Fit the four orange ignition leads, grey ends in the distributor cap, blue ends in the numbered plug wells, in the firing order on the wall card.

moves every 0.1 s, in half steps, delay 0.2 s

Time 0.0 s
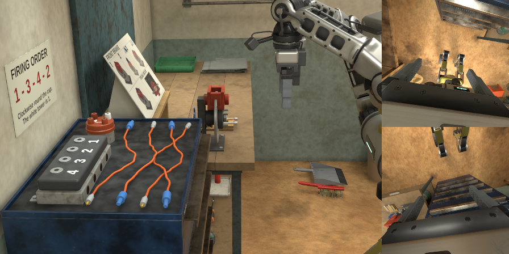C522 R571617631500600500490500400110e619591676 L552608557500600500510500600110e606588524

hold
B500500503
B502500510
B504500519
B506500529
R499500499 B507500538
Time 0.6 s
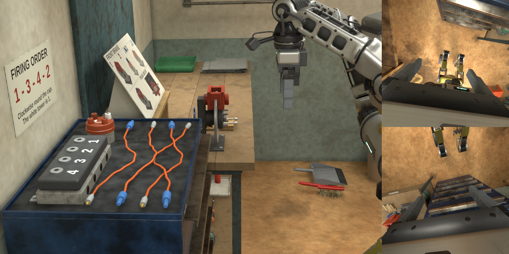C522 R570617630500600500492500400110e618591676 L553608555500600500508500600110e607588523

L500500497 B508500546
B510501553
B512501560
B512501566
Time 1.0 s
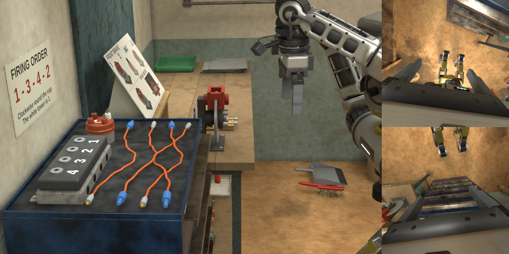C522 R562617620500600500505500400110e606591672 L555608543500600500495500600110e612588519

B513501571
R501500499 L503500500 B514501575
B514501577
B514501578
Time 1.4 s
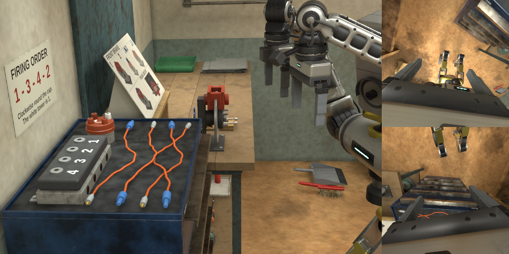C522 R553617601500600500526500403110e585591662 L561608525500600500475500597110e622588513

B515501579
B515501578
B514501575
B513501571
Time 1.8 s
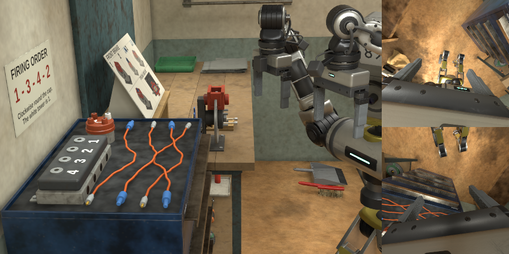C522 R547617578500600500548500413110e563591645 L574608506500600500452500588110e635588509

B512501567
B511501562
B510500555
B509500548
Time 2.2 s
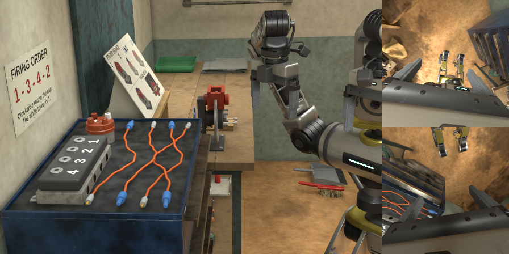C522 R546617556500600500566500425110e548591625 L588608492500600500434500575110e648588509

B508500540
B506500531
L499500501 B504500521
R500500503 B502500512
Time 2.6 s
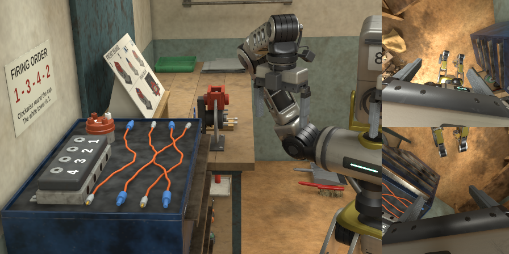C522 R549617543500600500576500435110e540591609 L599608485499600500424500565110e657588510

L497500500 B502500502
R499500501 B508500489
B519500475
B530499462
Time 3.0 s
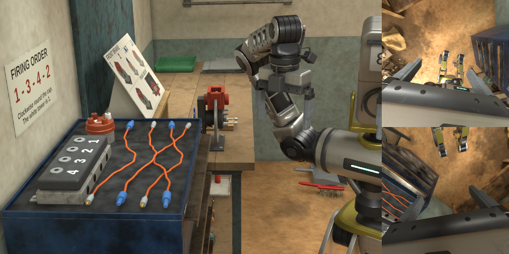C522 R549617540500600500578500437110e538591605 L601608484499600500422500563110e659588511

R496502498 L496502498 B540498450
B547498440
B552497433
L497500500 B555496430
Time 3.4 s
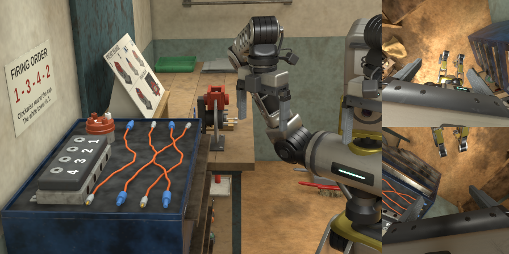C522 R534617540500600500569500428110e533591605 L578608477499600500431500573110e642588498

R499500501 B555496429
B553497431
B549497437
B543497445
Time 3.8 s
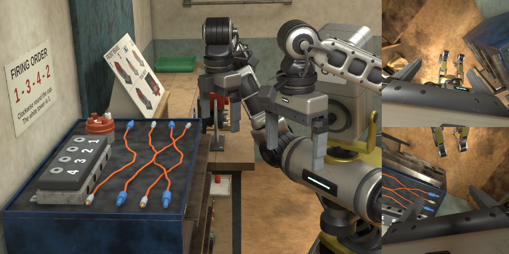C522 R509617543500600500552500414110e523591607 L538608472500600500449500586110e606588479

B534498455
L503498500 B524499467
R504498499 B514500482
L504500499 B504500492
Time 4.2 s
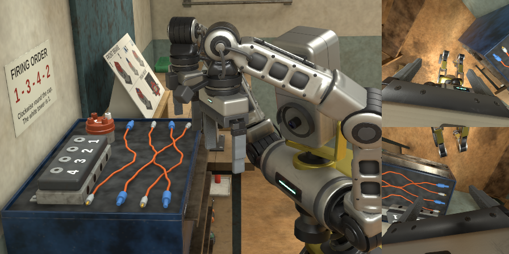C522 R492617549500600500537500407110e515591611 L509608474500600500463500593110e575588469

L504500499 B499500488
B499500473
B500500457
L496502501 B501500444
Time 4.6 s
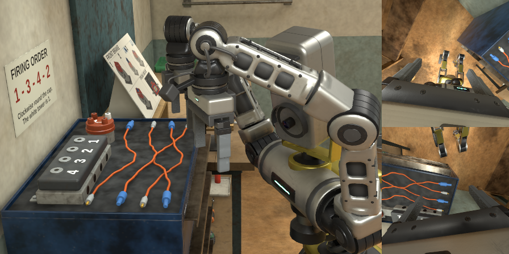C522 R491617552500600500533500406110e515591612 L505608476499600500467500594110e568588468

B501500436
R501500501 B500500433
B500500433
B500501438
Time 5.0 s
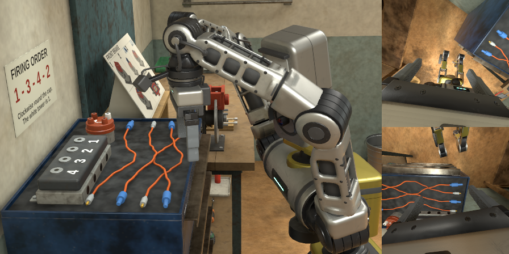C522 R492617567500600500516500401110e526591621 L493608490500600500485500599110e556588471

B500501447
B500500459
B500500474
B500500489
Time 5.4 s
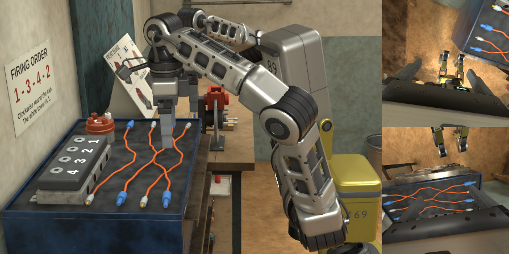C522 R498617581500600500498500400110e541591629 L484608506500600500503500600110e541588476

R499500496 L500500497
hold
hold
hold
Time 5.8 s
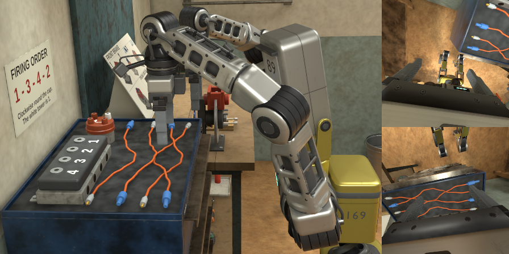C522 R499617584500600500494500400110e545591631 L483608509500600500506500600110e538588477

R486510523501504504500
R472522546501508510489e492522542
R462528560503518521500e499528557
R459528566504528531481e512530562
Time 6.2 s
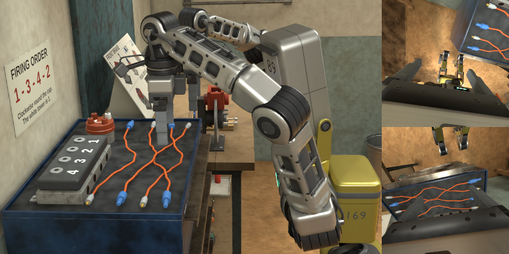C522 R496618587498600501492500400110e545592632 L483608508500600500506500600110e538588477

R461526564503532537500e519532561
R459524566503534537491e512538559
R458522567501534537500e505544557
R456524568499536535489e504550555
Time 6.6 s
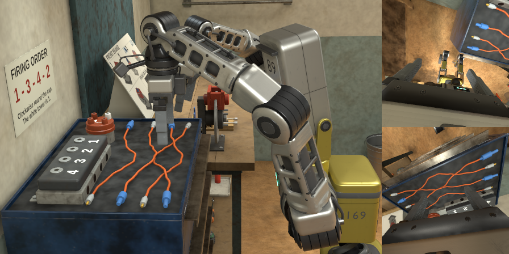C522 R488624601474596506472498404081e546598645 L483608509500600500506500600110e538588477

R456524571497538532500e506546549
R453522574494538532488e503550546
R453522579494538529500
R449524585494540527487
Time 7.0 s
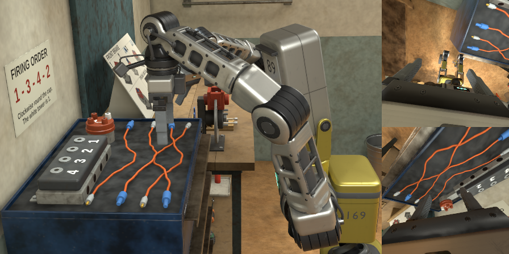C522 R478630617453587515448486416058e547609657 L483608509500600500506500600110e538588477

R446522587490542522500
R446524590489544518491
R445524592489546512500
R443522593490546504500
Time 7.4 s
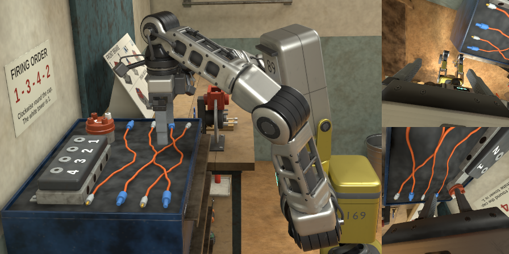C522 R466635636444578526428469437036e548618665 L483608509500600500506500600110e538588477

R445522592492546497500
R446524590492546494500
R448526592494546487500
R449528588497544484500
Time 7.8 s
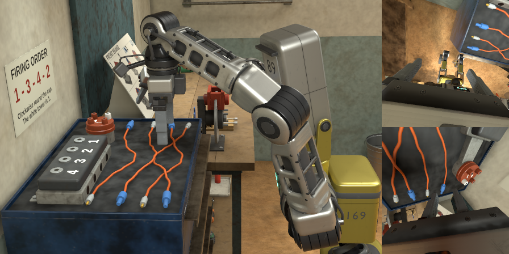C522 R454640656454580538412464469036e542620664 L483608509500600500506500600110e538588477

R454530575500538484500
R459530566501532486500
R464534556501524489500
R470544545501514492500
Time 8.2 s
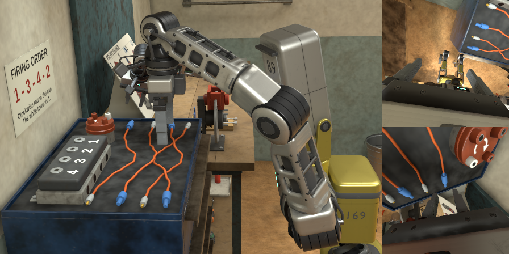C522 R443647675477585547403474500036e527620655 L483608509500600500506500600110e538588477

R478546533502506496500
R488538516
R494524505
R499510501500500500500
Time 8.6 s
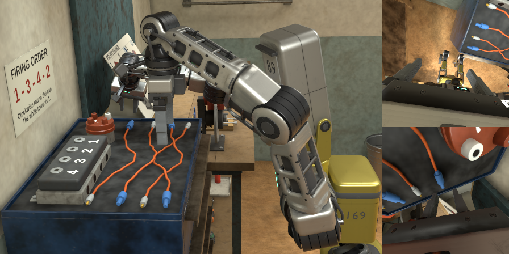C522 R438656684487586550403480510036e514626647 L483608509500600500506500600110e538588477

hold
hold
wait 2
R503514497497500497500
R507530496498500494500
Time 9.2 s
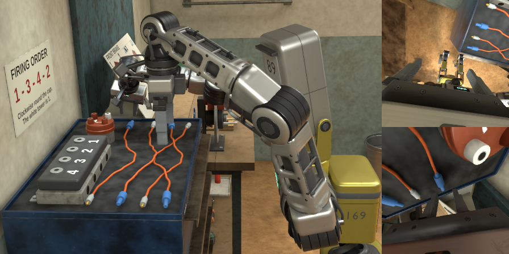C522 R437658685487586550403479510036e514627647 L483608509500600500506500600110e538588477

R504542499498500494500
R500542500498500494500
R499534499
R497524497
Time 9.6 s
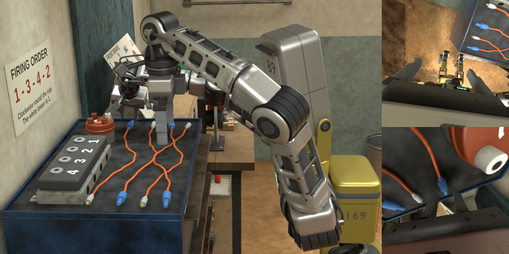C522 R438664684489587548402483510036e514629649 L483608509500600500506500600110e538588477

R497516500
R499508501
hold
hold
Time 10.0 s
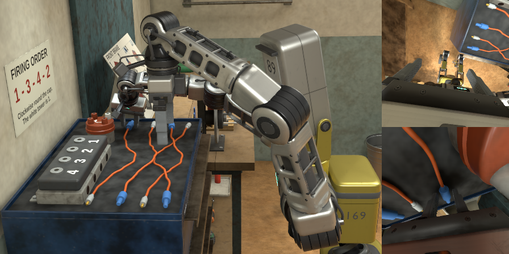C522 R438670684491587548402484510036e514631650 L483608509500600500506500600110e538588477

R500500500500500500464
hold
hold
hold
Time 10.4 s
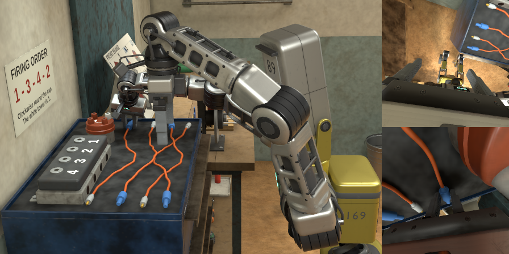C522 R438670684491587548402484510021e514631650 L483608509500600500506500600110e538588477

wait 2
R500472497499500501500
R502442493496502504500
R504420478485508510500
R506414465472516517500
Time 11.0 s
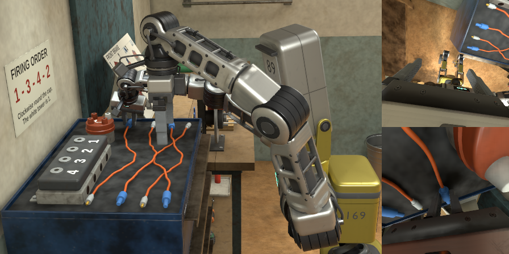C522 R438666684490588547402484510021e514631649 L483608509500600500506500600110e538588477

R507414451465520523500
R508424440463520525500
R506434431462522523500
R502442424460522524500
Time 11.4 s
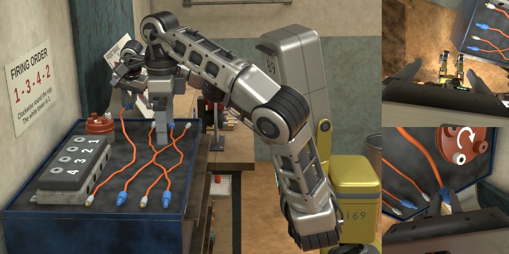C522 R439647675482594529407474527021e514624645 L483608509500600500506500600110e538588477

R499450418460520524500e535478522
R498458413460520524500
R491466409460522524500
R484472407462522526500
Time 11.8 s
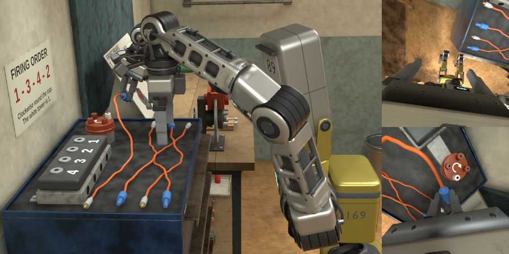C522 R439635657467594505419469550021e520618647 L483608509500600500506500600110e538588477

R480480408460522524500
R474484408460522524500
R467490409460522524500
R462496411462522526500
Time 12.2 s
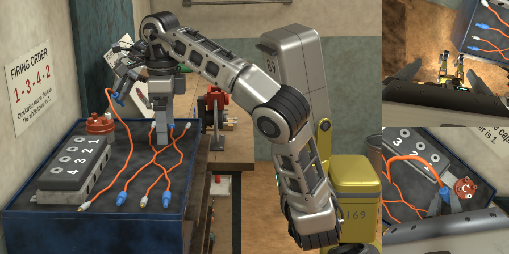C522 R436629637448584485435473571021e526619653 L483608509500600500506500600110e538588477

R454502415462522526500e502512509
R447506419460520524500e493510501
R439510425460520524500e482512495
R432516432465520523500
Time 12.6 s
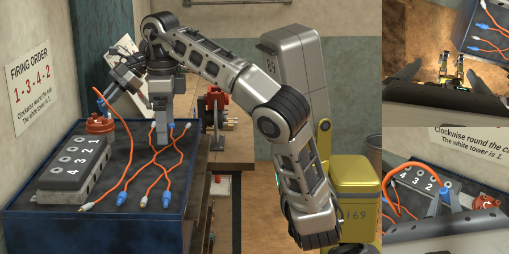C522 R427629617430566473453485587021e527622656 L483608509500600500506500600110e538588477

R433518445475514517500
R437516457487506509500
R452514473
R467510487
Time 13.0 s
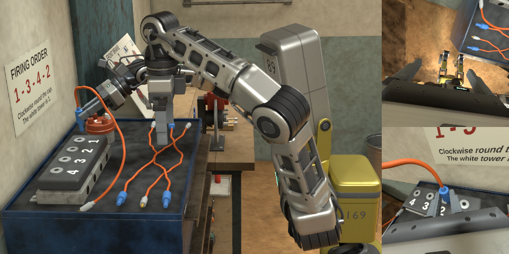C522 R412632603418549469464500593021e521624653 L483608509500600500506500600110e538588477

R482504495501502501500
hold
hold
hold
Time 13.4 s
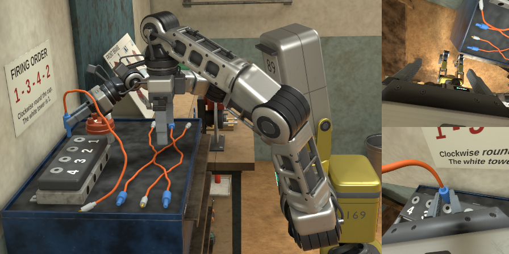C522 R406634600418547469465500594021e515625647 L483608509500600500506500600110e538588477

hold
hold
R507520493497500500500
R514538485
R509538489
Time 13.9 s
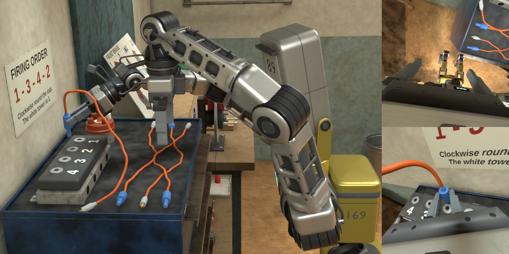C522 R406634600417547469465500594021e515625647 L483608509500600500506500600110e538588477

R502526496
R500520500
R500518500
R500522500
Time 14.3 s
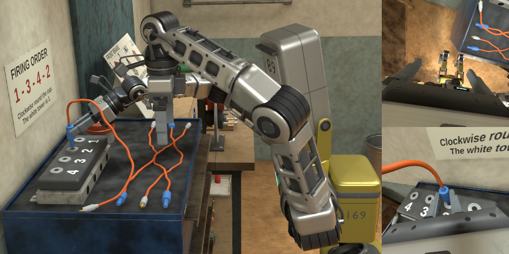C522 R408642598418547469465501594021e516627649 L483608509500600500506500600110e538588477

R500528500
R500538500
R500550500e501508504
R500556500
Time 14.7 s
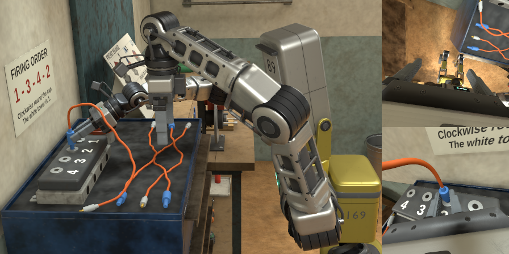C522 R408646598417546469465501594021e516628650 L483608509500600500506500600110e538588477

R499562499
R500558500
R500556500
R500540500
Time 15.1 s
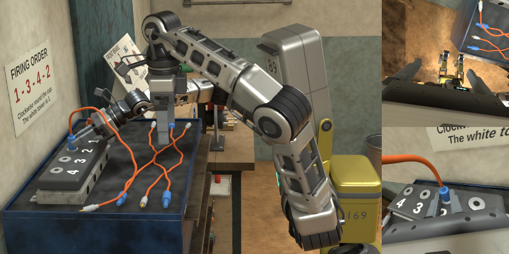C522 R408649598415542468465501594021e517629652 L483608508499600500506500600110e538588477

R500522500
R500506500
R500494500
R500492500
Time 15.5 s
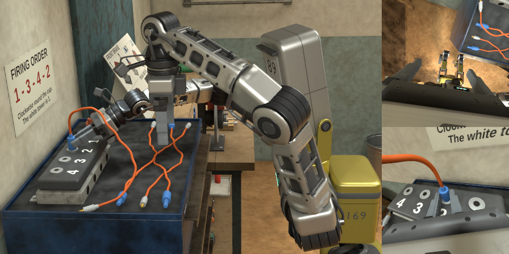C522 R408650598416544468465501594021e517629652 L483608508500600500506500600110e538588477

hold
hold
hold
R501494499500500500515
R503496500
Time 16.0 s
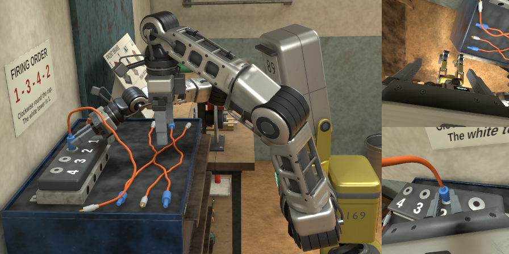C522 R408649598418547469465501594021e516629651 L483608509500600500506500600110e538588477

R503502500500500500500
R505502503
R525488510
R546470516
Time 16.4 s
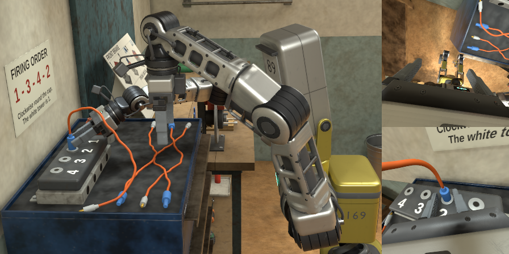C522 R408649598417546468465501594036e516629651 L483608509500600500506500600110e538588477

R560444516
R566426511503500500500e547472523
R564422497511494501500e542466511
R556428485523486501500
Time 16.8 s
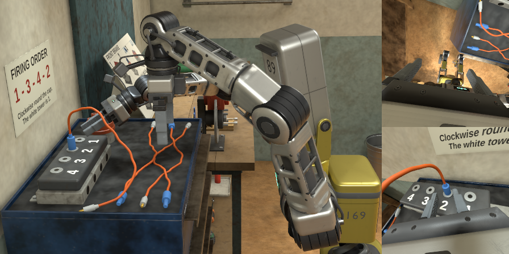C522 R419639601417546469465501594036e523626656 L483608509500600500506500600110e538588477

R540446476532476503500
R527462473538472504500
R519472470539470505500
R516474467541468507500
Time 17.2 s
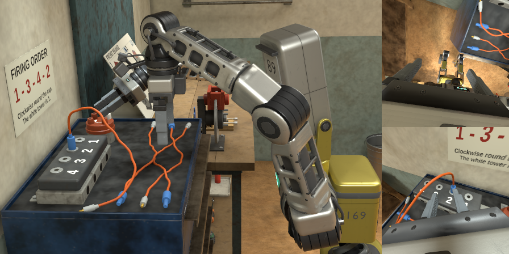C522 R430625597420551467453482587036e529620657 L483608509500600500506500600110e538588477

R512478462541466507500
R510482459538466507497
R508486458538466507500
R507490456539466508500
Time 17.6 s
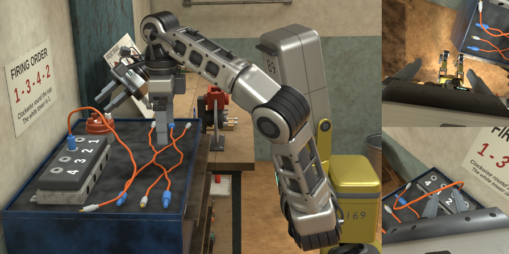C522 R433619590426558465436456563034e526616651 L483608509500600500506500600110e538588477

R503494455536464508500
R500498455535464509500
R498502456535464509500
R498504456535462509500
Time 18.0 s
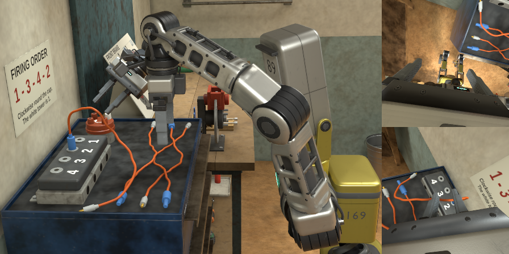C522 R434617580432564463426439529033e522613644 L483608509500600500506500600110e538588477

R498508456534462508500
R498510456532462509500e480494462
R494514457532460509500e481496461
R494518460532458509500
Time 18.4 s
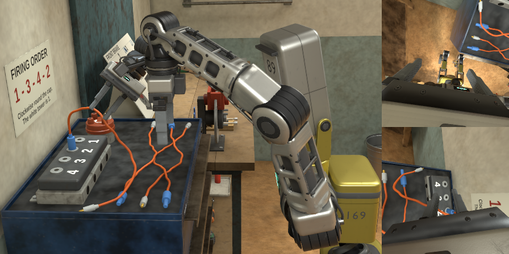C522 R434619570439570462428431490033e516612636 L483608509500600500506500600110e538588477

R494522460529458509500
R494522460528458510497
R494524463528458510500
R494528466528458510500
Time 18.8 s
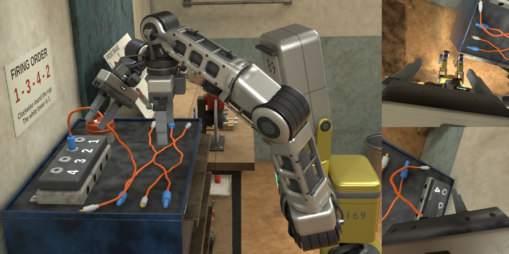C522 R433623561446575460442433453033e512613627 L483608509500600500506500600110e538588477

R495532467526456509500
R495534470525456510500
R495534473523456511500
R496536474522454510500
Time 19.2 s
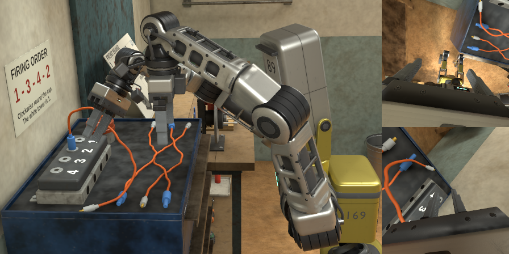C522 R432630553454579460468443424030e507616619 L483608509500600500506500600110e538588477

R496540477522454510500
R496542480522454510500
R495544483521454511500
R497548484518456511500
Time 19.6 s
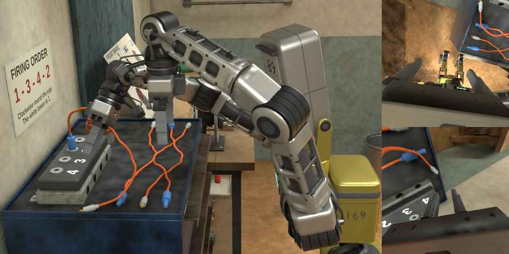C522 R431638547462583459502456410030e503620614 L483608509500600500506500600110e538588477

R497560484514468507500
R497568487508480503500
R498558494
R500540500
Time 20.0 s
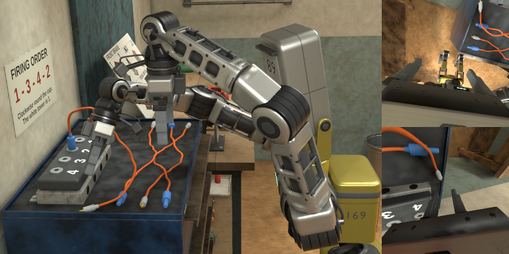C522 R430650544469586459530468410030e499626611 L483608509500600500506500600110e538588477

R501520499
hold
hold
hold
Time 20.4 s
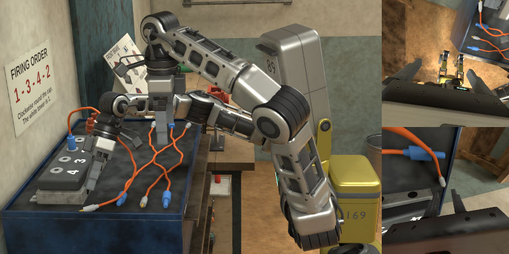C522 R430658543469586459532469410030e498630613 L483608509500600500506500600110e538588477

hold
R500516500497500500493
R500532497496500501500e500508518
R502540496496502501500e497512518
R505538490496502501500e496516514
R503534492
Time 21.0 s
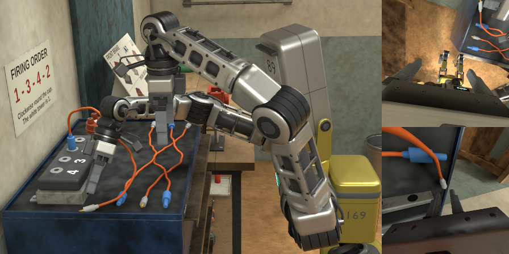C522 R430661543469585458532468411023e498631615 L483608509500600500506500600110e538588477

R502524493
R502514496
R500508497
R499504501503500500500
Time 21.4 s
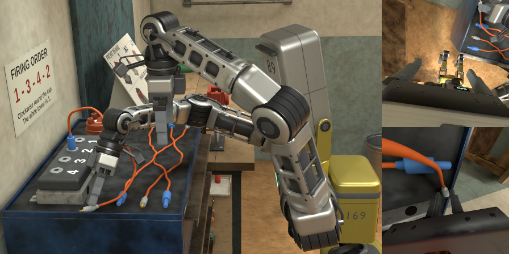C522 R430668541468584457531466411023e497634617 L483608509500600500506500600110e538588477

R497500505507498502500
R494500508511496504500
R494500511515496505500
R494502511517494507500
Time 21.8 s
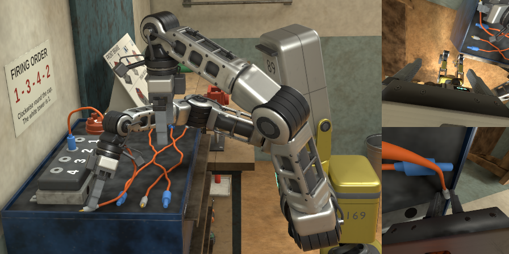C522 R430670542468585458532468411023e497634617 L483608509500600500506500600110e538588477

R494502508518494508500
R496504504519494510500
R497506500518494508500
R499504499512496505500
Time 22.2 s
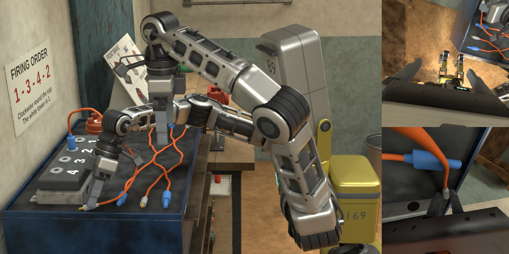C522 R429670544465588468537481409023e497632614 L483608509500600500506500600110e538588477

hold
hold
R500502500500500500477
hold
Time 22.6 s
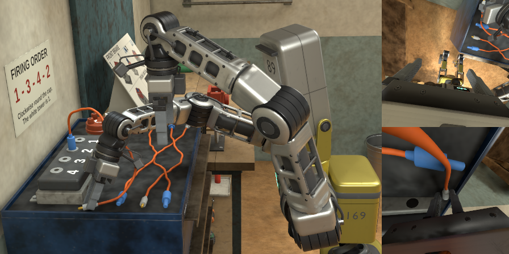C522 R428671543462589475540492409023e497631611 L483608509500600500506500600110e538588477

R500502500
hold
hold
hold
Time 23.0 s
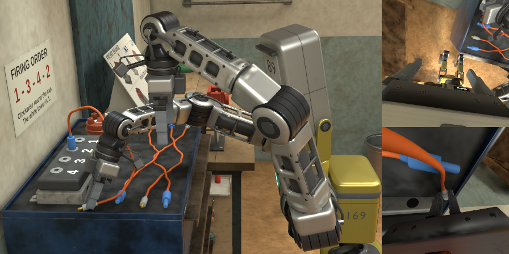C522 R428671544462589475540492409015e497631611 L483608509500600500506500600110e538588477

R500474503
R500444500
R508416482
R516404467501502501500
R525398468505506503500
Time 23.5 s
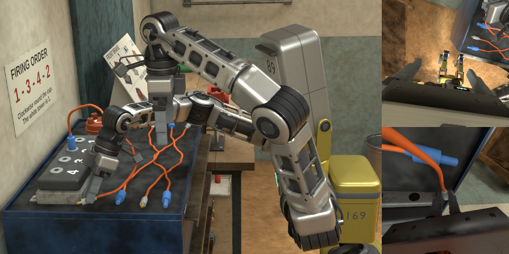C522 R428665544462589475540491409015e498629609 L483608509500600500506500600110e538588477

R531398478511510506500
R539398492512520508500
R545402506511530509500
R547412517505540512500
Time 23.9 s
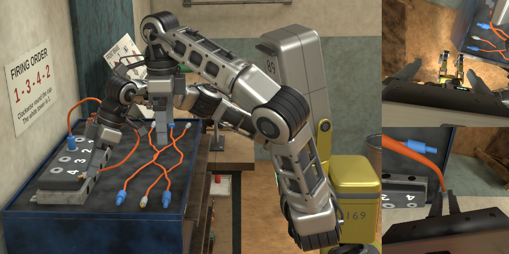C522 R434643538459589480537496407015e503619597 L483608509500600500506500600110e538588477

R548424527499546514500
R546438534493548514500
R543448537489548515500e539456529
R541456541485546516500e540458539
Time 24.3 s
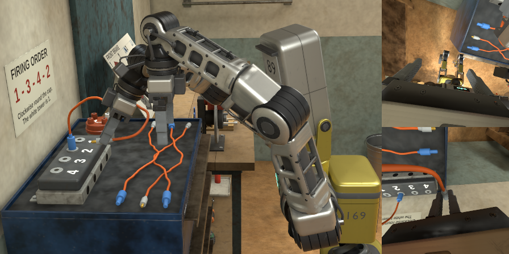C522 R444623541448586498508502400015e513607594 L483608508500600500506500600110e538588477

R541460546481544517500
R541466552478542517500
R542472556475540517500
R540480561471536518500
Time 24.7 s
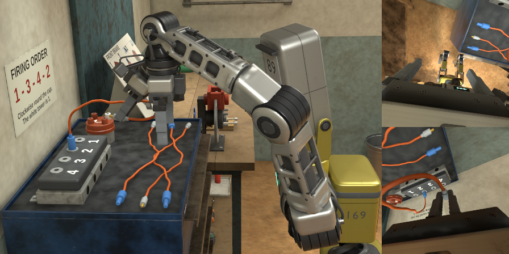C522 R454612550439579508474490404015e521598602 L483608508500600500506500600110e538588477

R539486565468534518500
R536490567465532518500
R534494571464530516500
R531498574461528513500e544514586
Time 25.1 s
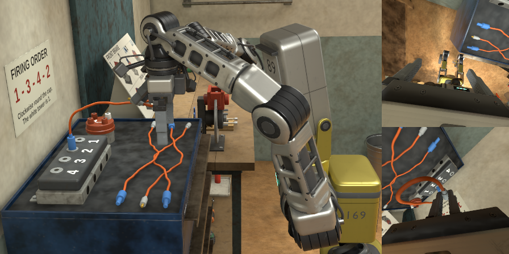C522 R463608563431571510452465420015e530594619 L483608509500600500506500600110e538588477

R526500578457526512500e540524587
R522500582455524510500e521544591
R517500586456522507500e519554588
R509500588456522504500
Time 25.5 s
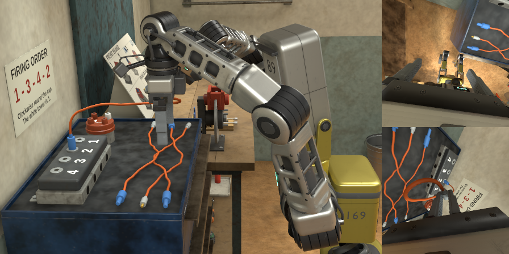C522 R469607580424565505443438447015e539597639 L483608508500600500506500600110e538588477

R503498588454522503500
R496500589453522501500
R489502593453520499500
R482502591455520497500
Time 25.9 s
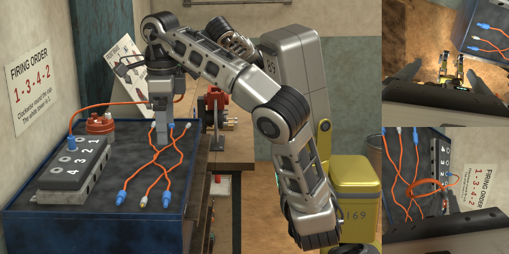C522 R472606600421562496440422482015e544610657 L483608509500600500506500600110e538588477

R475500589455520497500
R466498586455520494500e513534523
R461500583454520493500e508524515
R454502578455520492500e497518508
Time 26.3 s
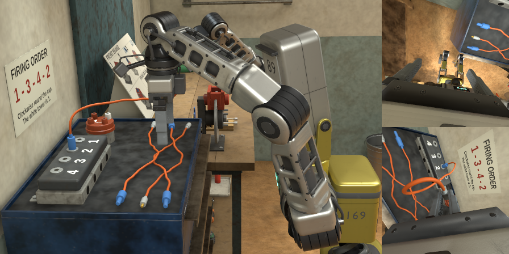C522 R468607620421560486439423520015e548622667 L483608509500600500506500600110e538588477

R447502576455522489500e487510501
R443504572457524487500
R441508566460526488500
R438512560464530489500
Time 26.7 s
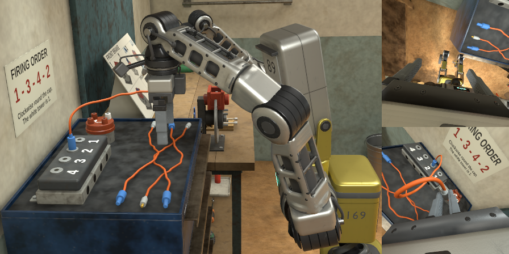C522 R458607638422559477440441554015e548626669 L483608509500600500506500600110e538588477

R436514554465534491500
R435518550466538492500
R436520546469540492500
R440520537472540495500
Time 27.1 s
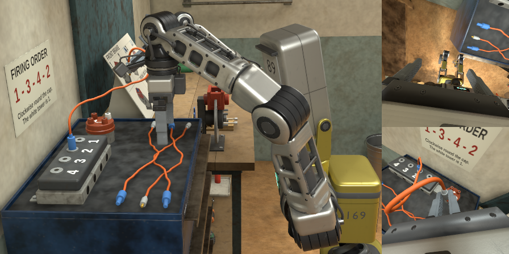C522 R444609652422559477451467581015e541625666 L483608509500600500506500600110e538588477

R440520532473542500500
R440526529476546503500
R439532527481546506500
R435540526488546508500e478500485
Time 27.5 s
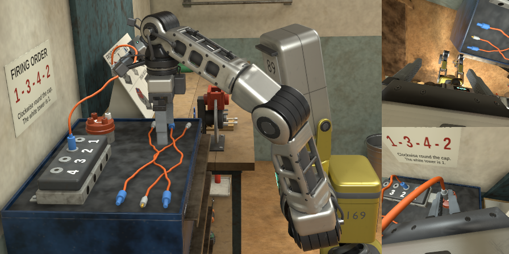C522 R430614660419557488478489597015e533624662 L483608509500600500506500600110e538588477

R433552524494544508500e473500481
R447560515501530507500e477508489
R465564509505514503500
R484552506503506500500
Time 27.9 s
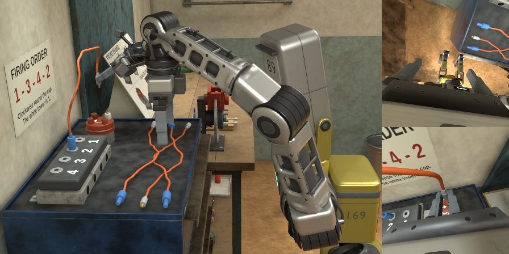C522 R416623666416553512513500599015e527625658 L483608509500600500506500600110e538588477

R496538501500502500500
R501518499
R501506499
hold
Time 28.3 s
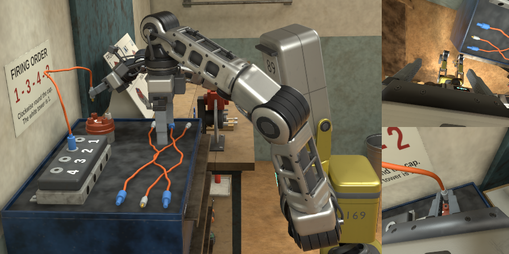C522 R411635668416551519520498598015e526628659 L483608509500600500506500600110e538588477

hold
hold
R501518489499500499500
R501536480496500498500
R502536487
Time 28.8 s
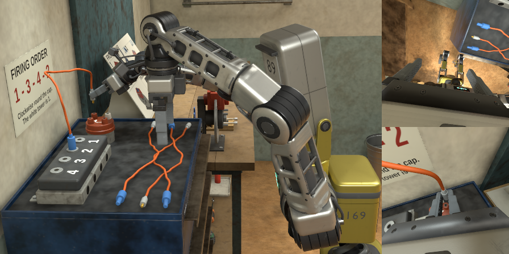C522 R411636667416552519520498598015e526628659 L483608509500600500506500600110e538588477

R500526497
R500520500500500500500
R500518500
R500524500
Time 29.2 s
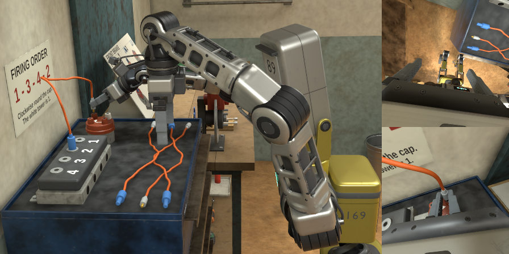C522 R411643665417552518520499598015e527630661 L483608509500600500506500600110e538588477

R499536499
R499548499
R499560499
R500556500
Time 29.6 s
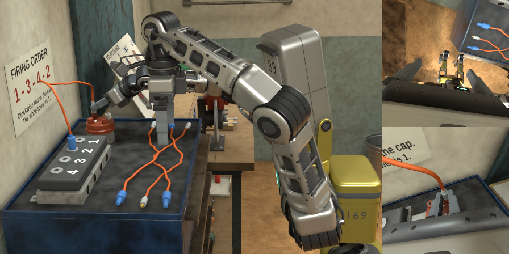C522 R411647665415550518521499598015e528632662 L483608508500600500506500600110e538588477

hold
R499542499
R497524500
R499508499
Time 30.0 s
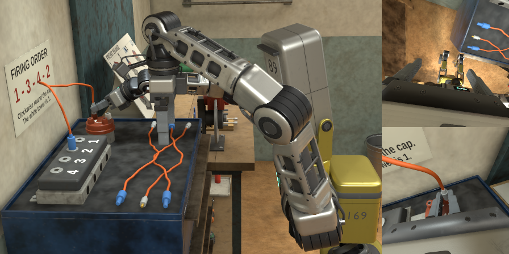C522 R411647665414547519521499598015e529633664 L483608508499600500506500600110e538588477

R499496499
R500494500e496486493
hold
R501494499
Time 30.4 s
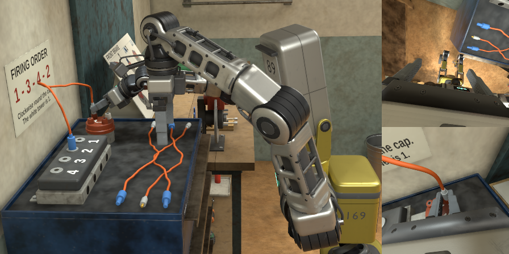C522 R411647665417552518521499598015e528632662 L483608509500600500506500600110e538588477

hold
R501494499500500500515
R501496499
hold
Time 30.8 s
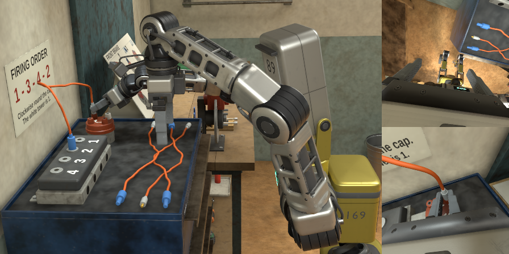C522 R411647665417553518521499598017e527631662 L483608509500600500506500600110e538588477

R501506501
R506502500
R524486494
R543474491501498499500
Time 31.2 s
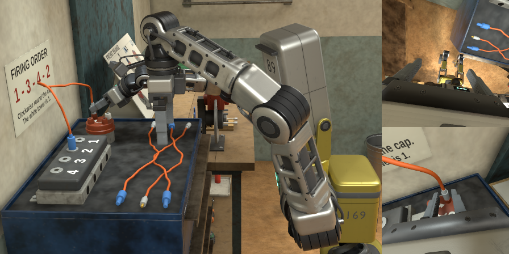C522 R411646665417553518521499598030e528631662 L483608509500600500506500600110e538588477

R553470493509490489500
R554474498518480476500
R547480501523474469500
R539486505523470466500
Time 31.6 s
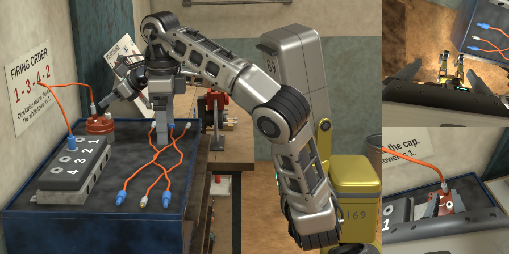C522 R421641664419557516515493599030e533630665 L483608509500600500506500600110e538588477

R536490508523470466500
R538492512525472468500
R537496515525472468500
R534498518523472466500
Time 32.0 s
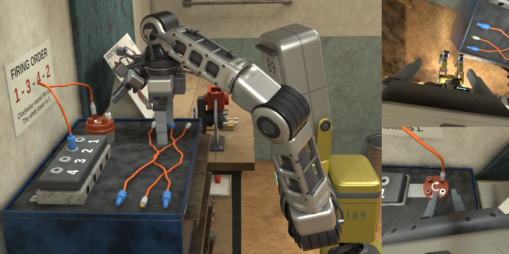C522 R430638665433573512489474596030e534626663 L483608509500600500506500600110e538588477

R534500521523472466500
R534502521525472468500
R535504522525472468500
R534506523525470468500
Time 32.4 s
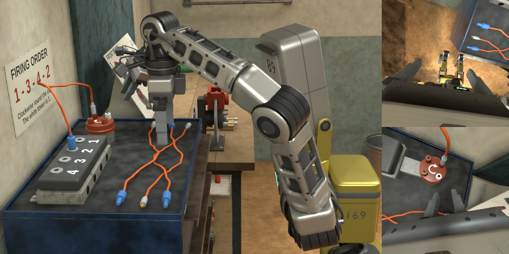C522 R438637669450586514461464585030e531622659 L483608509500600500506500600110e538588477

R532510525525470468500
R530512524525472468500
R530514524525472468500
R528516526525472468500
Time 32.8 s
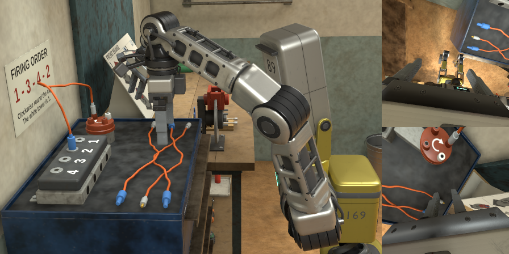C522 R446639674469593521435463566030e528620656 L483608509500600500506500600110e538588477

R527518524523472466500
R524520524523472466500
R523524523525472468500
R521528521525472468500
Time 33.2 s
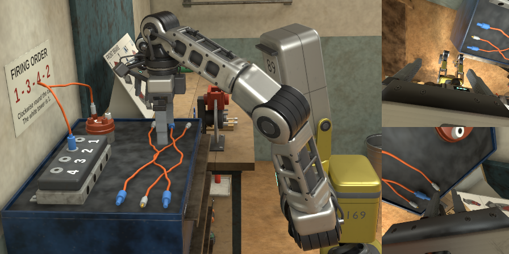C522 R452643680487593534414472543030e525620653 L483608509500600500506500600110e538588477

R519528521525472468500e503500503
R515532516523472469500
R512538513518478476500
R511544512513484481500
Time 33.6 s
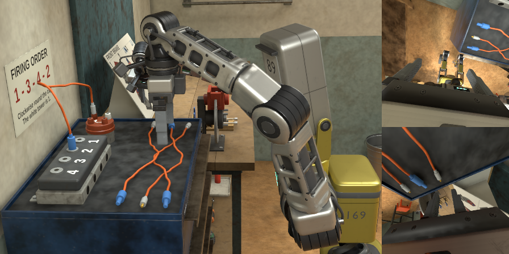C522 R456649685500587550402490519030e525620654 L483608509500600500506500600110e538588477

R508540509506492489500
R503532503
R500518500
hold
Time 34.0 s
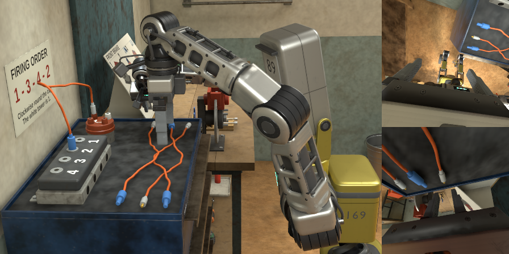C522 R458658687505582557400501508030e527623657 L483608509500600500506500600110e538588477

hold
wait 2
R500516500499502501500
R501532499
R501540501500502500500
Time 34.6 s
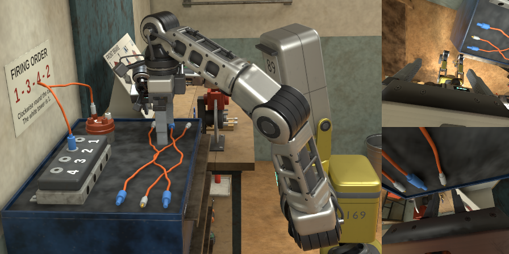C522 R458659687505582557400500509030e527624657 L483608509500600500506500600110e538588477

R501540501500504500500
R500534500
R500524500e501520510
R500514500
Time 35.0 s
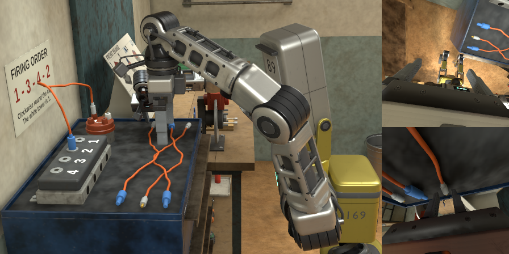C522 R458668687506582556401500511030e527627659 L483608509500600500506500600110e538588477

R500510500
hold
hold
R500500500500500500470
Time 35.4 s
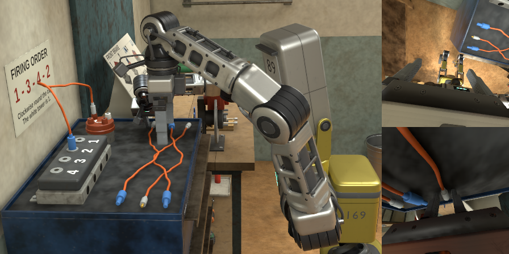C522 R458671687506582556401500511030e527629661 L483608509500600500506500600110e538588477

hold
hold
hold
hold
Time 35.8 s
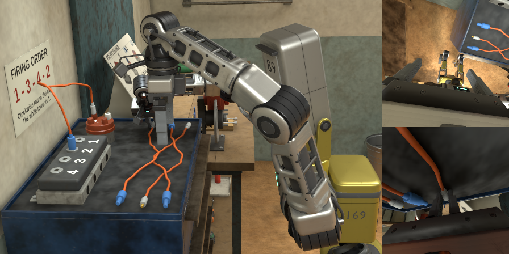C522 R458671687506582556401500511014e527629661 L483608509500600500506500600110e538588477

hold
R499472499497502503500
R497446497493504507500
R493438493482512516500
R491444490474520525500
R487448485470524529500
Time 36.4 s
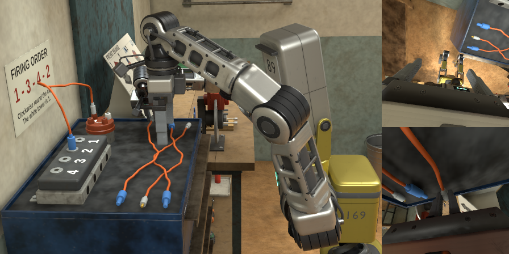C522 R458663686504585552401496514014e527628660 L483608508500600500506500600110e538588477

R483450483468524531500
R479454479468524531500
R476456479470524529500
R473460476470524529500
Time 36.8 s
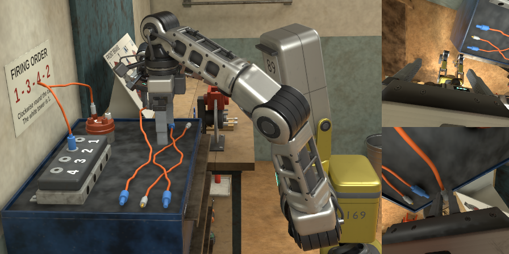C522 R455652683492595531408480534014e527625658 L483608509500600500506500600110e538588477

R469464474470524532500
R465466472470524532500
R464470471468524531500
R462474469470524529500
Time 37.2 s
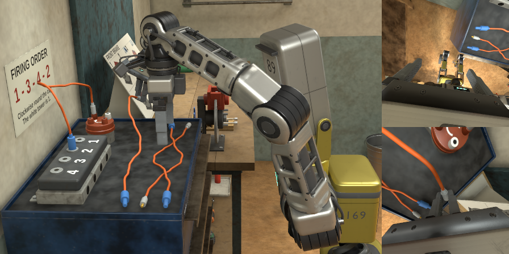C522 R448643677473595512423471556014e526623656 L483608509500600500506500600110e538588477

R461476471470524529500
R459480469468524531500
R457484469468524531500
R455486470468524531500
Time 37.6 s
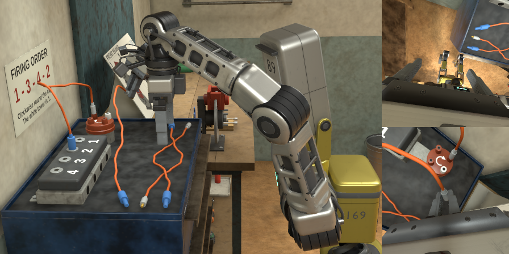C522 R439637670452588497442471576014e527624657 L483608509500600500506500600110e538588477

R454488472468524531500
R452492473468524531500
R452494473468524531500e516520518
R452498476468524531500e515518516
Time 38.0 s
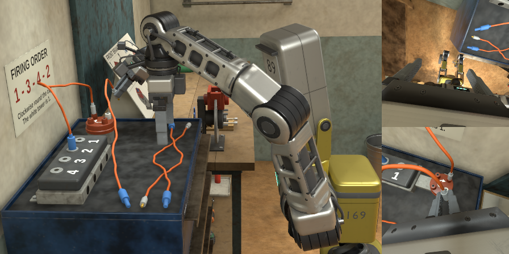C522 R429634664432572488464481591014e530628662 L483608509500600500506500600110e538588477

R450500477470524529500
R445506480477518523500
R440508481486510515500
R450506486494506508500
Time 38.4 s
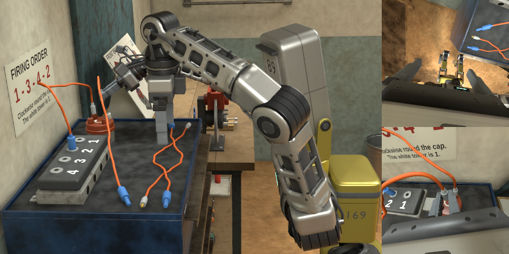C522 R418634658416553488483497599014e532632665 L483608509500600500506500600110e538588477

R466506492
R485504498500500500500
hold
R500500500
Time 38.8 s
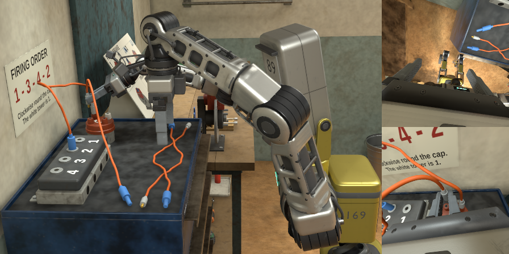C522 R409636656413548489487500599014e525633661 L483608509500600500506500600110e538588477

hold
hold
hold
hold
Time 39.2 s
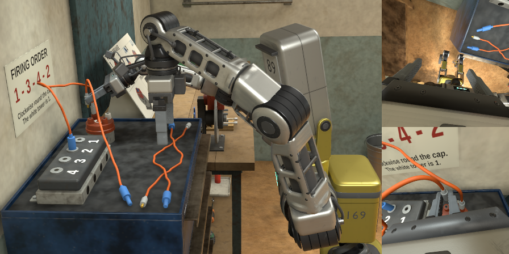C522 R408636656413548488487500599014e524633661 L483608509500600500506500600110e538588477

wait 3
R505518490
R508536482499500501500
R506538489
R503528497
R501518499
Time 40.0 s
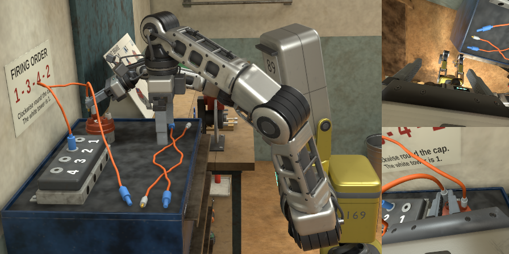C522 R409640654413548488487500599014e526635662 L483608508500600500506500600110e538588477

R501518499
R500524500
R500536500
R500550500
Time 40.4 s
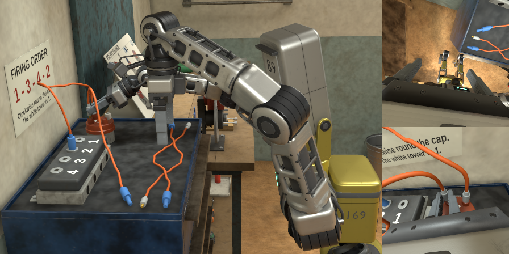C522 R410645653413547488487501599014e528637664 L483608509500600500506500600110e538588477

R499560499
R497562500
hold
R497540500
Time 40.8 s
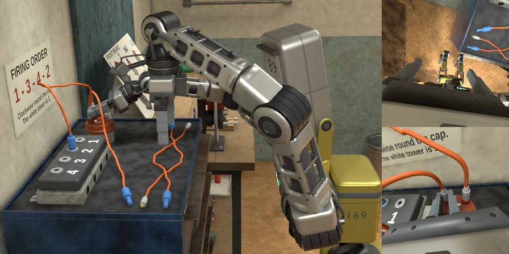C522 R410647653410542488487500599015e529639666 L483608508499600500506500600110e538588477

R497522500
R497508500
R499496499
R500492500
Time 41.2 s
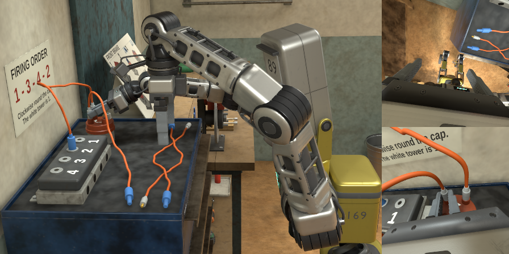C522 R410647653411544488487500599014e529639665 L483608508500600500506500600110e538588477

hold
hold
R500494500500500503516
R500496500
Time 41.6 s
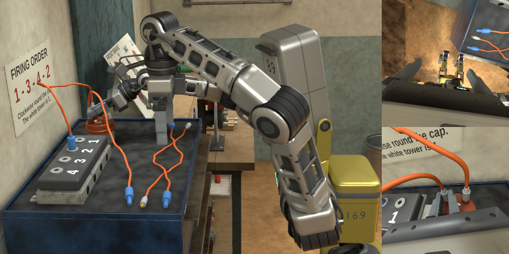C522 R410647653413548488487501599014e528638664 L483608509500600500506500600110e538588477

R503504500
R506502500
R524488503
R548476503499502499500e541488520
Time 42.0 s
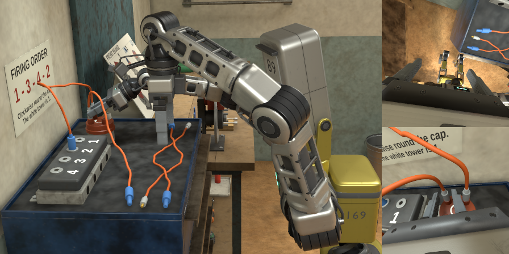C522 R410647653413547488487501599030e528638665 L483608509500600500506500600110e538588477

R569466490495508491500
R580460472488514484500
R574464453482522476500
R563472442478528469500
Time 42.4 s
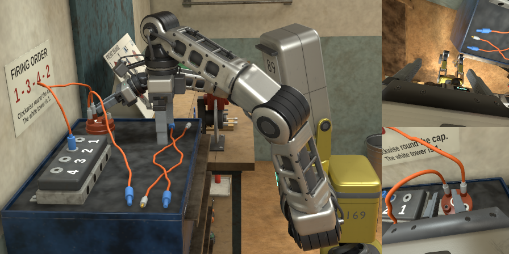C522 R419642653413549490489502599030e536636668 L483608509500600500506500600110e538588477

R554478434475528466500
R548482428475528466503
R543486422475530466500
R540488419476530467500e476448455
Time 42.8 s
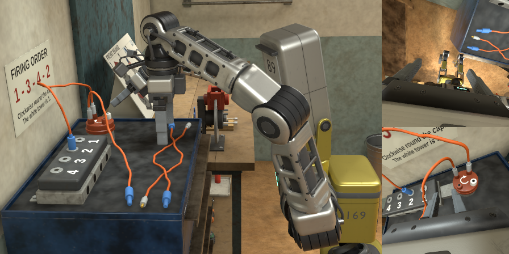C522 R434635641424565496511519598030e538628666 L483608508500600500506500600110e538588477

R536490417475530469500e476450452
R533494417475530469500
R529500415476528467500
R525502414476528467500
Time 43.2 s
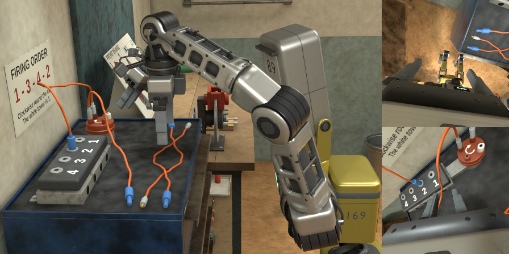C522 R443632623442581498538530587033e533617657 L483608508500600500506500600110e538588477

R524504412475528469500
R521508412475530469503
R517512413475530469500
R514516413475528469500
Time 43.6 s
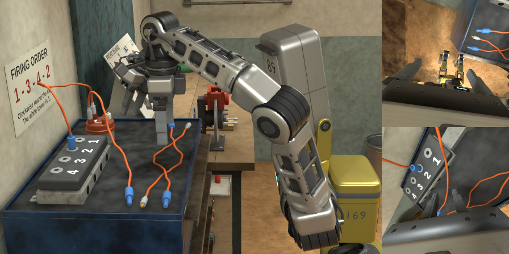C522 R449632604462592492564532570033e525611645 L483608508500600500506500600110e538588477

R511520413475528469500
R509524414475530469500e469504453
R505530415475530469500e469510458
R502536418475528469500e467520465
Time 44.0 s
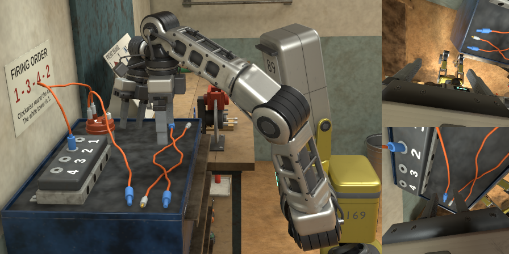C522 R453636584482597481584525547036e517610634 L483608509500600500506500600110e538588477

R501546422475528469500e468526475
R499556429478526472500
R496560445484518479500
R497560463491510490500
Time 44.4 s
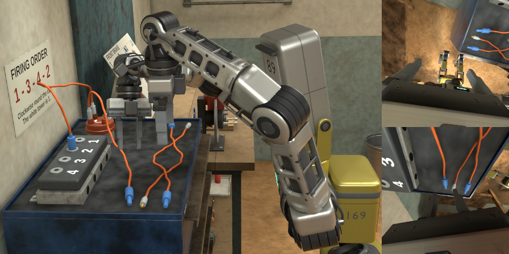C522 R454644566500594465597509523036e510614626 L483608509500600500506500600110e538588477

R497548481496504496500
R499534493
R499518499
hold
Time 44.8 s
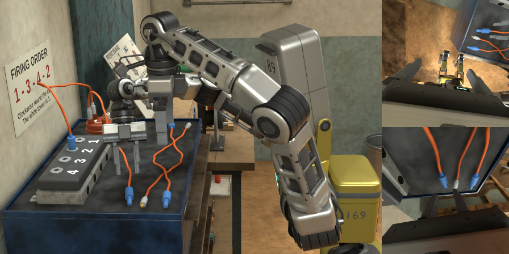C522 R453656557506590457599500513036e505620625 L483608509500600500506500600110e538588477

hold
hold
hold
R500516500
R501532501
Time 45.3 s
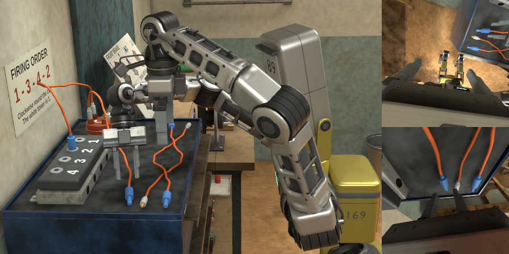C522 R453659557506590457599500514036e505621625 L483608509500600500506500600110e538588477

R500542503
R499542501
R499534501
R500526500
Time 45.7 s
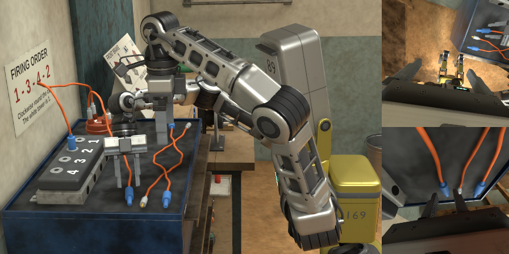C522 R453666557506590457599500514036e504623627 L483608509500600500506500600110e538588477

R500516500
R500508500
hold
hold
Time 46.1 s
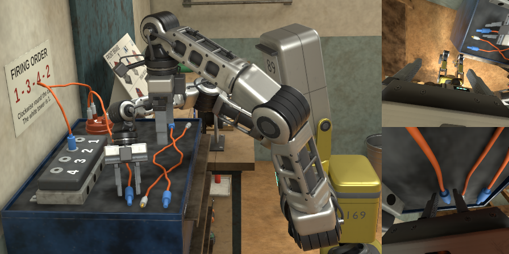C522 R453671557506590457599500514036e504625628 L483608509500600500506500600110e538588477

R500500500501500501464
hold
R500498500500500500500
hold
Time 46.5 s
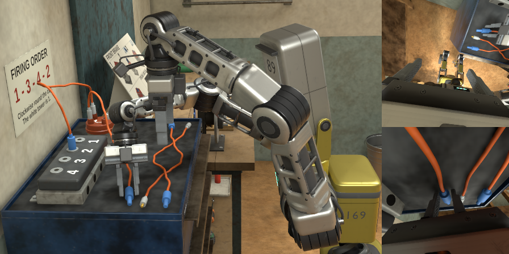C522 R453671557506590457599500514021e504625628 L483608509500600500506500600110e538588477

hold
hold
hold
R499474499503498503500
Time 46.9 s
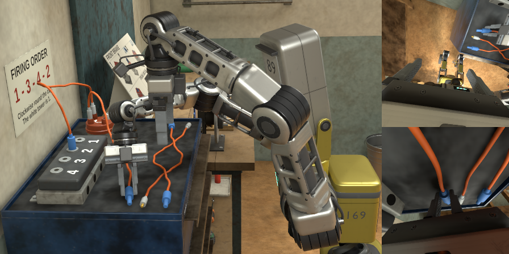C522 R453671557506590457599500514021e504625628 L483608509500600500506500600110e538588477

R497448500505494506500
R494440502515486514500
R490442504526478523500
R486444502531474526500
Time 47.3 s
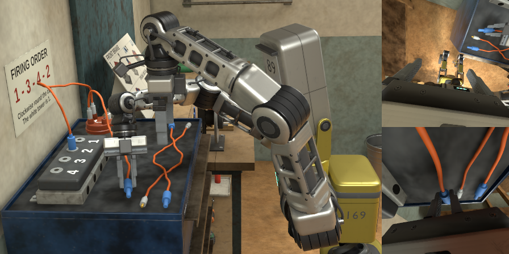C522 R452663557504592460598503517021e504623626 L483608509500600500506500600110e538588477

R484448503532474527500
R478452506530474527500
R476452506530474527500
R470454505530474527500
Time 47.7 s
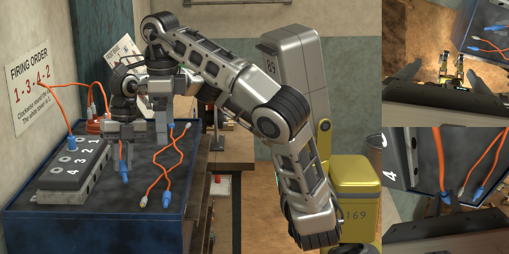C522 R449651558490598482591516538021e507614616 L483608508500600500506500600110e538588477

R464456505531474529500
R461460508531474529500
R458464507530472527500
R454470509530472527500
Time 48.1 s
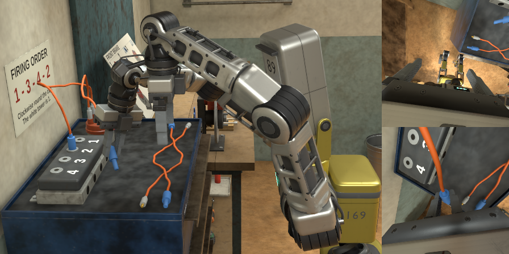C522 R442641559471596501577522560021e509610605 L483608509500600500506500600110e538588477

R451474508530474527500
R448478508530474527500
R447482507531474529500
R447486510531474529500
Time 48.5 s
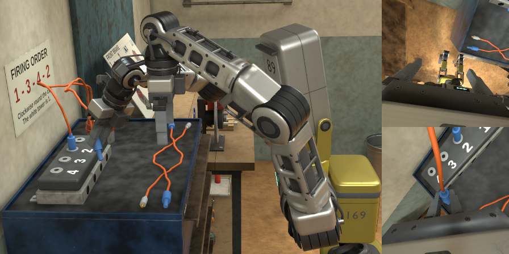C522 R432635561451586514557520580021e511608599 L483608509500600500506500600110e538588477

R447490510530474527500
R445496511528474529500
R445500511527474527500e499498511
R441502512520480520500
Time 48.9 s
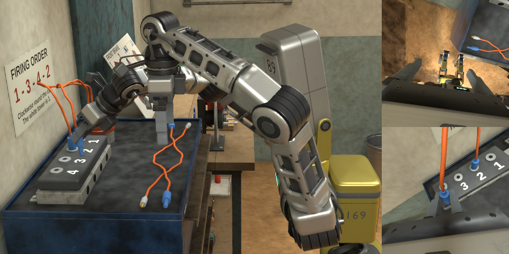C522 R420632563431569520536510593021e511608599 L483608509500600500506500600110e538588477

R441506512512488511500
R453510510
R467508508501500501500
R484502503501500501500
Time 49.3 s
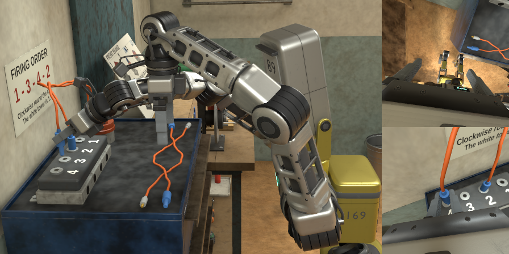C522 R407633566420557519523501597021e508611599 L483608509500600500506500600110e538588477

hold
hold
hold
hold
R501520489
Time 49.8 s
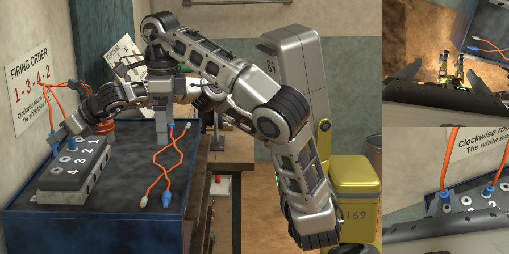C522 R404634566420557519523500597021e506614597 L483608509500600500506500600110e538588477

R501538480501498501500
R500538484
R502526496
R501518501
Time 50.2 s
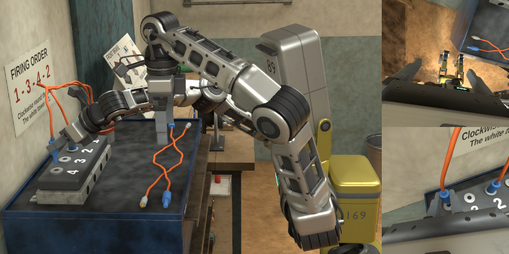C522 R404639563419556519523500597021e506615597 L483608508500600500506500600110e538588477

R500516500
R500522500
R500530500
R500540500
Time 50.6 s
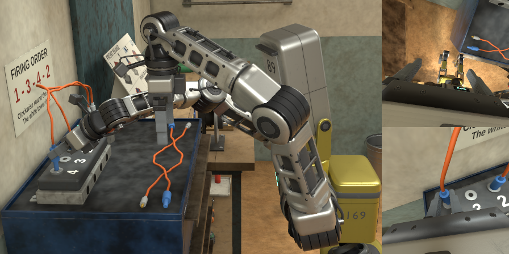C522 R404643563419556519523500597021e505615598 L483608509500600500506500600110e538588477

R500550500
R500556500
R500570500
R499574499e484526506
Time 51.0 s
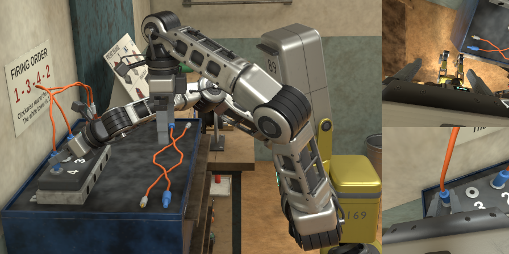C522 R404647563417553519522501597021e505616599 L483608508499600500506500600110e538588477

Re483530505
R500556500
R500518500
R501502501
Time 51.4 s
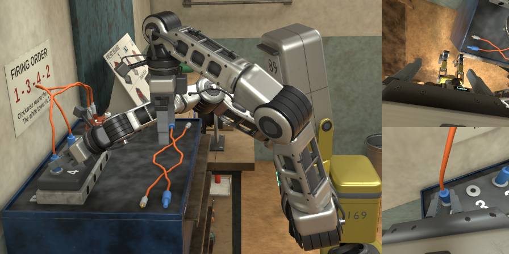C522 R404650563416551519522500597021e504617600 L483608508499600500506500600110e538588477

R503490500
R503488500
R503486500
hold
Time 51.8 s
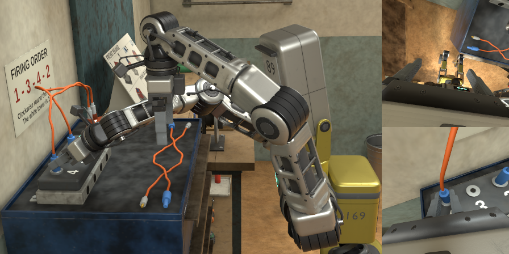C522 R404650563419555519522500597021e504618600 L482608509500600500506500600110e538588478

hold
R503488500500500500515
R503490500
R504506499
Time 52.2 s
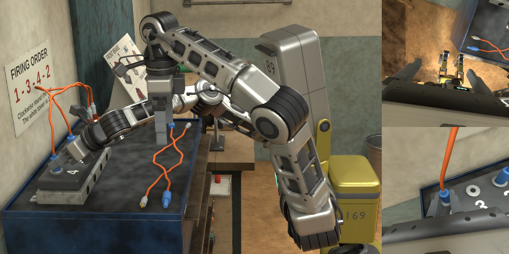C522 R404649563419556519523500597025e503618600 L482608509500600500506500600110e538588478

R504506499
R524490494
R546472489497502497500
R563464487489510491500
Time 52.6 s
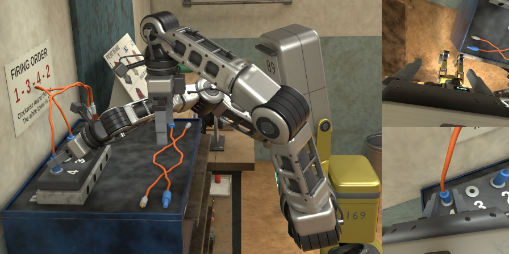C522 R405648563419556519523500597036e504617600 L483608509500600500506500600110e538588477

R573464486480518483500
R573468489472522477500
R567474491466526474500
R564480491466528474500
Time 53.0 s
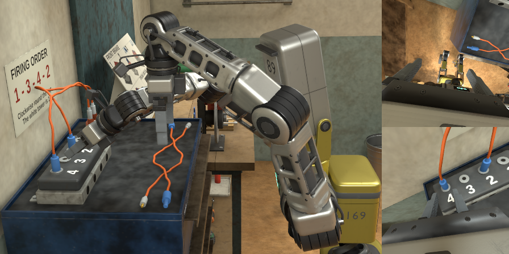C522 R419640560426565519532508594036e509610602 L483608508500600500506500600110e538588477

R564482491468526473500
R564482491468526473500
R566484493466528474500
R567488491466528474500
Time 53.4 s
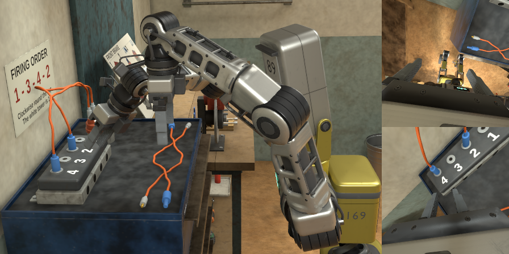C522 R434635558445582513553522582036e512607603 L483608508500600500506500600110e538588477

R567492491466526474500
R567494491466526474500
R567496491468526473500
R567500491468526473500
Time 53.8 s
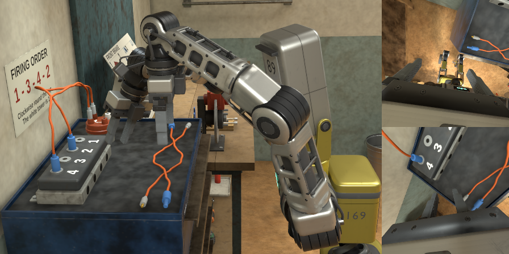C522 R449632556464593500573529561036e514605607 L483608509500600500506500600110e538588477

R567506491466528474500e514496552
R564514491466528474500
R561524491466526474500
R553536490466526474500
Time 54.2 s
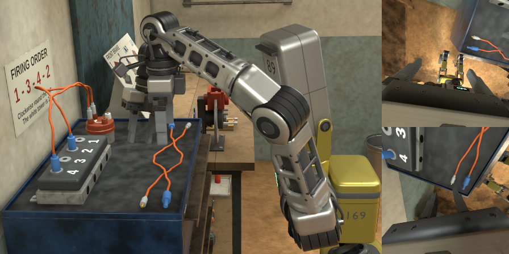C522 R464633554481596481589525537036e516604617 L483608509500600500506500600110e538588477

R546546491466526474500
R533556492466526474500
R522562494469524474500
R512566495476518479500
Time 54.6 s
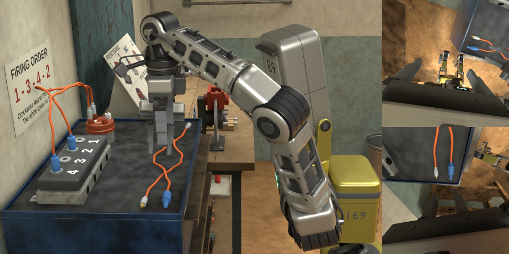C522 R475642552493591459598513513036e518608632 L483608509500600500506500600110e538588477

R504564496482514486500
R501552499
R500536500
R500518500
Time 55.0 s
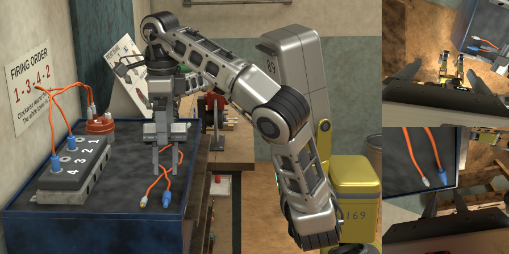C522 R478656551499583445600500498036e517617642 L483608509500600500506500600110e538588477

R499506501
R500500503500500500500
R500500500
hold
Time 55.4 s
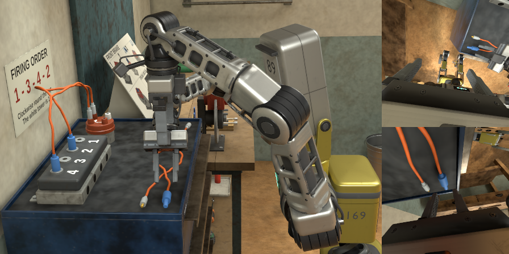C522 R478659551499583445600500498036e516619643 L483608509500600500506500600110e538588477

R500500500
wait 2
R500514500
R500530500500498500500
R499540499
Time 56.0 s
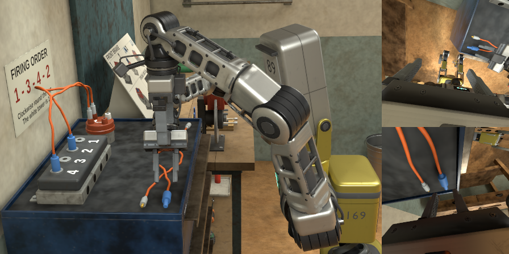C522 R478659552499583445600500498036e516619643 L483608509500600500506500600110e538588477

R499542499
R500536500
R500524500
R500514500
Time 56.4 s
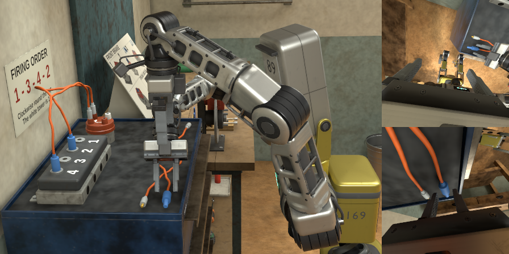C522 R478667551499583445600500499036e515622644 L483608509500600500506500600110e538588477

R500508500
hold
hold
R500500500500500500464
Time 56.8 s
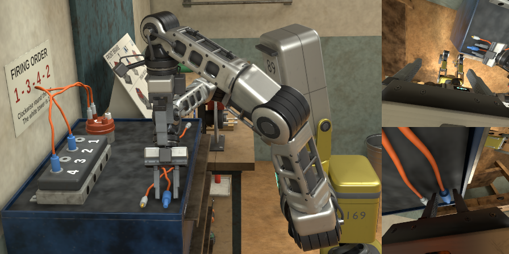C522 R478671551499583445600500499036e514623644 L483608509500600500506500600110e538588477

hold
hold
hold
hold
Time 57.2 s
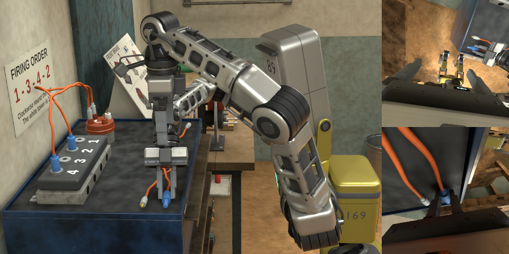C522 R478671551499583445600500499021e514623644 L483608509500600500506500600110e538588477

hold
R497472503501498501500
R493444504505496503500
R484430506519488510500
R474428510532482518500
R465432515538478522500
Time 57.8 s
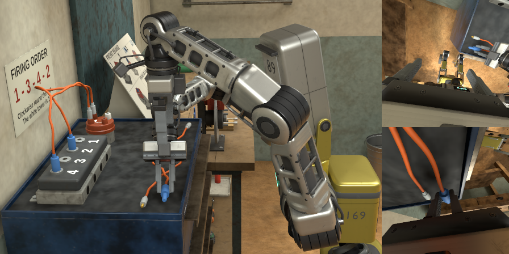C522 R477665552499584446600501501021e515621643 L483608509500600500506500600110e538588477

R456440520540478524500
R450448522538478522500
R446454524538478522500
R442458525540478524500
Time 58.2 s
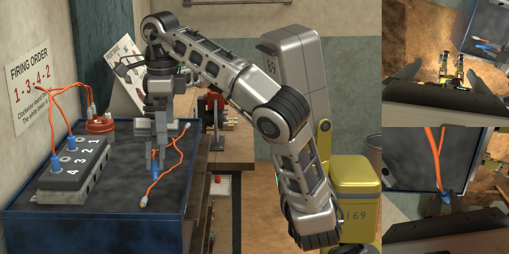C522 R469650555492595470597514518021e514611630 L483608509500600500506500600110e538588477

R437464526540476524500
R436468527540476524500
R433472530540478524500
R433476530538478525500
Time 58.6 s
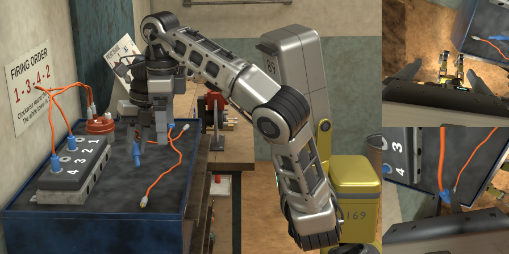C522 R456640561479598496589521541021e514606616 L483608509500600500506500600110e538588477

R430480530537476524500
R430484530538476522500
R430488530540478524500
R429490531540476524500e498502483
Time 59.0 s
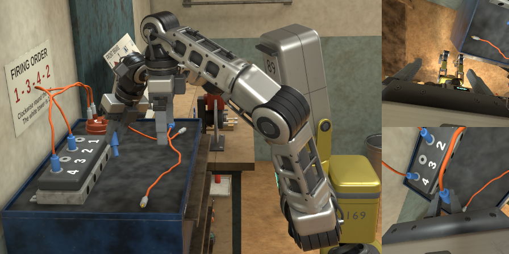C522 R441635567460590519576521562021e513606606 L483608509500600500506500600110e538588477

R430492533540476524500
R431494531537476524500
R430498533535478522500
R431504534527484516500
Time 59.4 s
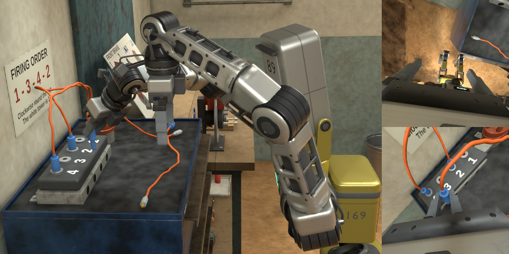C522 R426632574441573535561511579021e512607601 L483608509500600500506500600110e538588477

R436508530515492508500
R450508525507496505500
R469506517
R485502508
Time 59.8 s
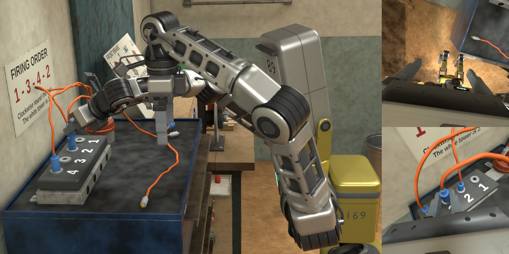C522 R411633582429558540550501587021e508612601 L483608509500600500506500600110e538588477

hold
hold
hold
hold
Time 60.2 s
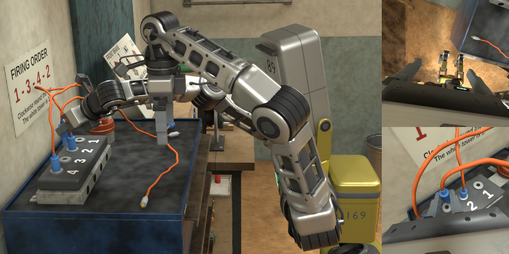C522 R406634584428557540549500587021e506614600 L483608509500600500506500600110e538588477

R498520489
R496538480501498499500
R497536484
R499524496
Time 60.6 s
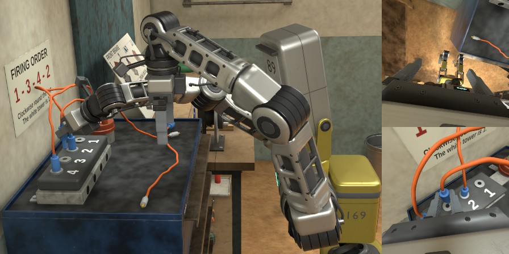C522 R406637582428557540549500587021e505615600 L483608509500600500506500600110e538588477

R501520501
R500518503
R500522500
R500528500
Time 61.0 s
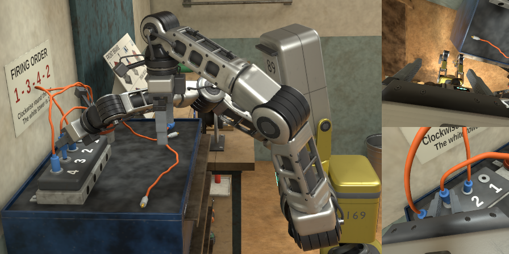C522 R406643581428557540548500588021e504616600 L483608509500600500506500600110e538588477

R500538500
R500552500
R500558500
R499570501e484526512
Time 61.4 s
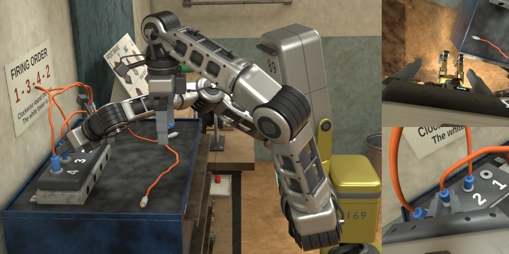C522 R406647581427555540548500588021e504617602 L483608508500600500506500600110e538588477

R497576500
R497574500
R499546499
R500520500
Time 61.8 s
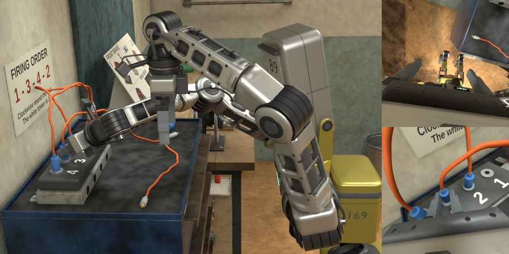C522 R406650581425552541548501588022e503618603 L484608508499600500506500600110e538588477

R500504500497500487500
R500492500
R501490499
hold
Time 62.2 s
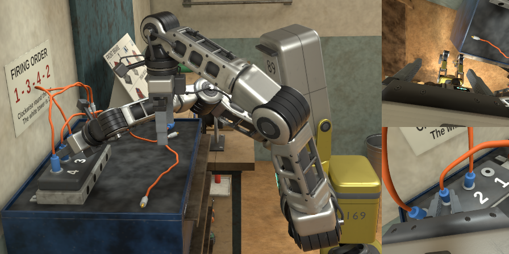C522 R405650581427555541549500587021e503619603 L483608509500600500506500600110e538588477

hold
R503492500500500500515
hold
hold
R506502498
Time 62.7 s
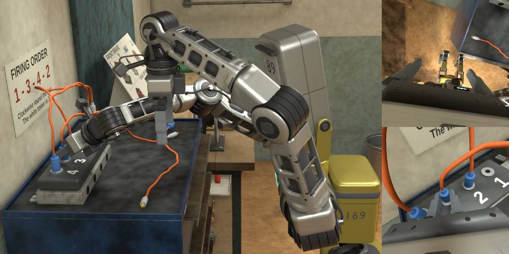C522 R405650581428556540549499587025e503619602 L483608509500600500506500600110e538588478

R522488489
R543472486500498497500
R561470515504490489500
R572478551508480479500
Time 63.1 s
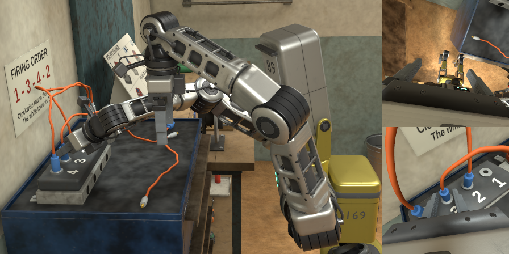C522 R408647580428557540549499587036e504617603 L483608509500600500506500600110e538588477

R567488569513472472500
R558496572515466468500
R551500573515464465500
R548502575515464463500
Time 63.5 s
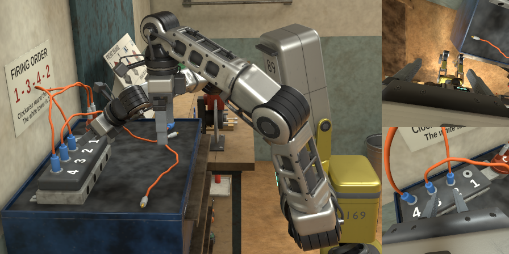C522 R422642588431563534535488593036e513608619 L483608509500600500506500600110e538588477

R545502575516464464500
R546504577516466464500
R546506577516466464500
R545506575516464464500
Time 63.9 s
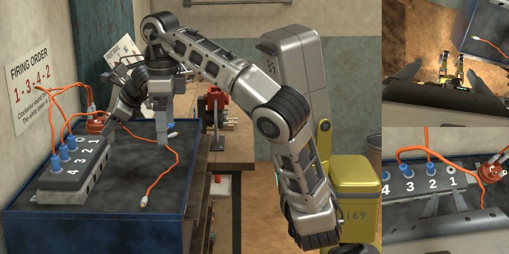C522 R433642605441577525503472596036e520609637 L483608509500600500506500600110e538588477

R544506576516464464500e525510537
R544508576515464465500e522508531
R544508576516464467500
R542510578518464466500
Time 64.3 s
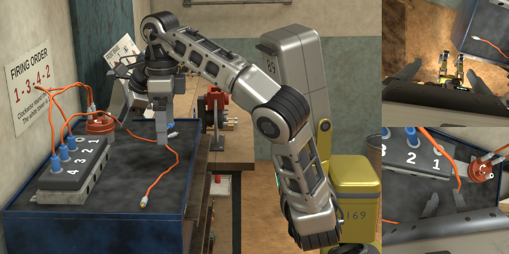C522 R443643622458588521469464588036e526612647 L483608509500600500506500600110e538588477

R542510578516464464500
R542510578516464464500
R541512579518464466500
R541514579518464466500
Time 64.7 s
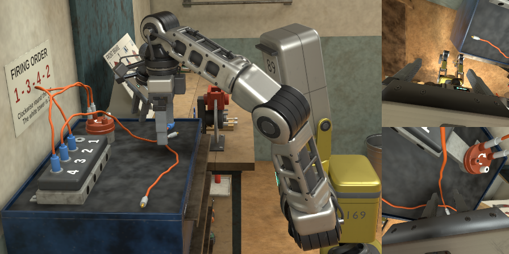C522 R453645639476594523437467571036e530615653 L483608509500600500506500600110e538588477

R541516579515464465500
R539516577515464465500
R539520577516464464500e515508514
R539524577516466467500e517510517
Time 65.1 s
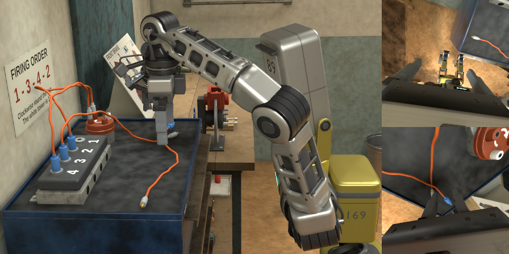C522 R462648657494595530414480546036e532618657 L483608509500600500506500600110e538588477

R537528572511474477500e524518524
R530532561507486486500
R520530541503494495500
R510526520
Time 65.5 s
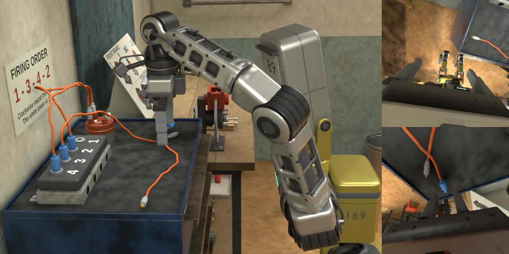C522 R471653674507591540403498522036e536621662 L483608508500600500506500600110e538588477

R504514507
hold
hold
hold
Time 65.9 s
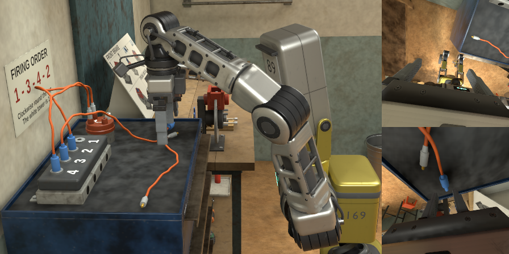C522 R474659680508591542402500520036e539625665 L483608509500600500506500600110e538588477

hold
R497518500497502500500
R497534500493504501500
R499542501
R500542500496502501500
R500536500
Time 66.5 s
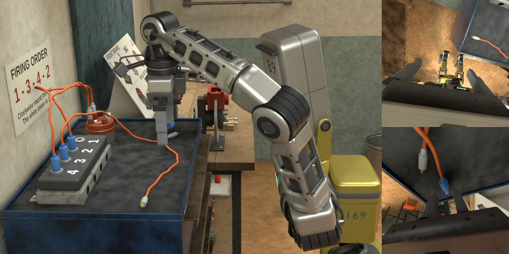C522 R473662680509592539402500521036e539626666 L483608509500600500506500600110e538588477

R500526500
R500516500
R500508500
hold
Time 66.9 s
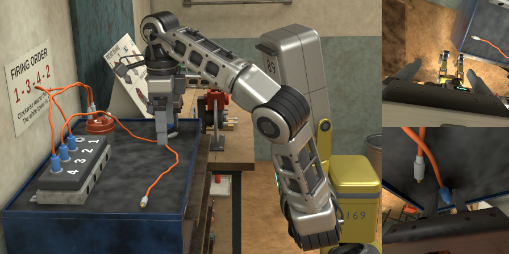C522 R473670680509592537402500522036e540630668 L483608509500600500506500600110e538588477

R500500500
R500500500500500500464
hold
hold
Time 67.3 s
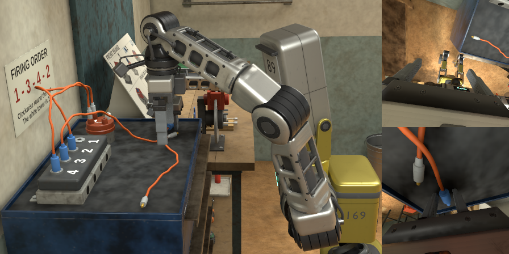C522 R473671680509592538402500522036e540630668 L483608509500600500506500600110e538588477

hold
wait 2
R497470497499500501500
R495440494496502504500
R488418481484508512500e494466481
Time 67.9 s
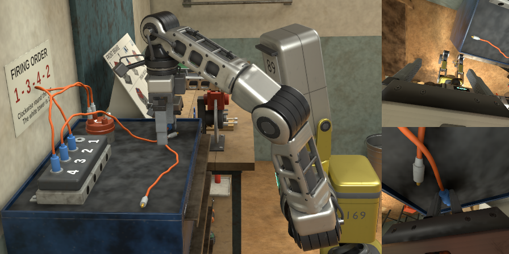C522 R473671680509592538402500522021e540630668 L483608509500600500506500600110e538588477

R480408472472516520500
R470406460466520525500
R461416449463520527500
R451428439463520527500
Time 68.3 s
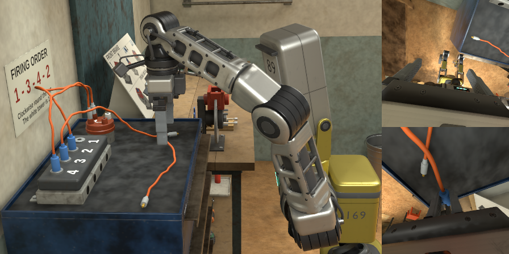C522 R471655676502597526404495529021e538624664 L483608509500600500506500600110e538588477

R445438434462520526500
R438450430460520527500
R434458428461522529500
R429468426461522529500
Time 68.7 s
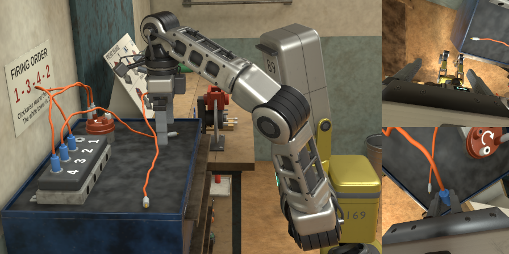C522 R460638663484599498412487546021e532618657 L483608509500600500506500600110e538588477

R427476426461520529500
R422484427461520529500
R421490429461520529500e495516507
R419498430461520529500
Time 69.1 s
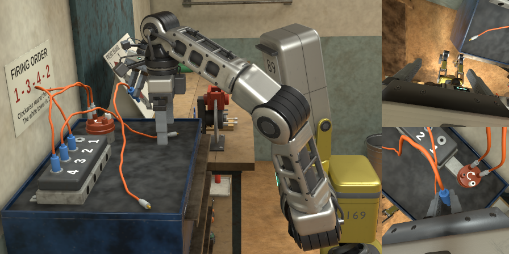C522 R445630647461588474424486564021e527619655 L483608509500600500506500600110e538588477

R419506433461522529500
R416512435461520529500
R416516438464518526500
R424518447476514518500
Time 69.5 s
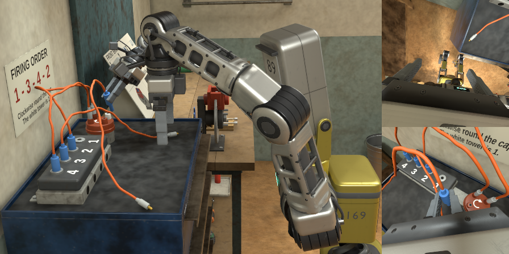C522 R427629631439568459439492578021e525624656 L483608509500600500506500600110e538588477

R435518456488508511500
R451516469
R467512481
R485506492
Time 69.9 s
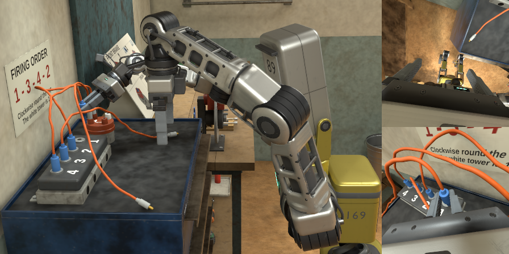C522 R410633619426550454447500585021e518629653 L483608509500600500506500600110e538588477

hold
R500500500
hold
hold
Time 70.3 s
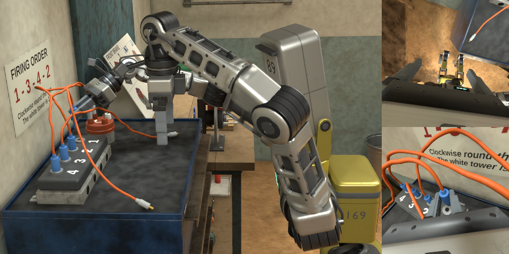C522 R406634616426549454448500585021e514630649 L483608509500600500506500600110e538588477

hold
R509520492499500501500
R515536487
R512536492
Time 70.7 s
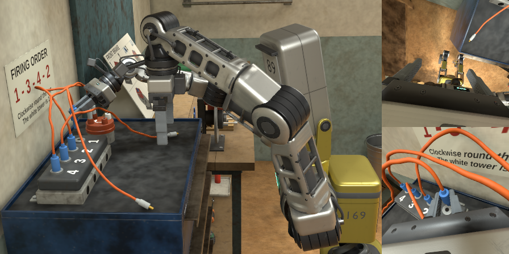C522 R405634616426550455448500585021e514630649 L483608509500600500506500600110e538588477

R504526496
R500520500
R500518500
R500522500
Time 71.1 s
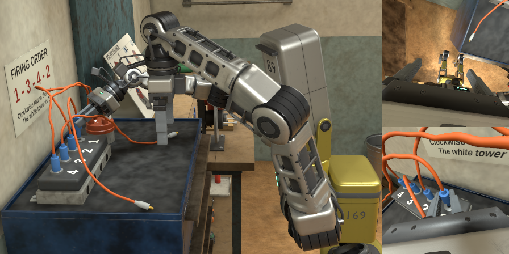C522 R408641614426549454448500585021e517632654 L483608509500600500506500600110e538588477

R500528500e505504506
R499540501
R500550500
R499558501
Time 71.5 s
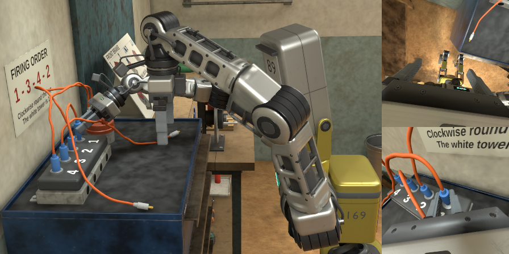C522 R408646614425548454448500585021e518633655 L483608509500600500506500600110e538588477

R497568500
R497562500
R497560500
R497544500
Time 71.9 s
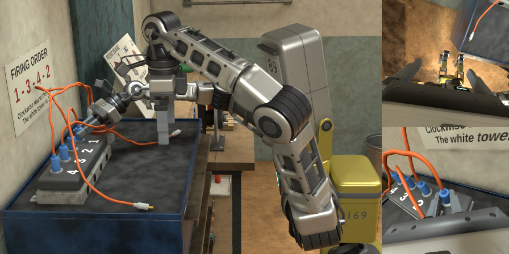C522 R408649614423545454448500586021e519636657 L483608508499600500506500600110e538588477

R497524500
R497508500
R500496500
R500494500
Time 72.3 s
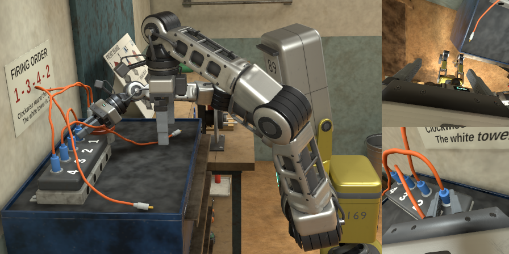C522 R408650614424546454448500585021e519636657 L483608508499600500506500600110e538588477

hold
hold
hold
R500496500501500499515
hold
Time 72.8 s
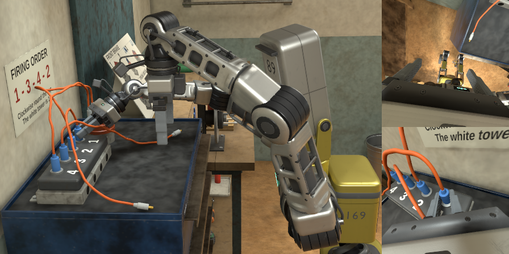C522 R408650614425548454448500585021e518635656 L483608509500600500506500600110e538588477

R503502500
R505502503
R523488514
R545474521500502497500
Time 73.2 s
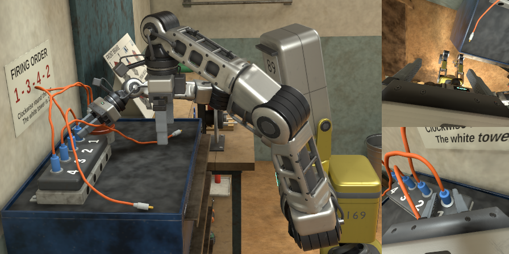C522 R408649614425548454447500585036e518635656 L483608509500600500506500600110e538588477

R570462513502504490500
R586454491506508479500
R589456464508512469500e539434492
R584466441509516462497
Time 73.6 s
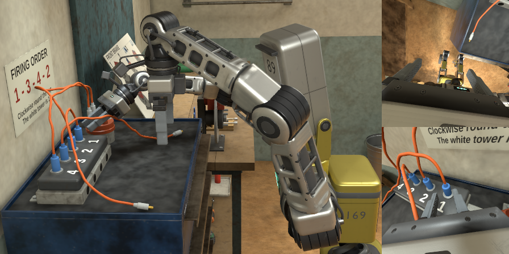C522 R417644617426551455449501586036e526632661 L483608509500600500506500600110e538588477

R578474425511516458500
R572478418511516458497
R566484409511516458500
R563490405512516460500
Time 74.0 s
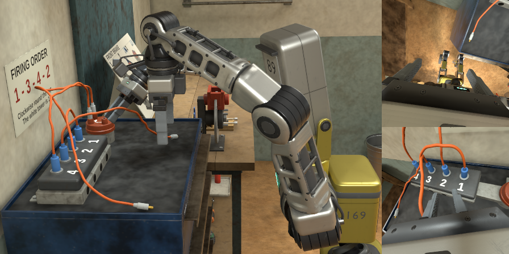C522 R436635606438572467460507591033e531617656 L483608509500600500506500600110e538588477

R556496400511516461500
R550502400510516459497e469460399
R546512398510516459500e466472389
R542518396511516461500e460488386
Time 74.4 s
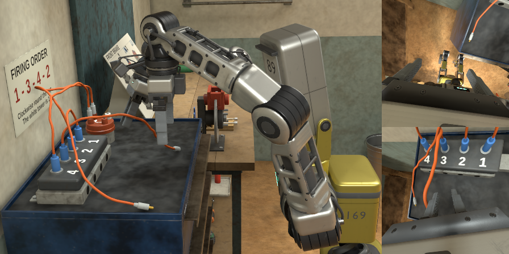C522 R450633585460590481475509596030e526605638 L483608509500600500506500600110e538588477

R535530397511516461500e453506384
R527540398510516459500e452524382
R521554404510516459500e452544382
R515566414509514462500e457562391
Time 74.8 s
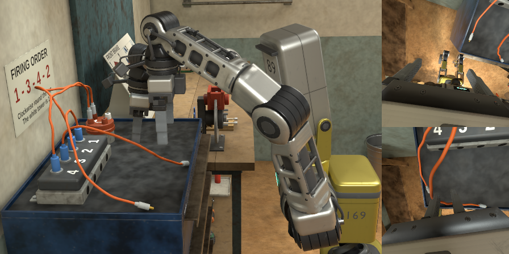C522 R459637562488599492490506599027e518602613 L483608509500600500506500600110e538588477

R511572437506510473500
R505570458504506486500
R500554482
R499538493
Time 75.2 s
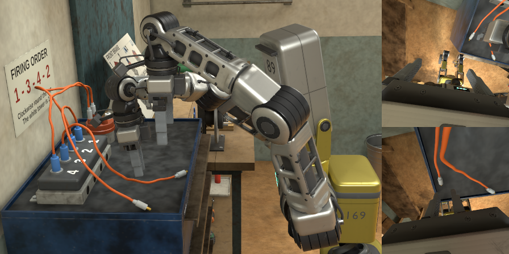C522 R463651544515599499502501600027e508613590 L483608508500600500506500600110e538588477

R499518499
hold
hold
hold
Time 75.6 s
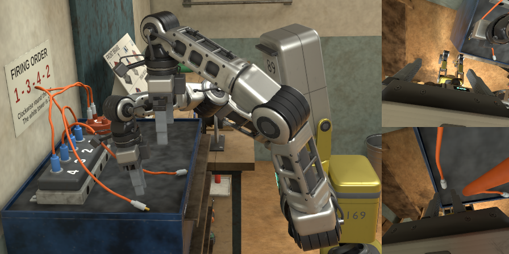C522 R463659541517599500503500600027e506616590 L483608509500600500506500600110e538588477

R500500500
hold
hold
R495504497504504504500
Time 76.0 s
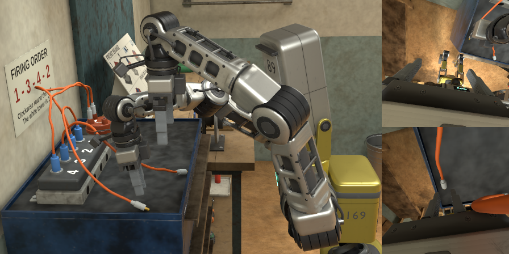C522 R463659541516599499503500600027e506616590 L483608509500600500506500600110e538588477

R490508495512508511497
R489516496517512517500
R492522499519514521500
R496528501516512518500
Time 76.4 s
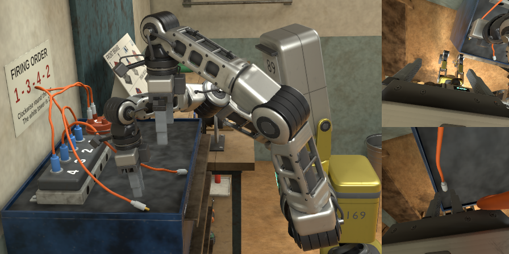C522 R462661540511599505507494600024e507615588 L483608509500600500506500600110e538588477

R497532503515510514500
R498532504
R500528506
R500518503e492506512
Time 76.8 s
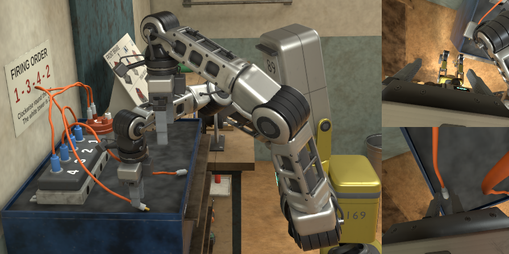C522 R461667541500599516517484597024e509613586 L483608508500600500506500600110e538588477

R500508500e492508509
R500502500e497504505
Re500500503
hold
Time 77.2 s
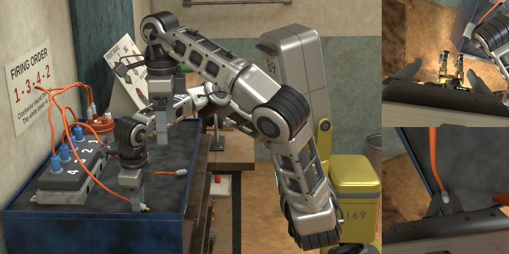C522 R460671541500599516517484597024e508615587 L483608509500600500506500600110e538588477

R500500500500500500476
hold
hold
hold
hold
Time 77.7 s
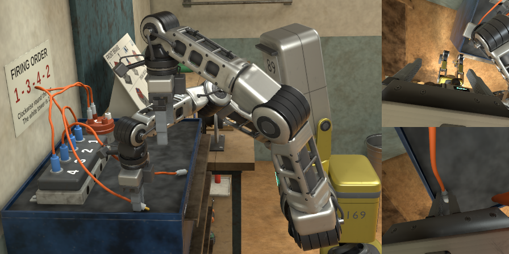C522 R461671541500599516517484597015e507615588 L483608509500600500506500600110e538588477

hold
R503472495
R505440490500500503500
R506414492501500507500
R509398498501498510500
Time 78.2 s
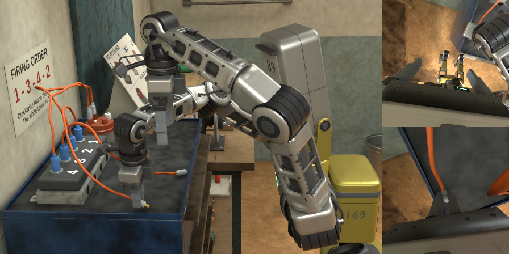C522 R461666541500599516517484597015e508614587 L483608509500600500506500600110e538588477

R509392510500498516500
R510392523500498521500
R507398542500496524500
R506408558500496524500
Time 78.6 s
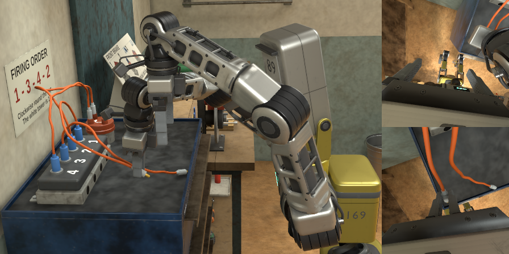C522 R463644542489598516518486597015e514608585 L483608508500600500506500600110e538588477

R502422575500498524500
R497434588501498523500
R494448599501496523500e547468584
R492460603501498523500
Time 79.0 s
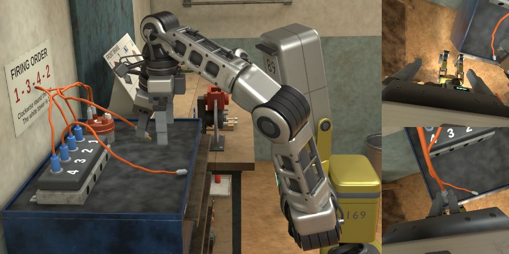C522 R464624556471594516518489598015e524596597 L483608509500600500506500600110e538588477

R491472607501498523500
R485482610500496524500e527508607
R482490609500496524500e522522609
R479496609501498523500e518534605
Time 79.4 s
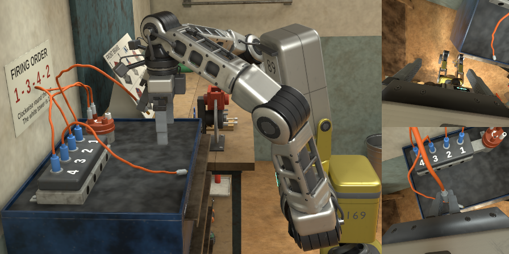C522 R462616579454587515517492598015e534592617 L483608508500600500506500600110e538588477

R478500608501498523500e518542599
R475506608500498524500e515554596
R472510607500498524500e517560589
R469512607501498523500e524558578
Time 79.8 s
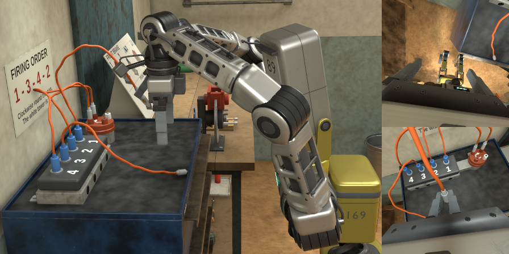C522 R457616603438577514515494599015e538599640 L483608508500600500506500600110e538588477

R468516606501496523500e528558568
R465520603500496524500e529562563
R461524601500498524500e525564555
R459526598501498523500e520562547
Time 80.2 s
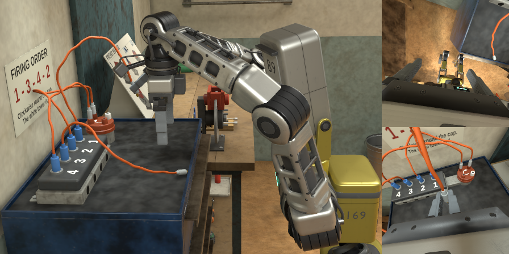C522 R450619627425565512514497599015e543612658 L483608508500600500506500600110e538588477

R453530595501498523500e518560538
R450532592500498524500e514556531
R442534586500498521500e504546520
R439536578500498518500e491532511
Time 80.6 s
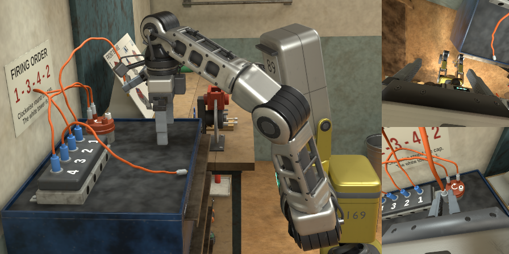C522 R440625649414550511512499599015e547626669 L483608509500600500506500600110e538588477

R437534561501498513500e479516500
R442530543
R453522523
R465514509
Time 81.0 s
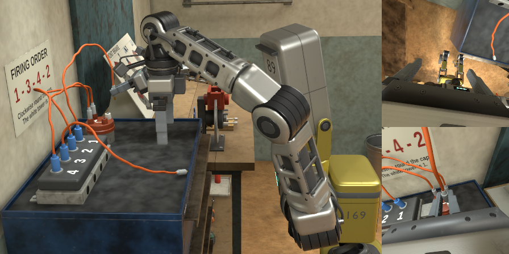C522 R427633665409540509510500599015e546633671 L483608509500600500506500600110e538588477

R483506502
hold
hold
R500500500
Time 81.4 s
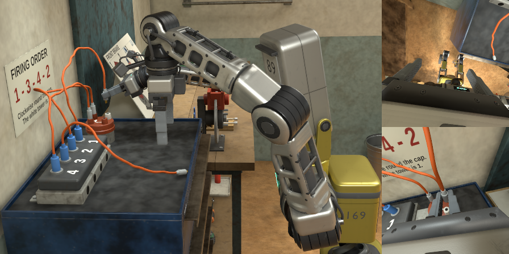C522 R421635667409540509510500599015e540633669 L483608509500600500506500600110e538588477

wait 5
R504520489499500499500
R504538480499500496500
R504536486
R500526494
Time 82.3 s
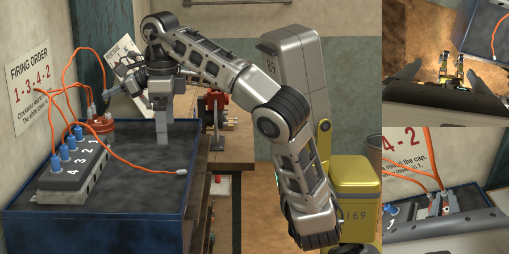C522 R421637666409540509510500599015e541633669 L483608509500600500506500600110e538588477

R500520500
R500518500
R500524500
R500536500
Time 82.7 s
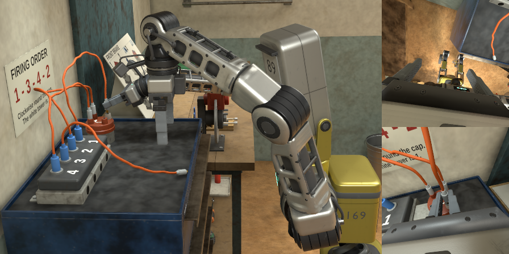C522 R421644664409541509510500599015e541635670 L483608509500600500506500600110e538588477

R500548500
R497562500
R497558500e497502500
Re499500499
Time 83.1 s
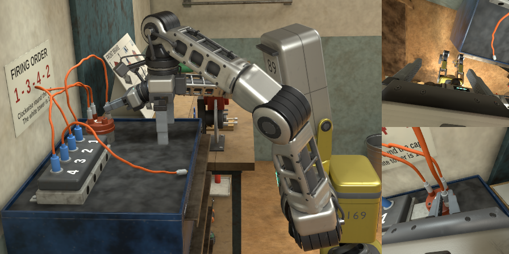C522 R422647664408538509510500599015e542637671 L483608508500600500506500600110e538588477

R497542500
R497526500
R497510500
R497498500
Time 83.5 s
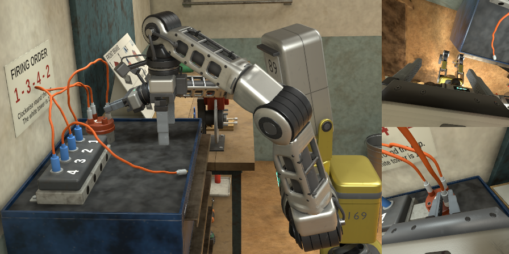C522 R422647664407536510510500599015e543637671 L483608508499600500506500600110e538588477

R499494499
hold
hold
hold
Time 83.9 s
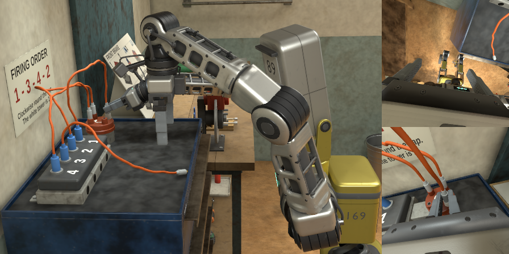C522 R421647664410542509510500599015e542636671 L483608509500600500506500600110e538588478

R500496500500500503515
R500498500
R501500499
R506502500
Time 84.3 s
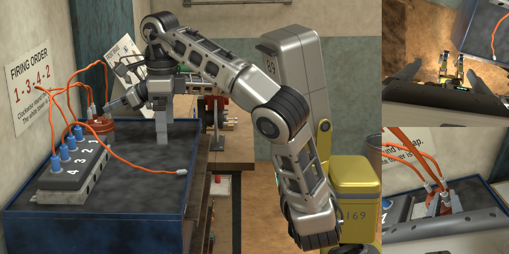C522 R421646664409541509510501599030e542636671 L483608509500600500506500600110e538588478

R526492499
R550480493500500497500
R572470479502496493500
R584468463505492488500
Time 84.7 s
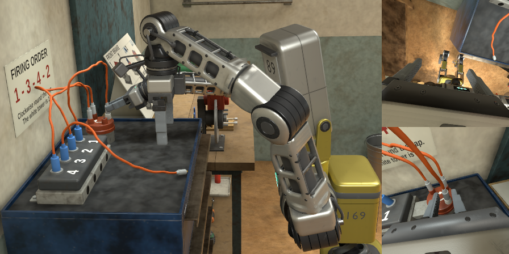C522 R425645664409541509510500599030e544636672 L483608509500600500506500600110e538588477

R581474450510486475500e531490505
R573482441514478464500
R565486432517474459500
R560492429518474457500
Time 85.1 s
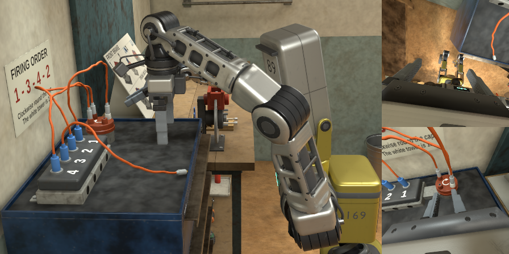C522 R443638655415552505502494600030e553637674 L483608509500600500506500600110e538588477

R557494426517476459500
R554496423515476457500
R551500422515474457500e473442463
R550502421517474459500e471442459
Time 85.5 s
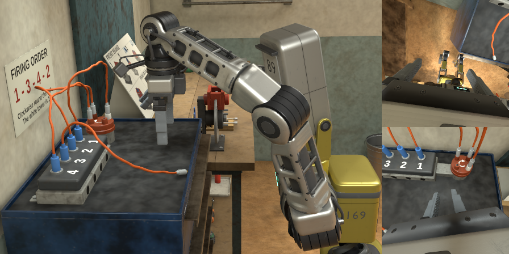C522 R456636639435576499480484597030e550628671 L483608509500600500506500600110e538588477

R547506421515476460500e465448454
R545510421515476460500e461454449
R545512421517476459500
R543516419517476459500
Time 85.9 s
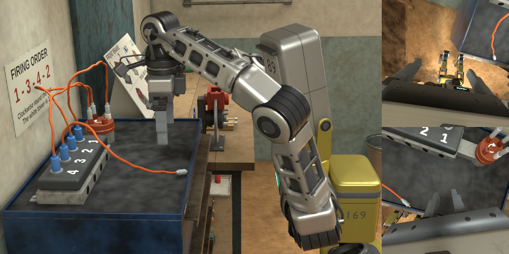C522 R467637621462593500456483588030e543616662 L483608509500600500506500600110e538588477

R539522420515476460500
R537526422515476460500
R537534424515476460500
R533542428514476464500e459482432
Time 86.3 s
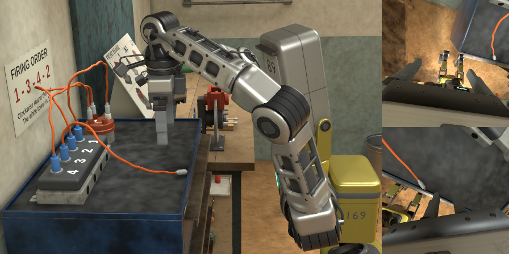C522 R477641604492599508436489576030e533608649 L483608509500600500506500600110e538588477

R525550443510482475500e477482443
R518552460505492485500e482494465
R510546478502496493500
R503534492
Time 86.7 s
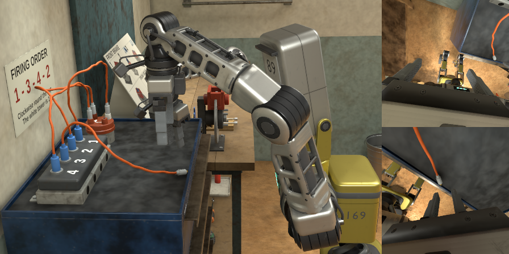C522 R483651589514597518424499565030e524604634 L483608508500600500506500600110e538588477

R500518497
hold
hold
hold
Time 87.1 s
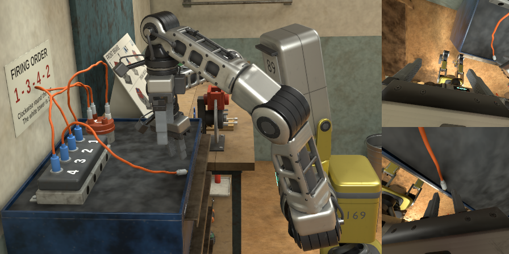C522 R484657587515597519423500564030e522605633 L483608509500600500506500600110e538588477

hold
R498506504496500493497
R495516507492498485495
R496524504489496478500
R500528500486494475500
R504534496489494478500
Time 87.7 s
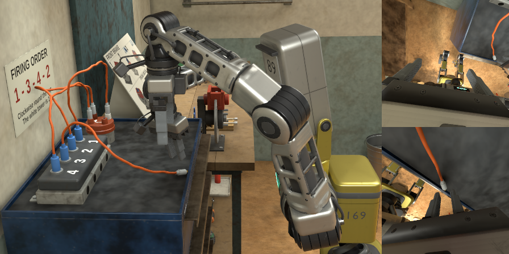C522 R484659588521597516423506563025e520607634 L483608509500600500506500600110e538588477

R506536495492496485500
R506532495496498493500
R506526498497500497500
R503516497
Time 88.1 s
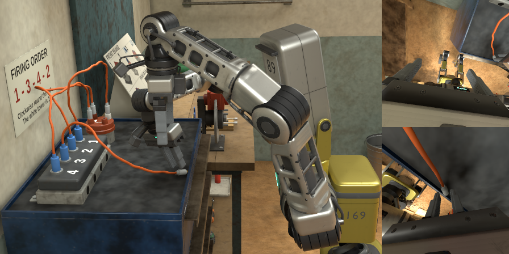C522 R484666587535593509423524559025e515614635 L483608509500600500506500600110e538588477

R501508499
hold
hold
R500500500500500500475
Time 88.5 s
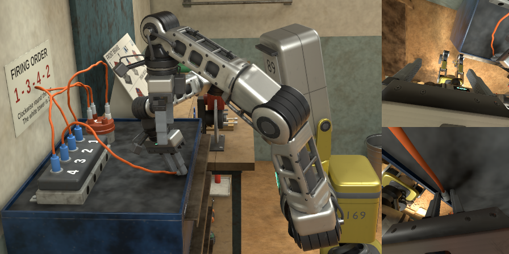C522 R485670587537593508423525559025e514615636 L483608509500600500506500600110e538588477

hold
hold
hold
hold
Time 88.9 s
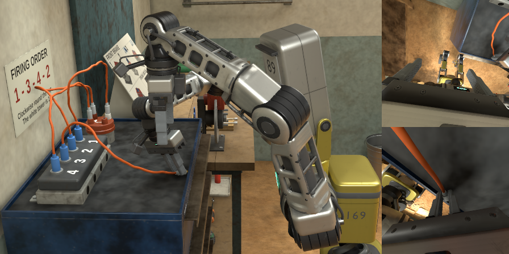C522 R485670587537593508423525559015e514615636 L483608509500600500506500600110e538588477

hold
R497472505500502503500
R492442512500504506500e521476500
R483424526495512518500e539470517
R472418541492522531500e550474536
R464424556488528538500e555484547
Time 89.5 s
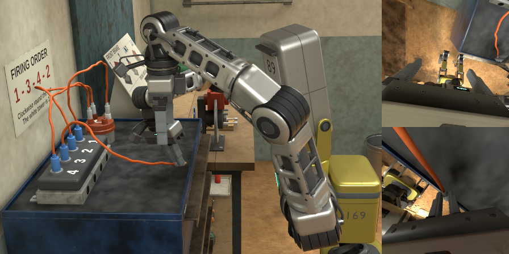C522 R484662589533594506424523561015e516613636 L483608508500600500506500600110e538588477

R456438565488530540500e555494550
R450448571489530542500e549502550
R447454573489530542500e545508548
R444462576488530540500e543514545
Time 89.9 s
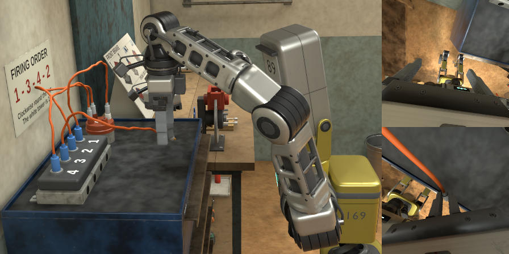C522 R475646602504600493434508575015e528609646 L483608509500600500506500600110e538588477

R443468577488530540500
R440472577489530542500
R439478578489530542500
R436480578488530540500
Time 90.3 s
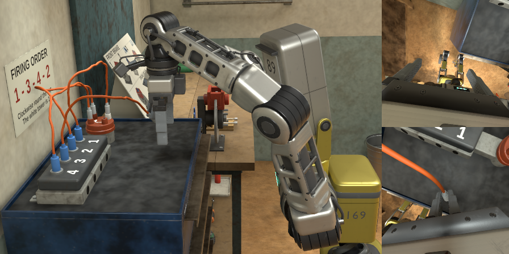C522 R463638619471595487452498588015e537612656 L483608509500600500506500600110e538588477

R434484577488530540500
R432488574489530542500
R430490572489530542500e513526521
R425494569489530542500e505522514
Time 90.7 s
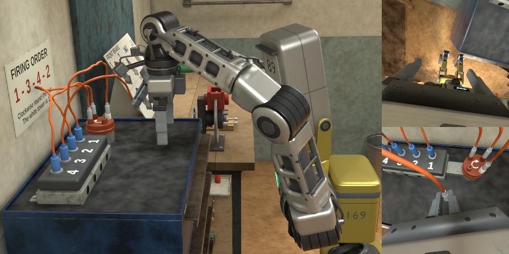C522 R448634636440579489475495597015e542619663 L483608509500600500506500600110e538588477

R421498565489528539500e494520508
R423506552491520526500
R430508538496512514500
R445508519
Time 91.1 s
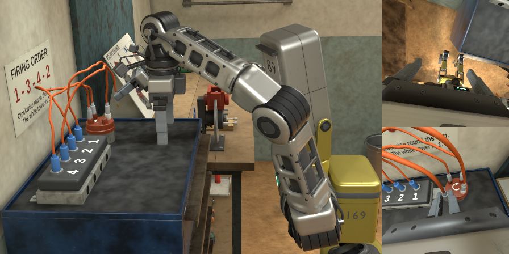C522 R431633651419558498497499600015e543625667 L483608509500600500506500600110e538588477

R463508506
R482504500
R494502500
hold
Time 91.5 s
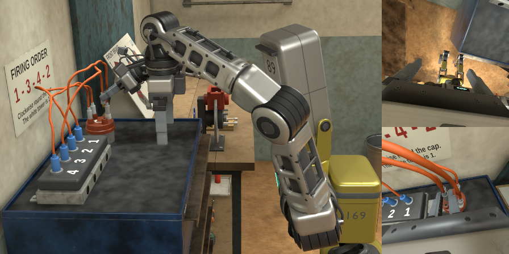C522 R421634655416555501501500600015e536625664 L483608509500600500506500600110e538588477

hold
hold
R500500500499500501500
R500502497
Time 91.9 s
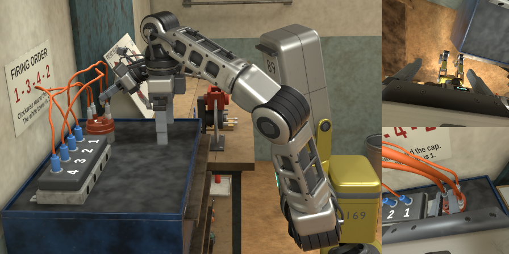C522 R421634655416555501501500600015e535625663 L483608509500600500506500600110e538588477

R504520489500500500500
R507536481
R505534485
R502526496499500499500
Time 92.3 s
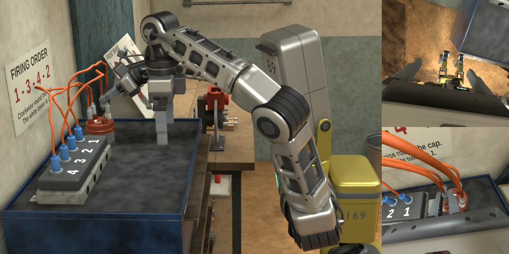C522 R421637654416555500501500600015e536626664 L483608509500600500506500600110e538588477

R500522500
R500520500
R500524500
R500534500
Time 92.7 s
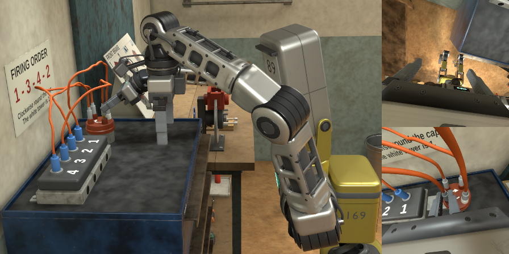C522 R421643652416555500501501600015e537628665 L483608509500600500506500600110e538588477

R500548500500500497500
R500560500
R500556500
hold
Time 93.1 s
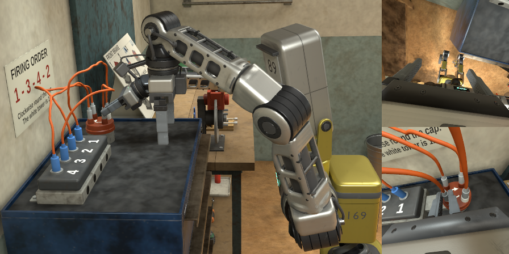C522 R422646652414551501501500600015e538630667 L483608508499600500506500600110e538588477

R500542500
R500524500
R500508500
R500496500
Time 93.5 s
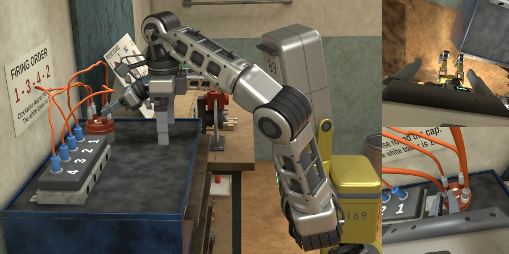C522 R422646652414551501501500600015e538630667 L483608508500600500506500600110e538588477

R500494500
hold
hold
R501496499500500500515
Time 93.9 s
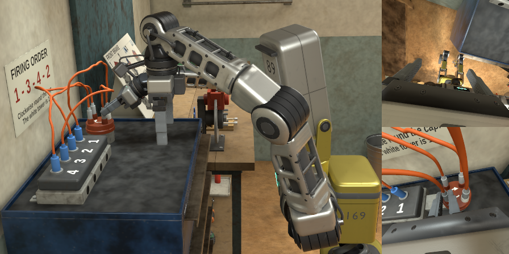C522 R421646652417555500501500600015e537629666 L483608509500600500506500600110e538588477

hold
R503496500
R507494499
R524482500
R547468499
R567462500
R575460500500500500525
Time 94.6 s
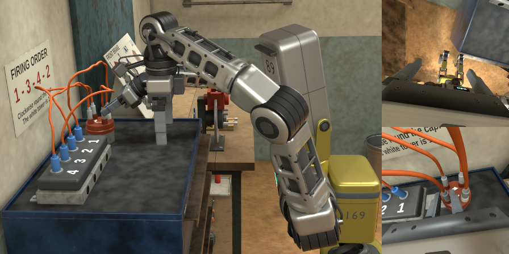C522 R423644652416555500501500600030e538629667 L482608509500600500506500600110e538588477

R582458499
R582460499499500499515
R571468499
R558478499
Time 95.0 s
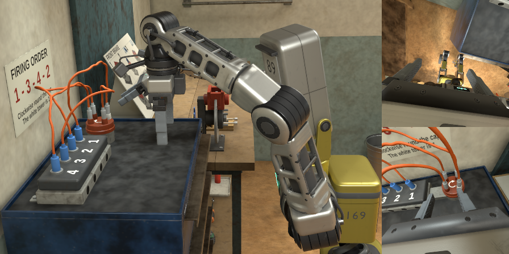C522 R440635652416554501501500600055e550632672 L483608509500600500506500600110e538588477

R541484501
R527490500
R513496499
hold
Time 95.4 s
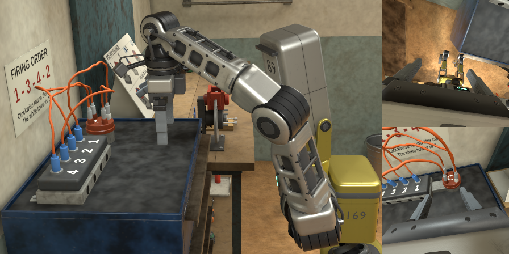C522 R453629652416555500501501600070e556636675 L483608509500600500506500600110e538588477

hold
hold
hold
hold
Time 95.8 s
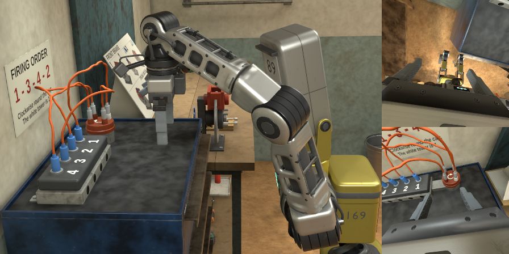C522 R454628652416555500501501600070e557636675 L483608509500600500506500600110e538588477

hold
hold
hold
hold
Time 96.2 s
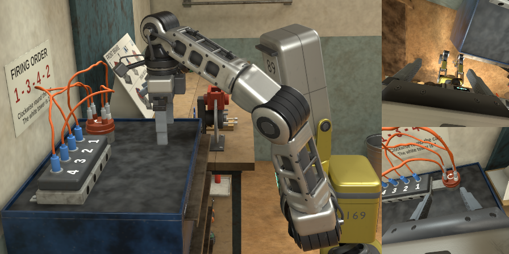C522 R454628652417555500501501600070e557636675 L483608509500600500506500600110e538588477

hold
hold
hold
hold
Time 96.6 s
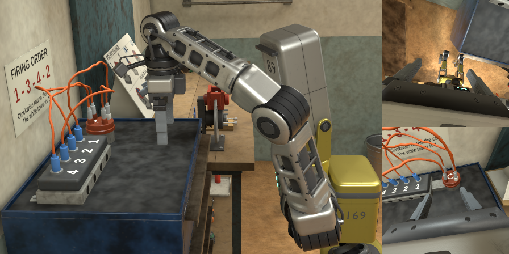C522 R454628652417555500501501600070e557636675 L483608509500600500506500600110e538588477

done
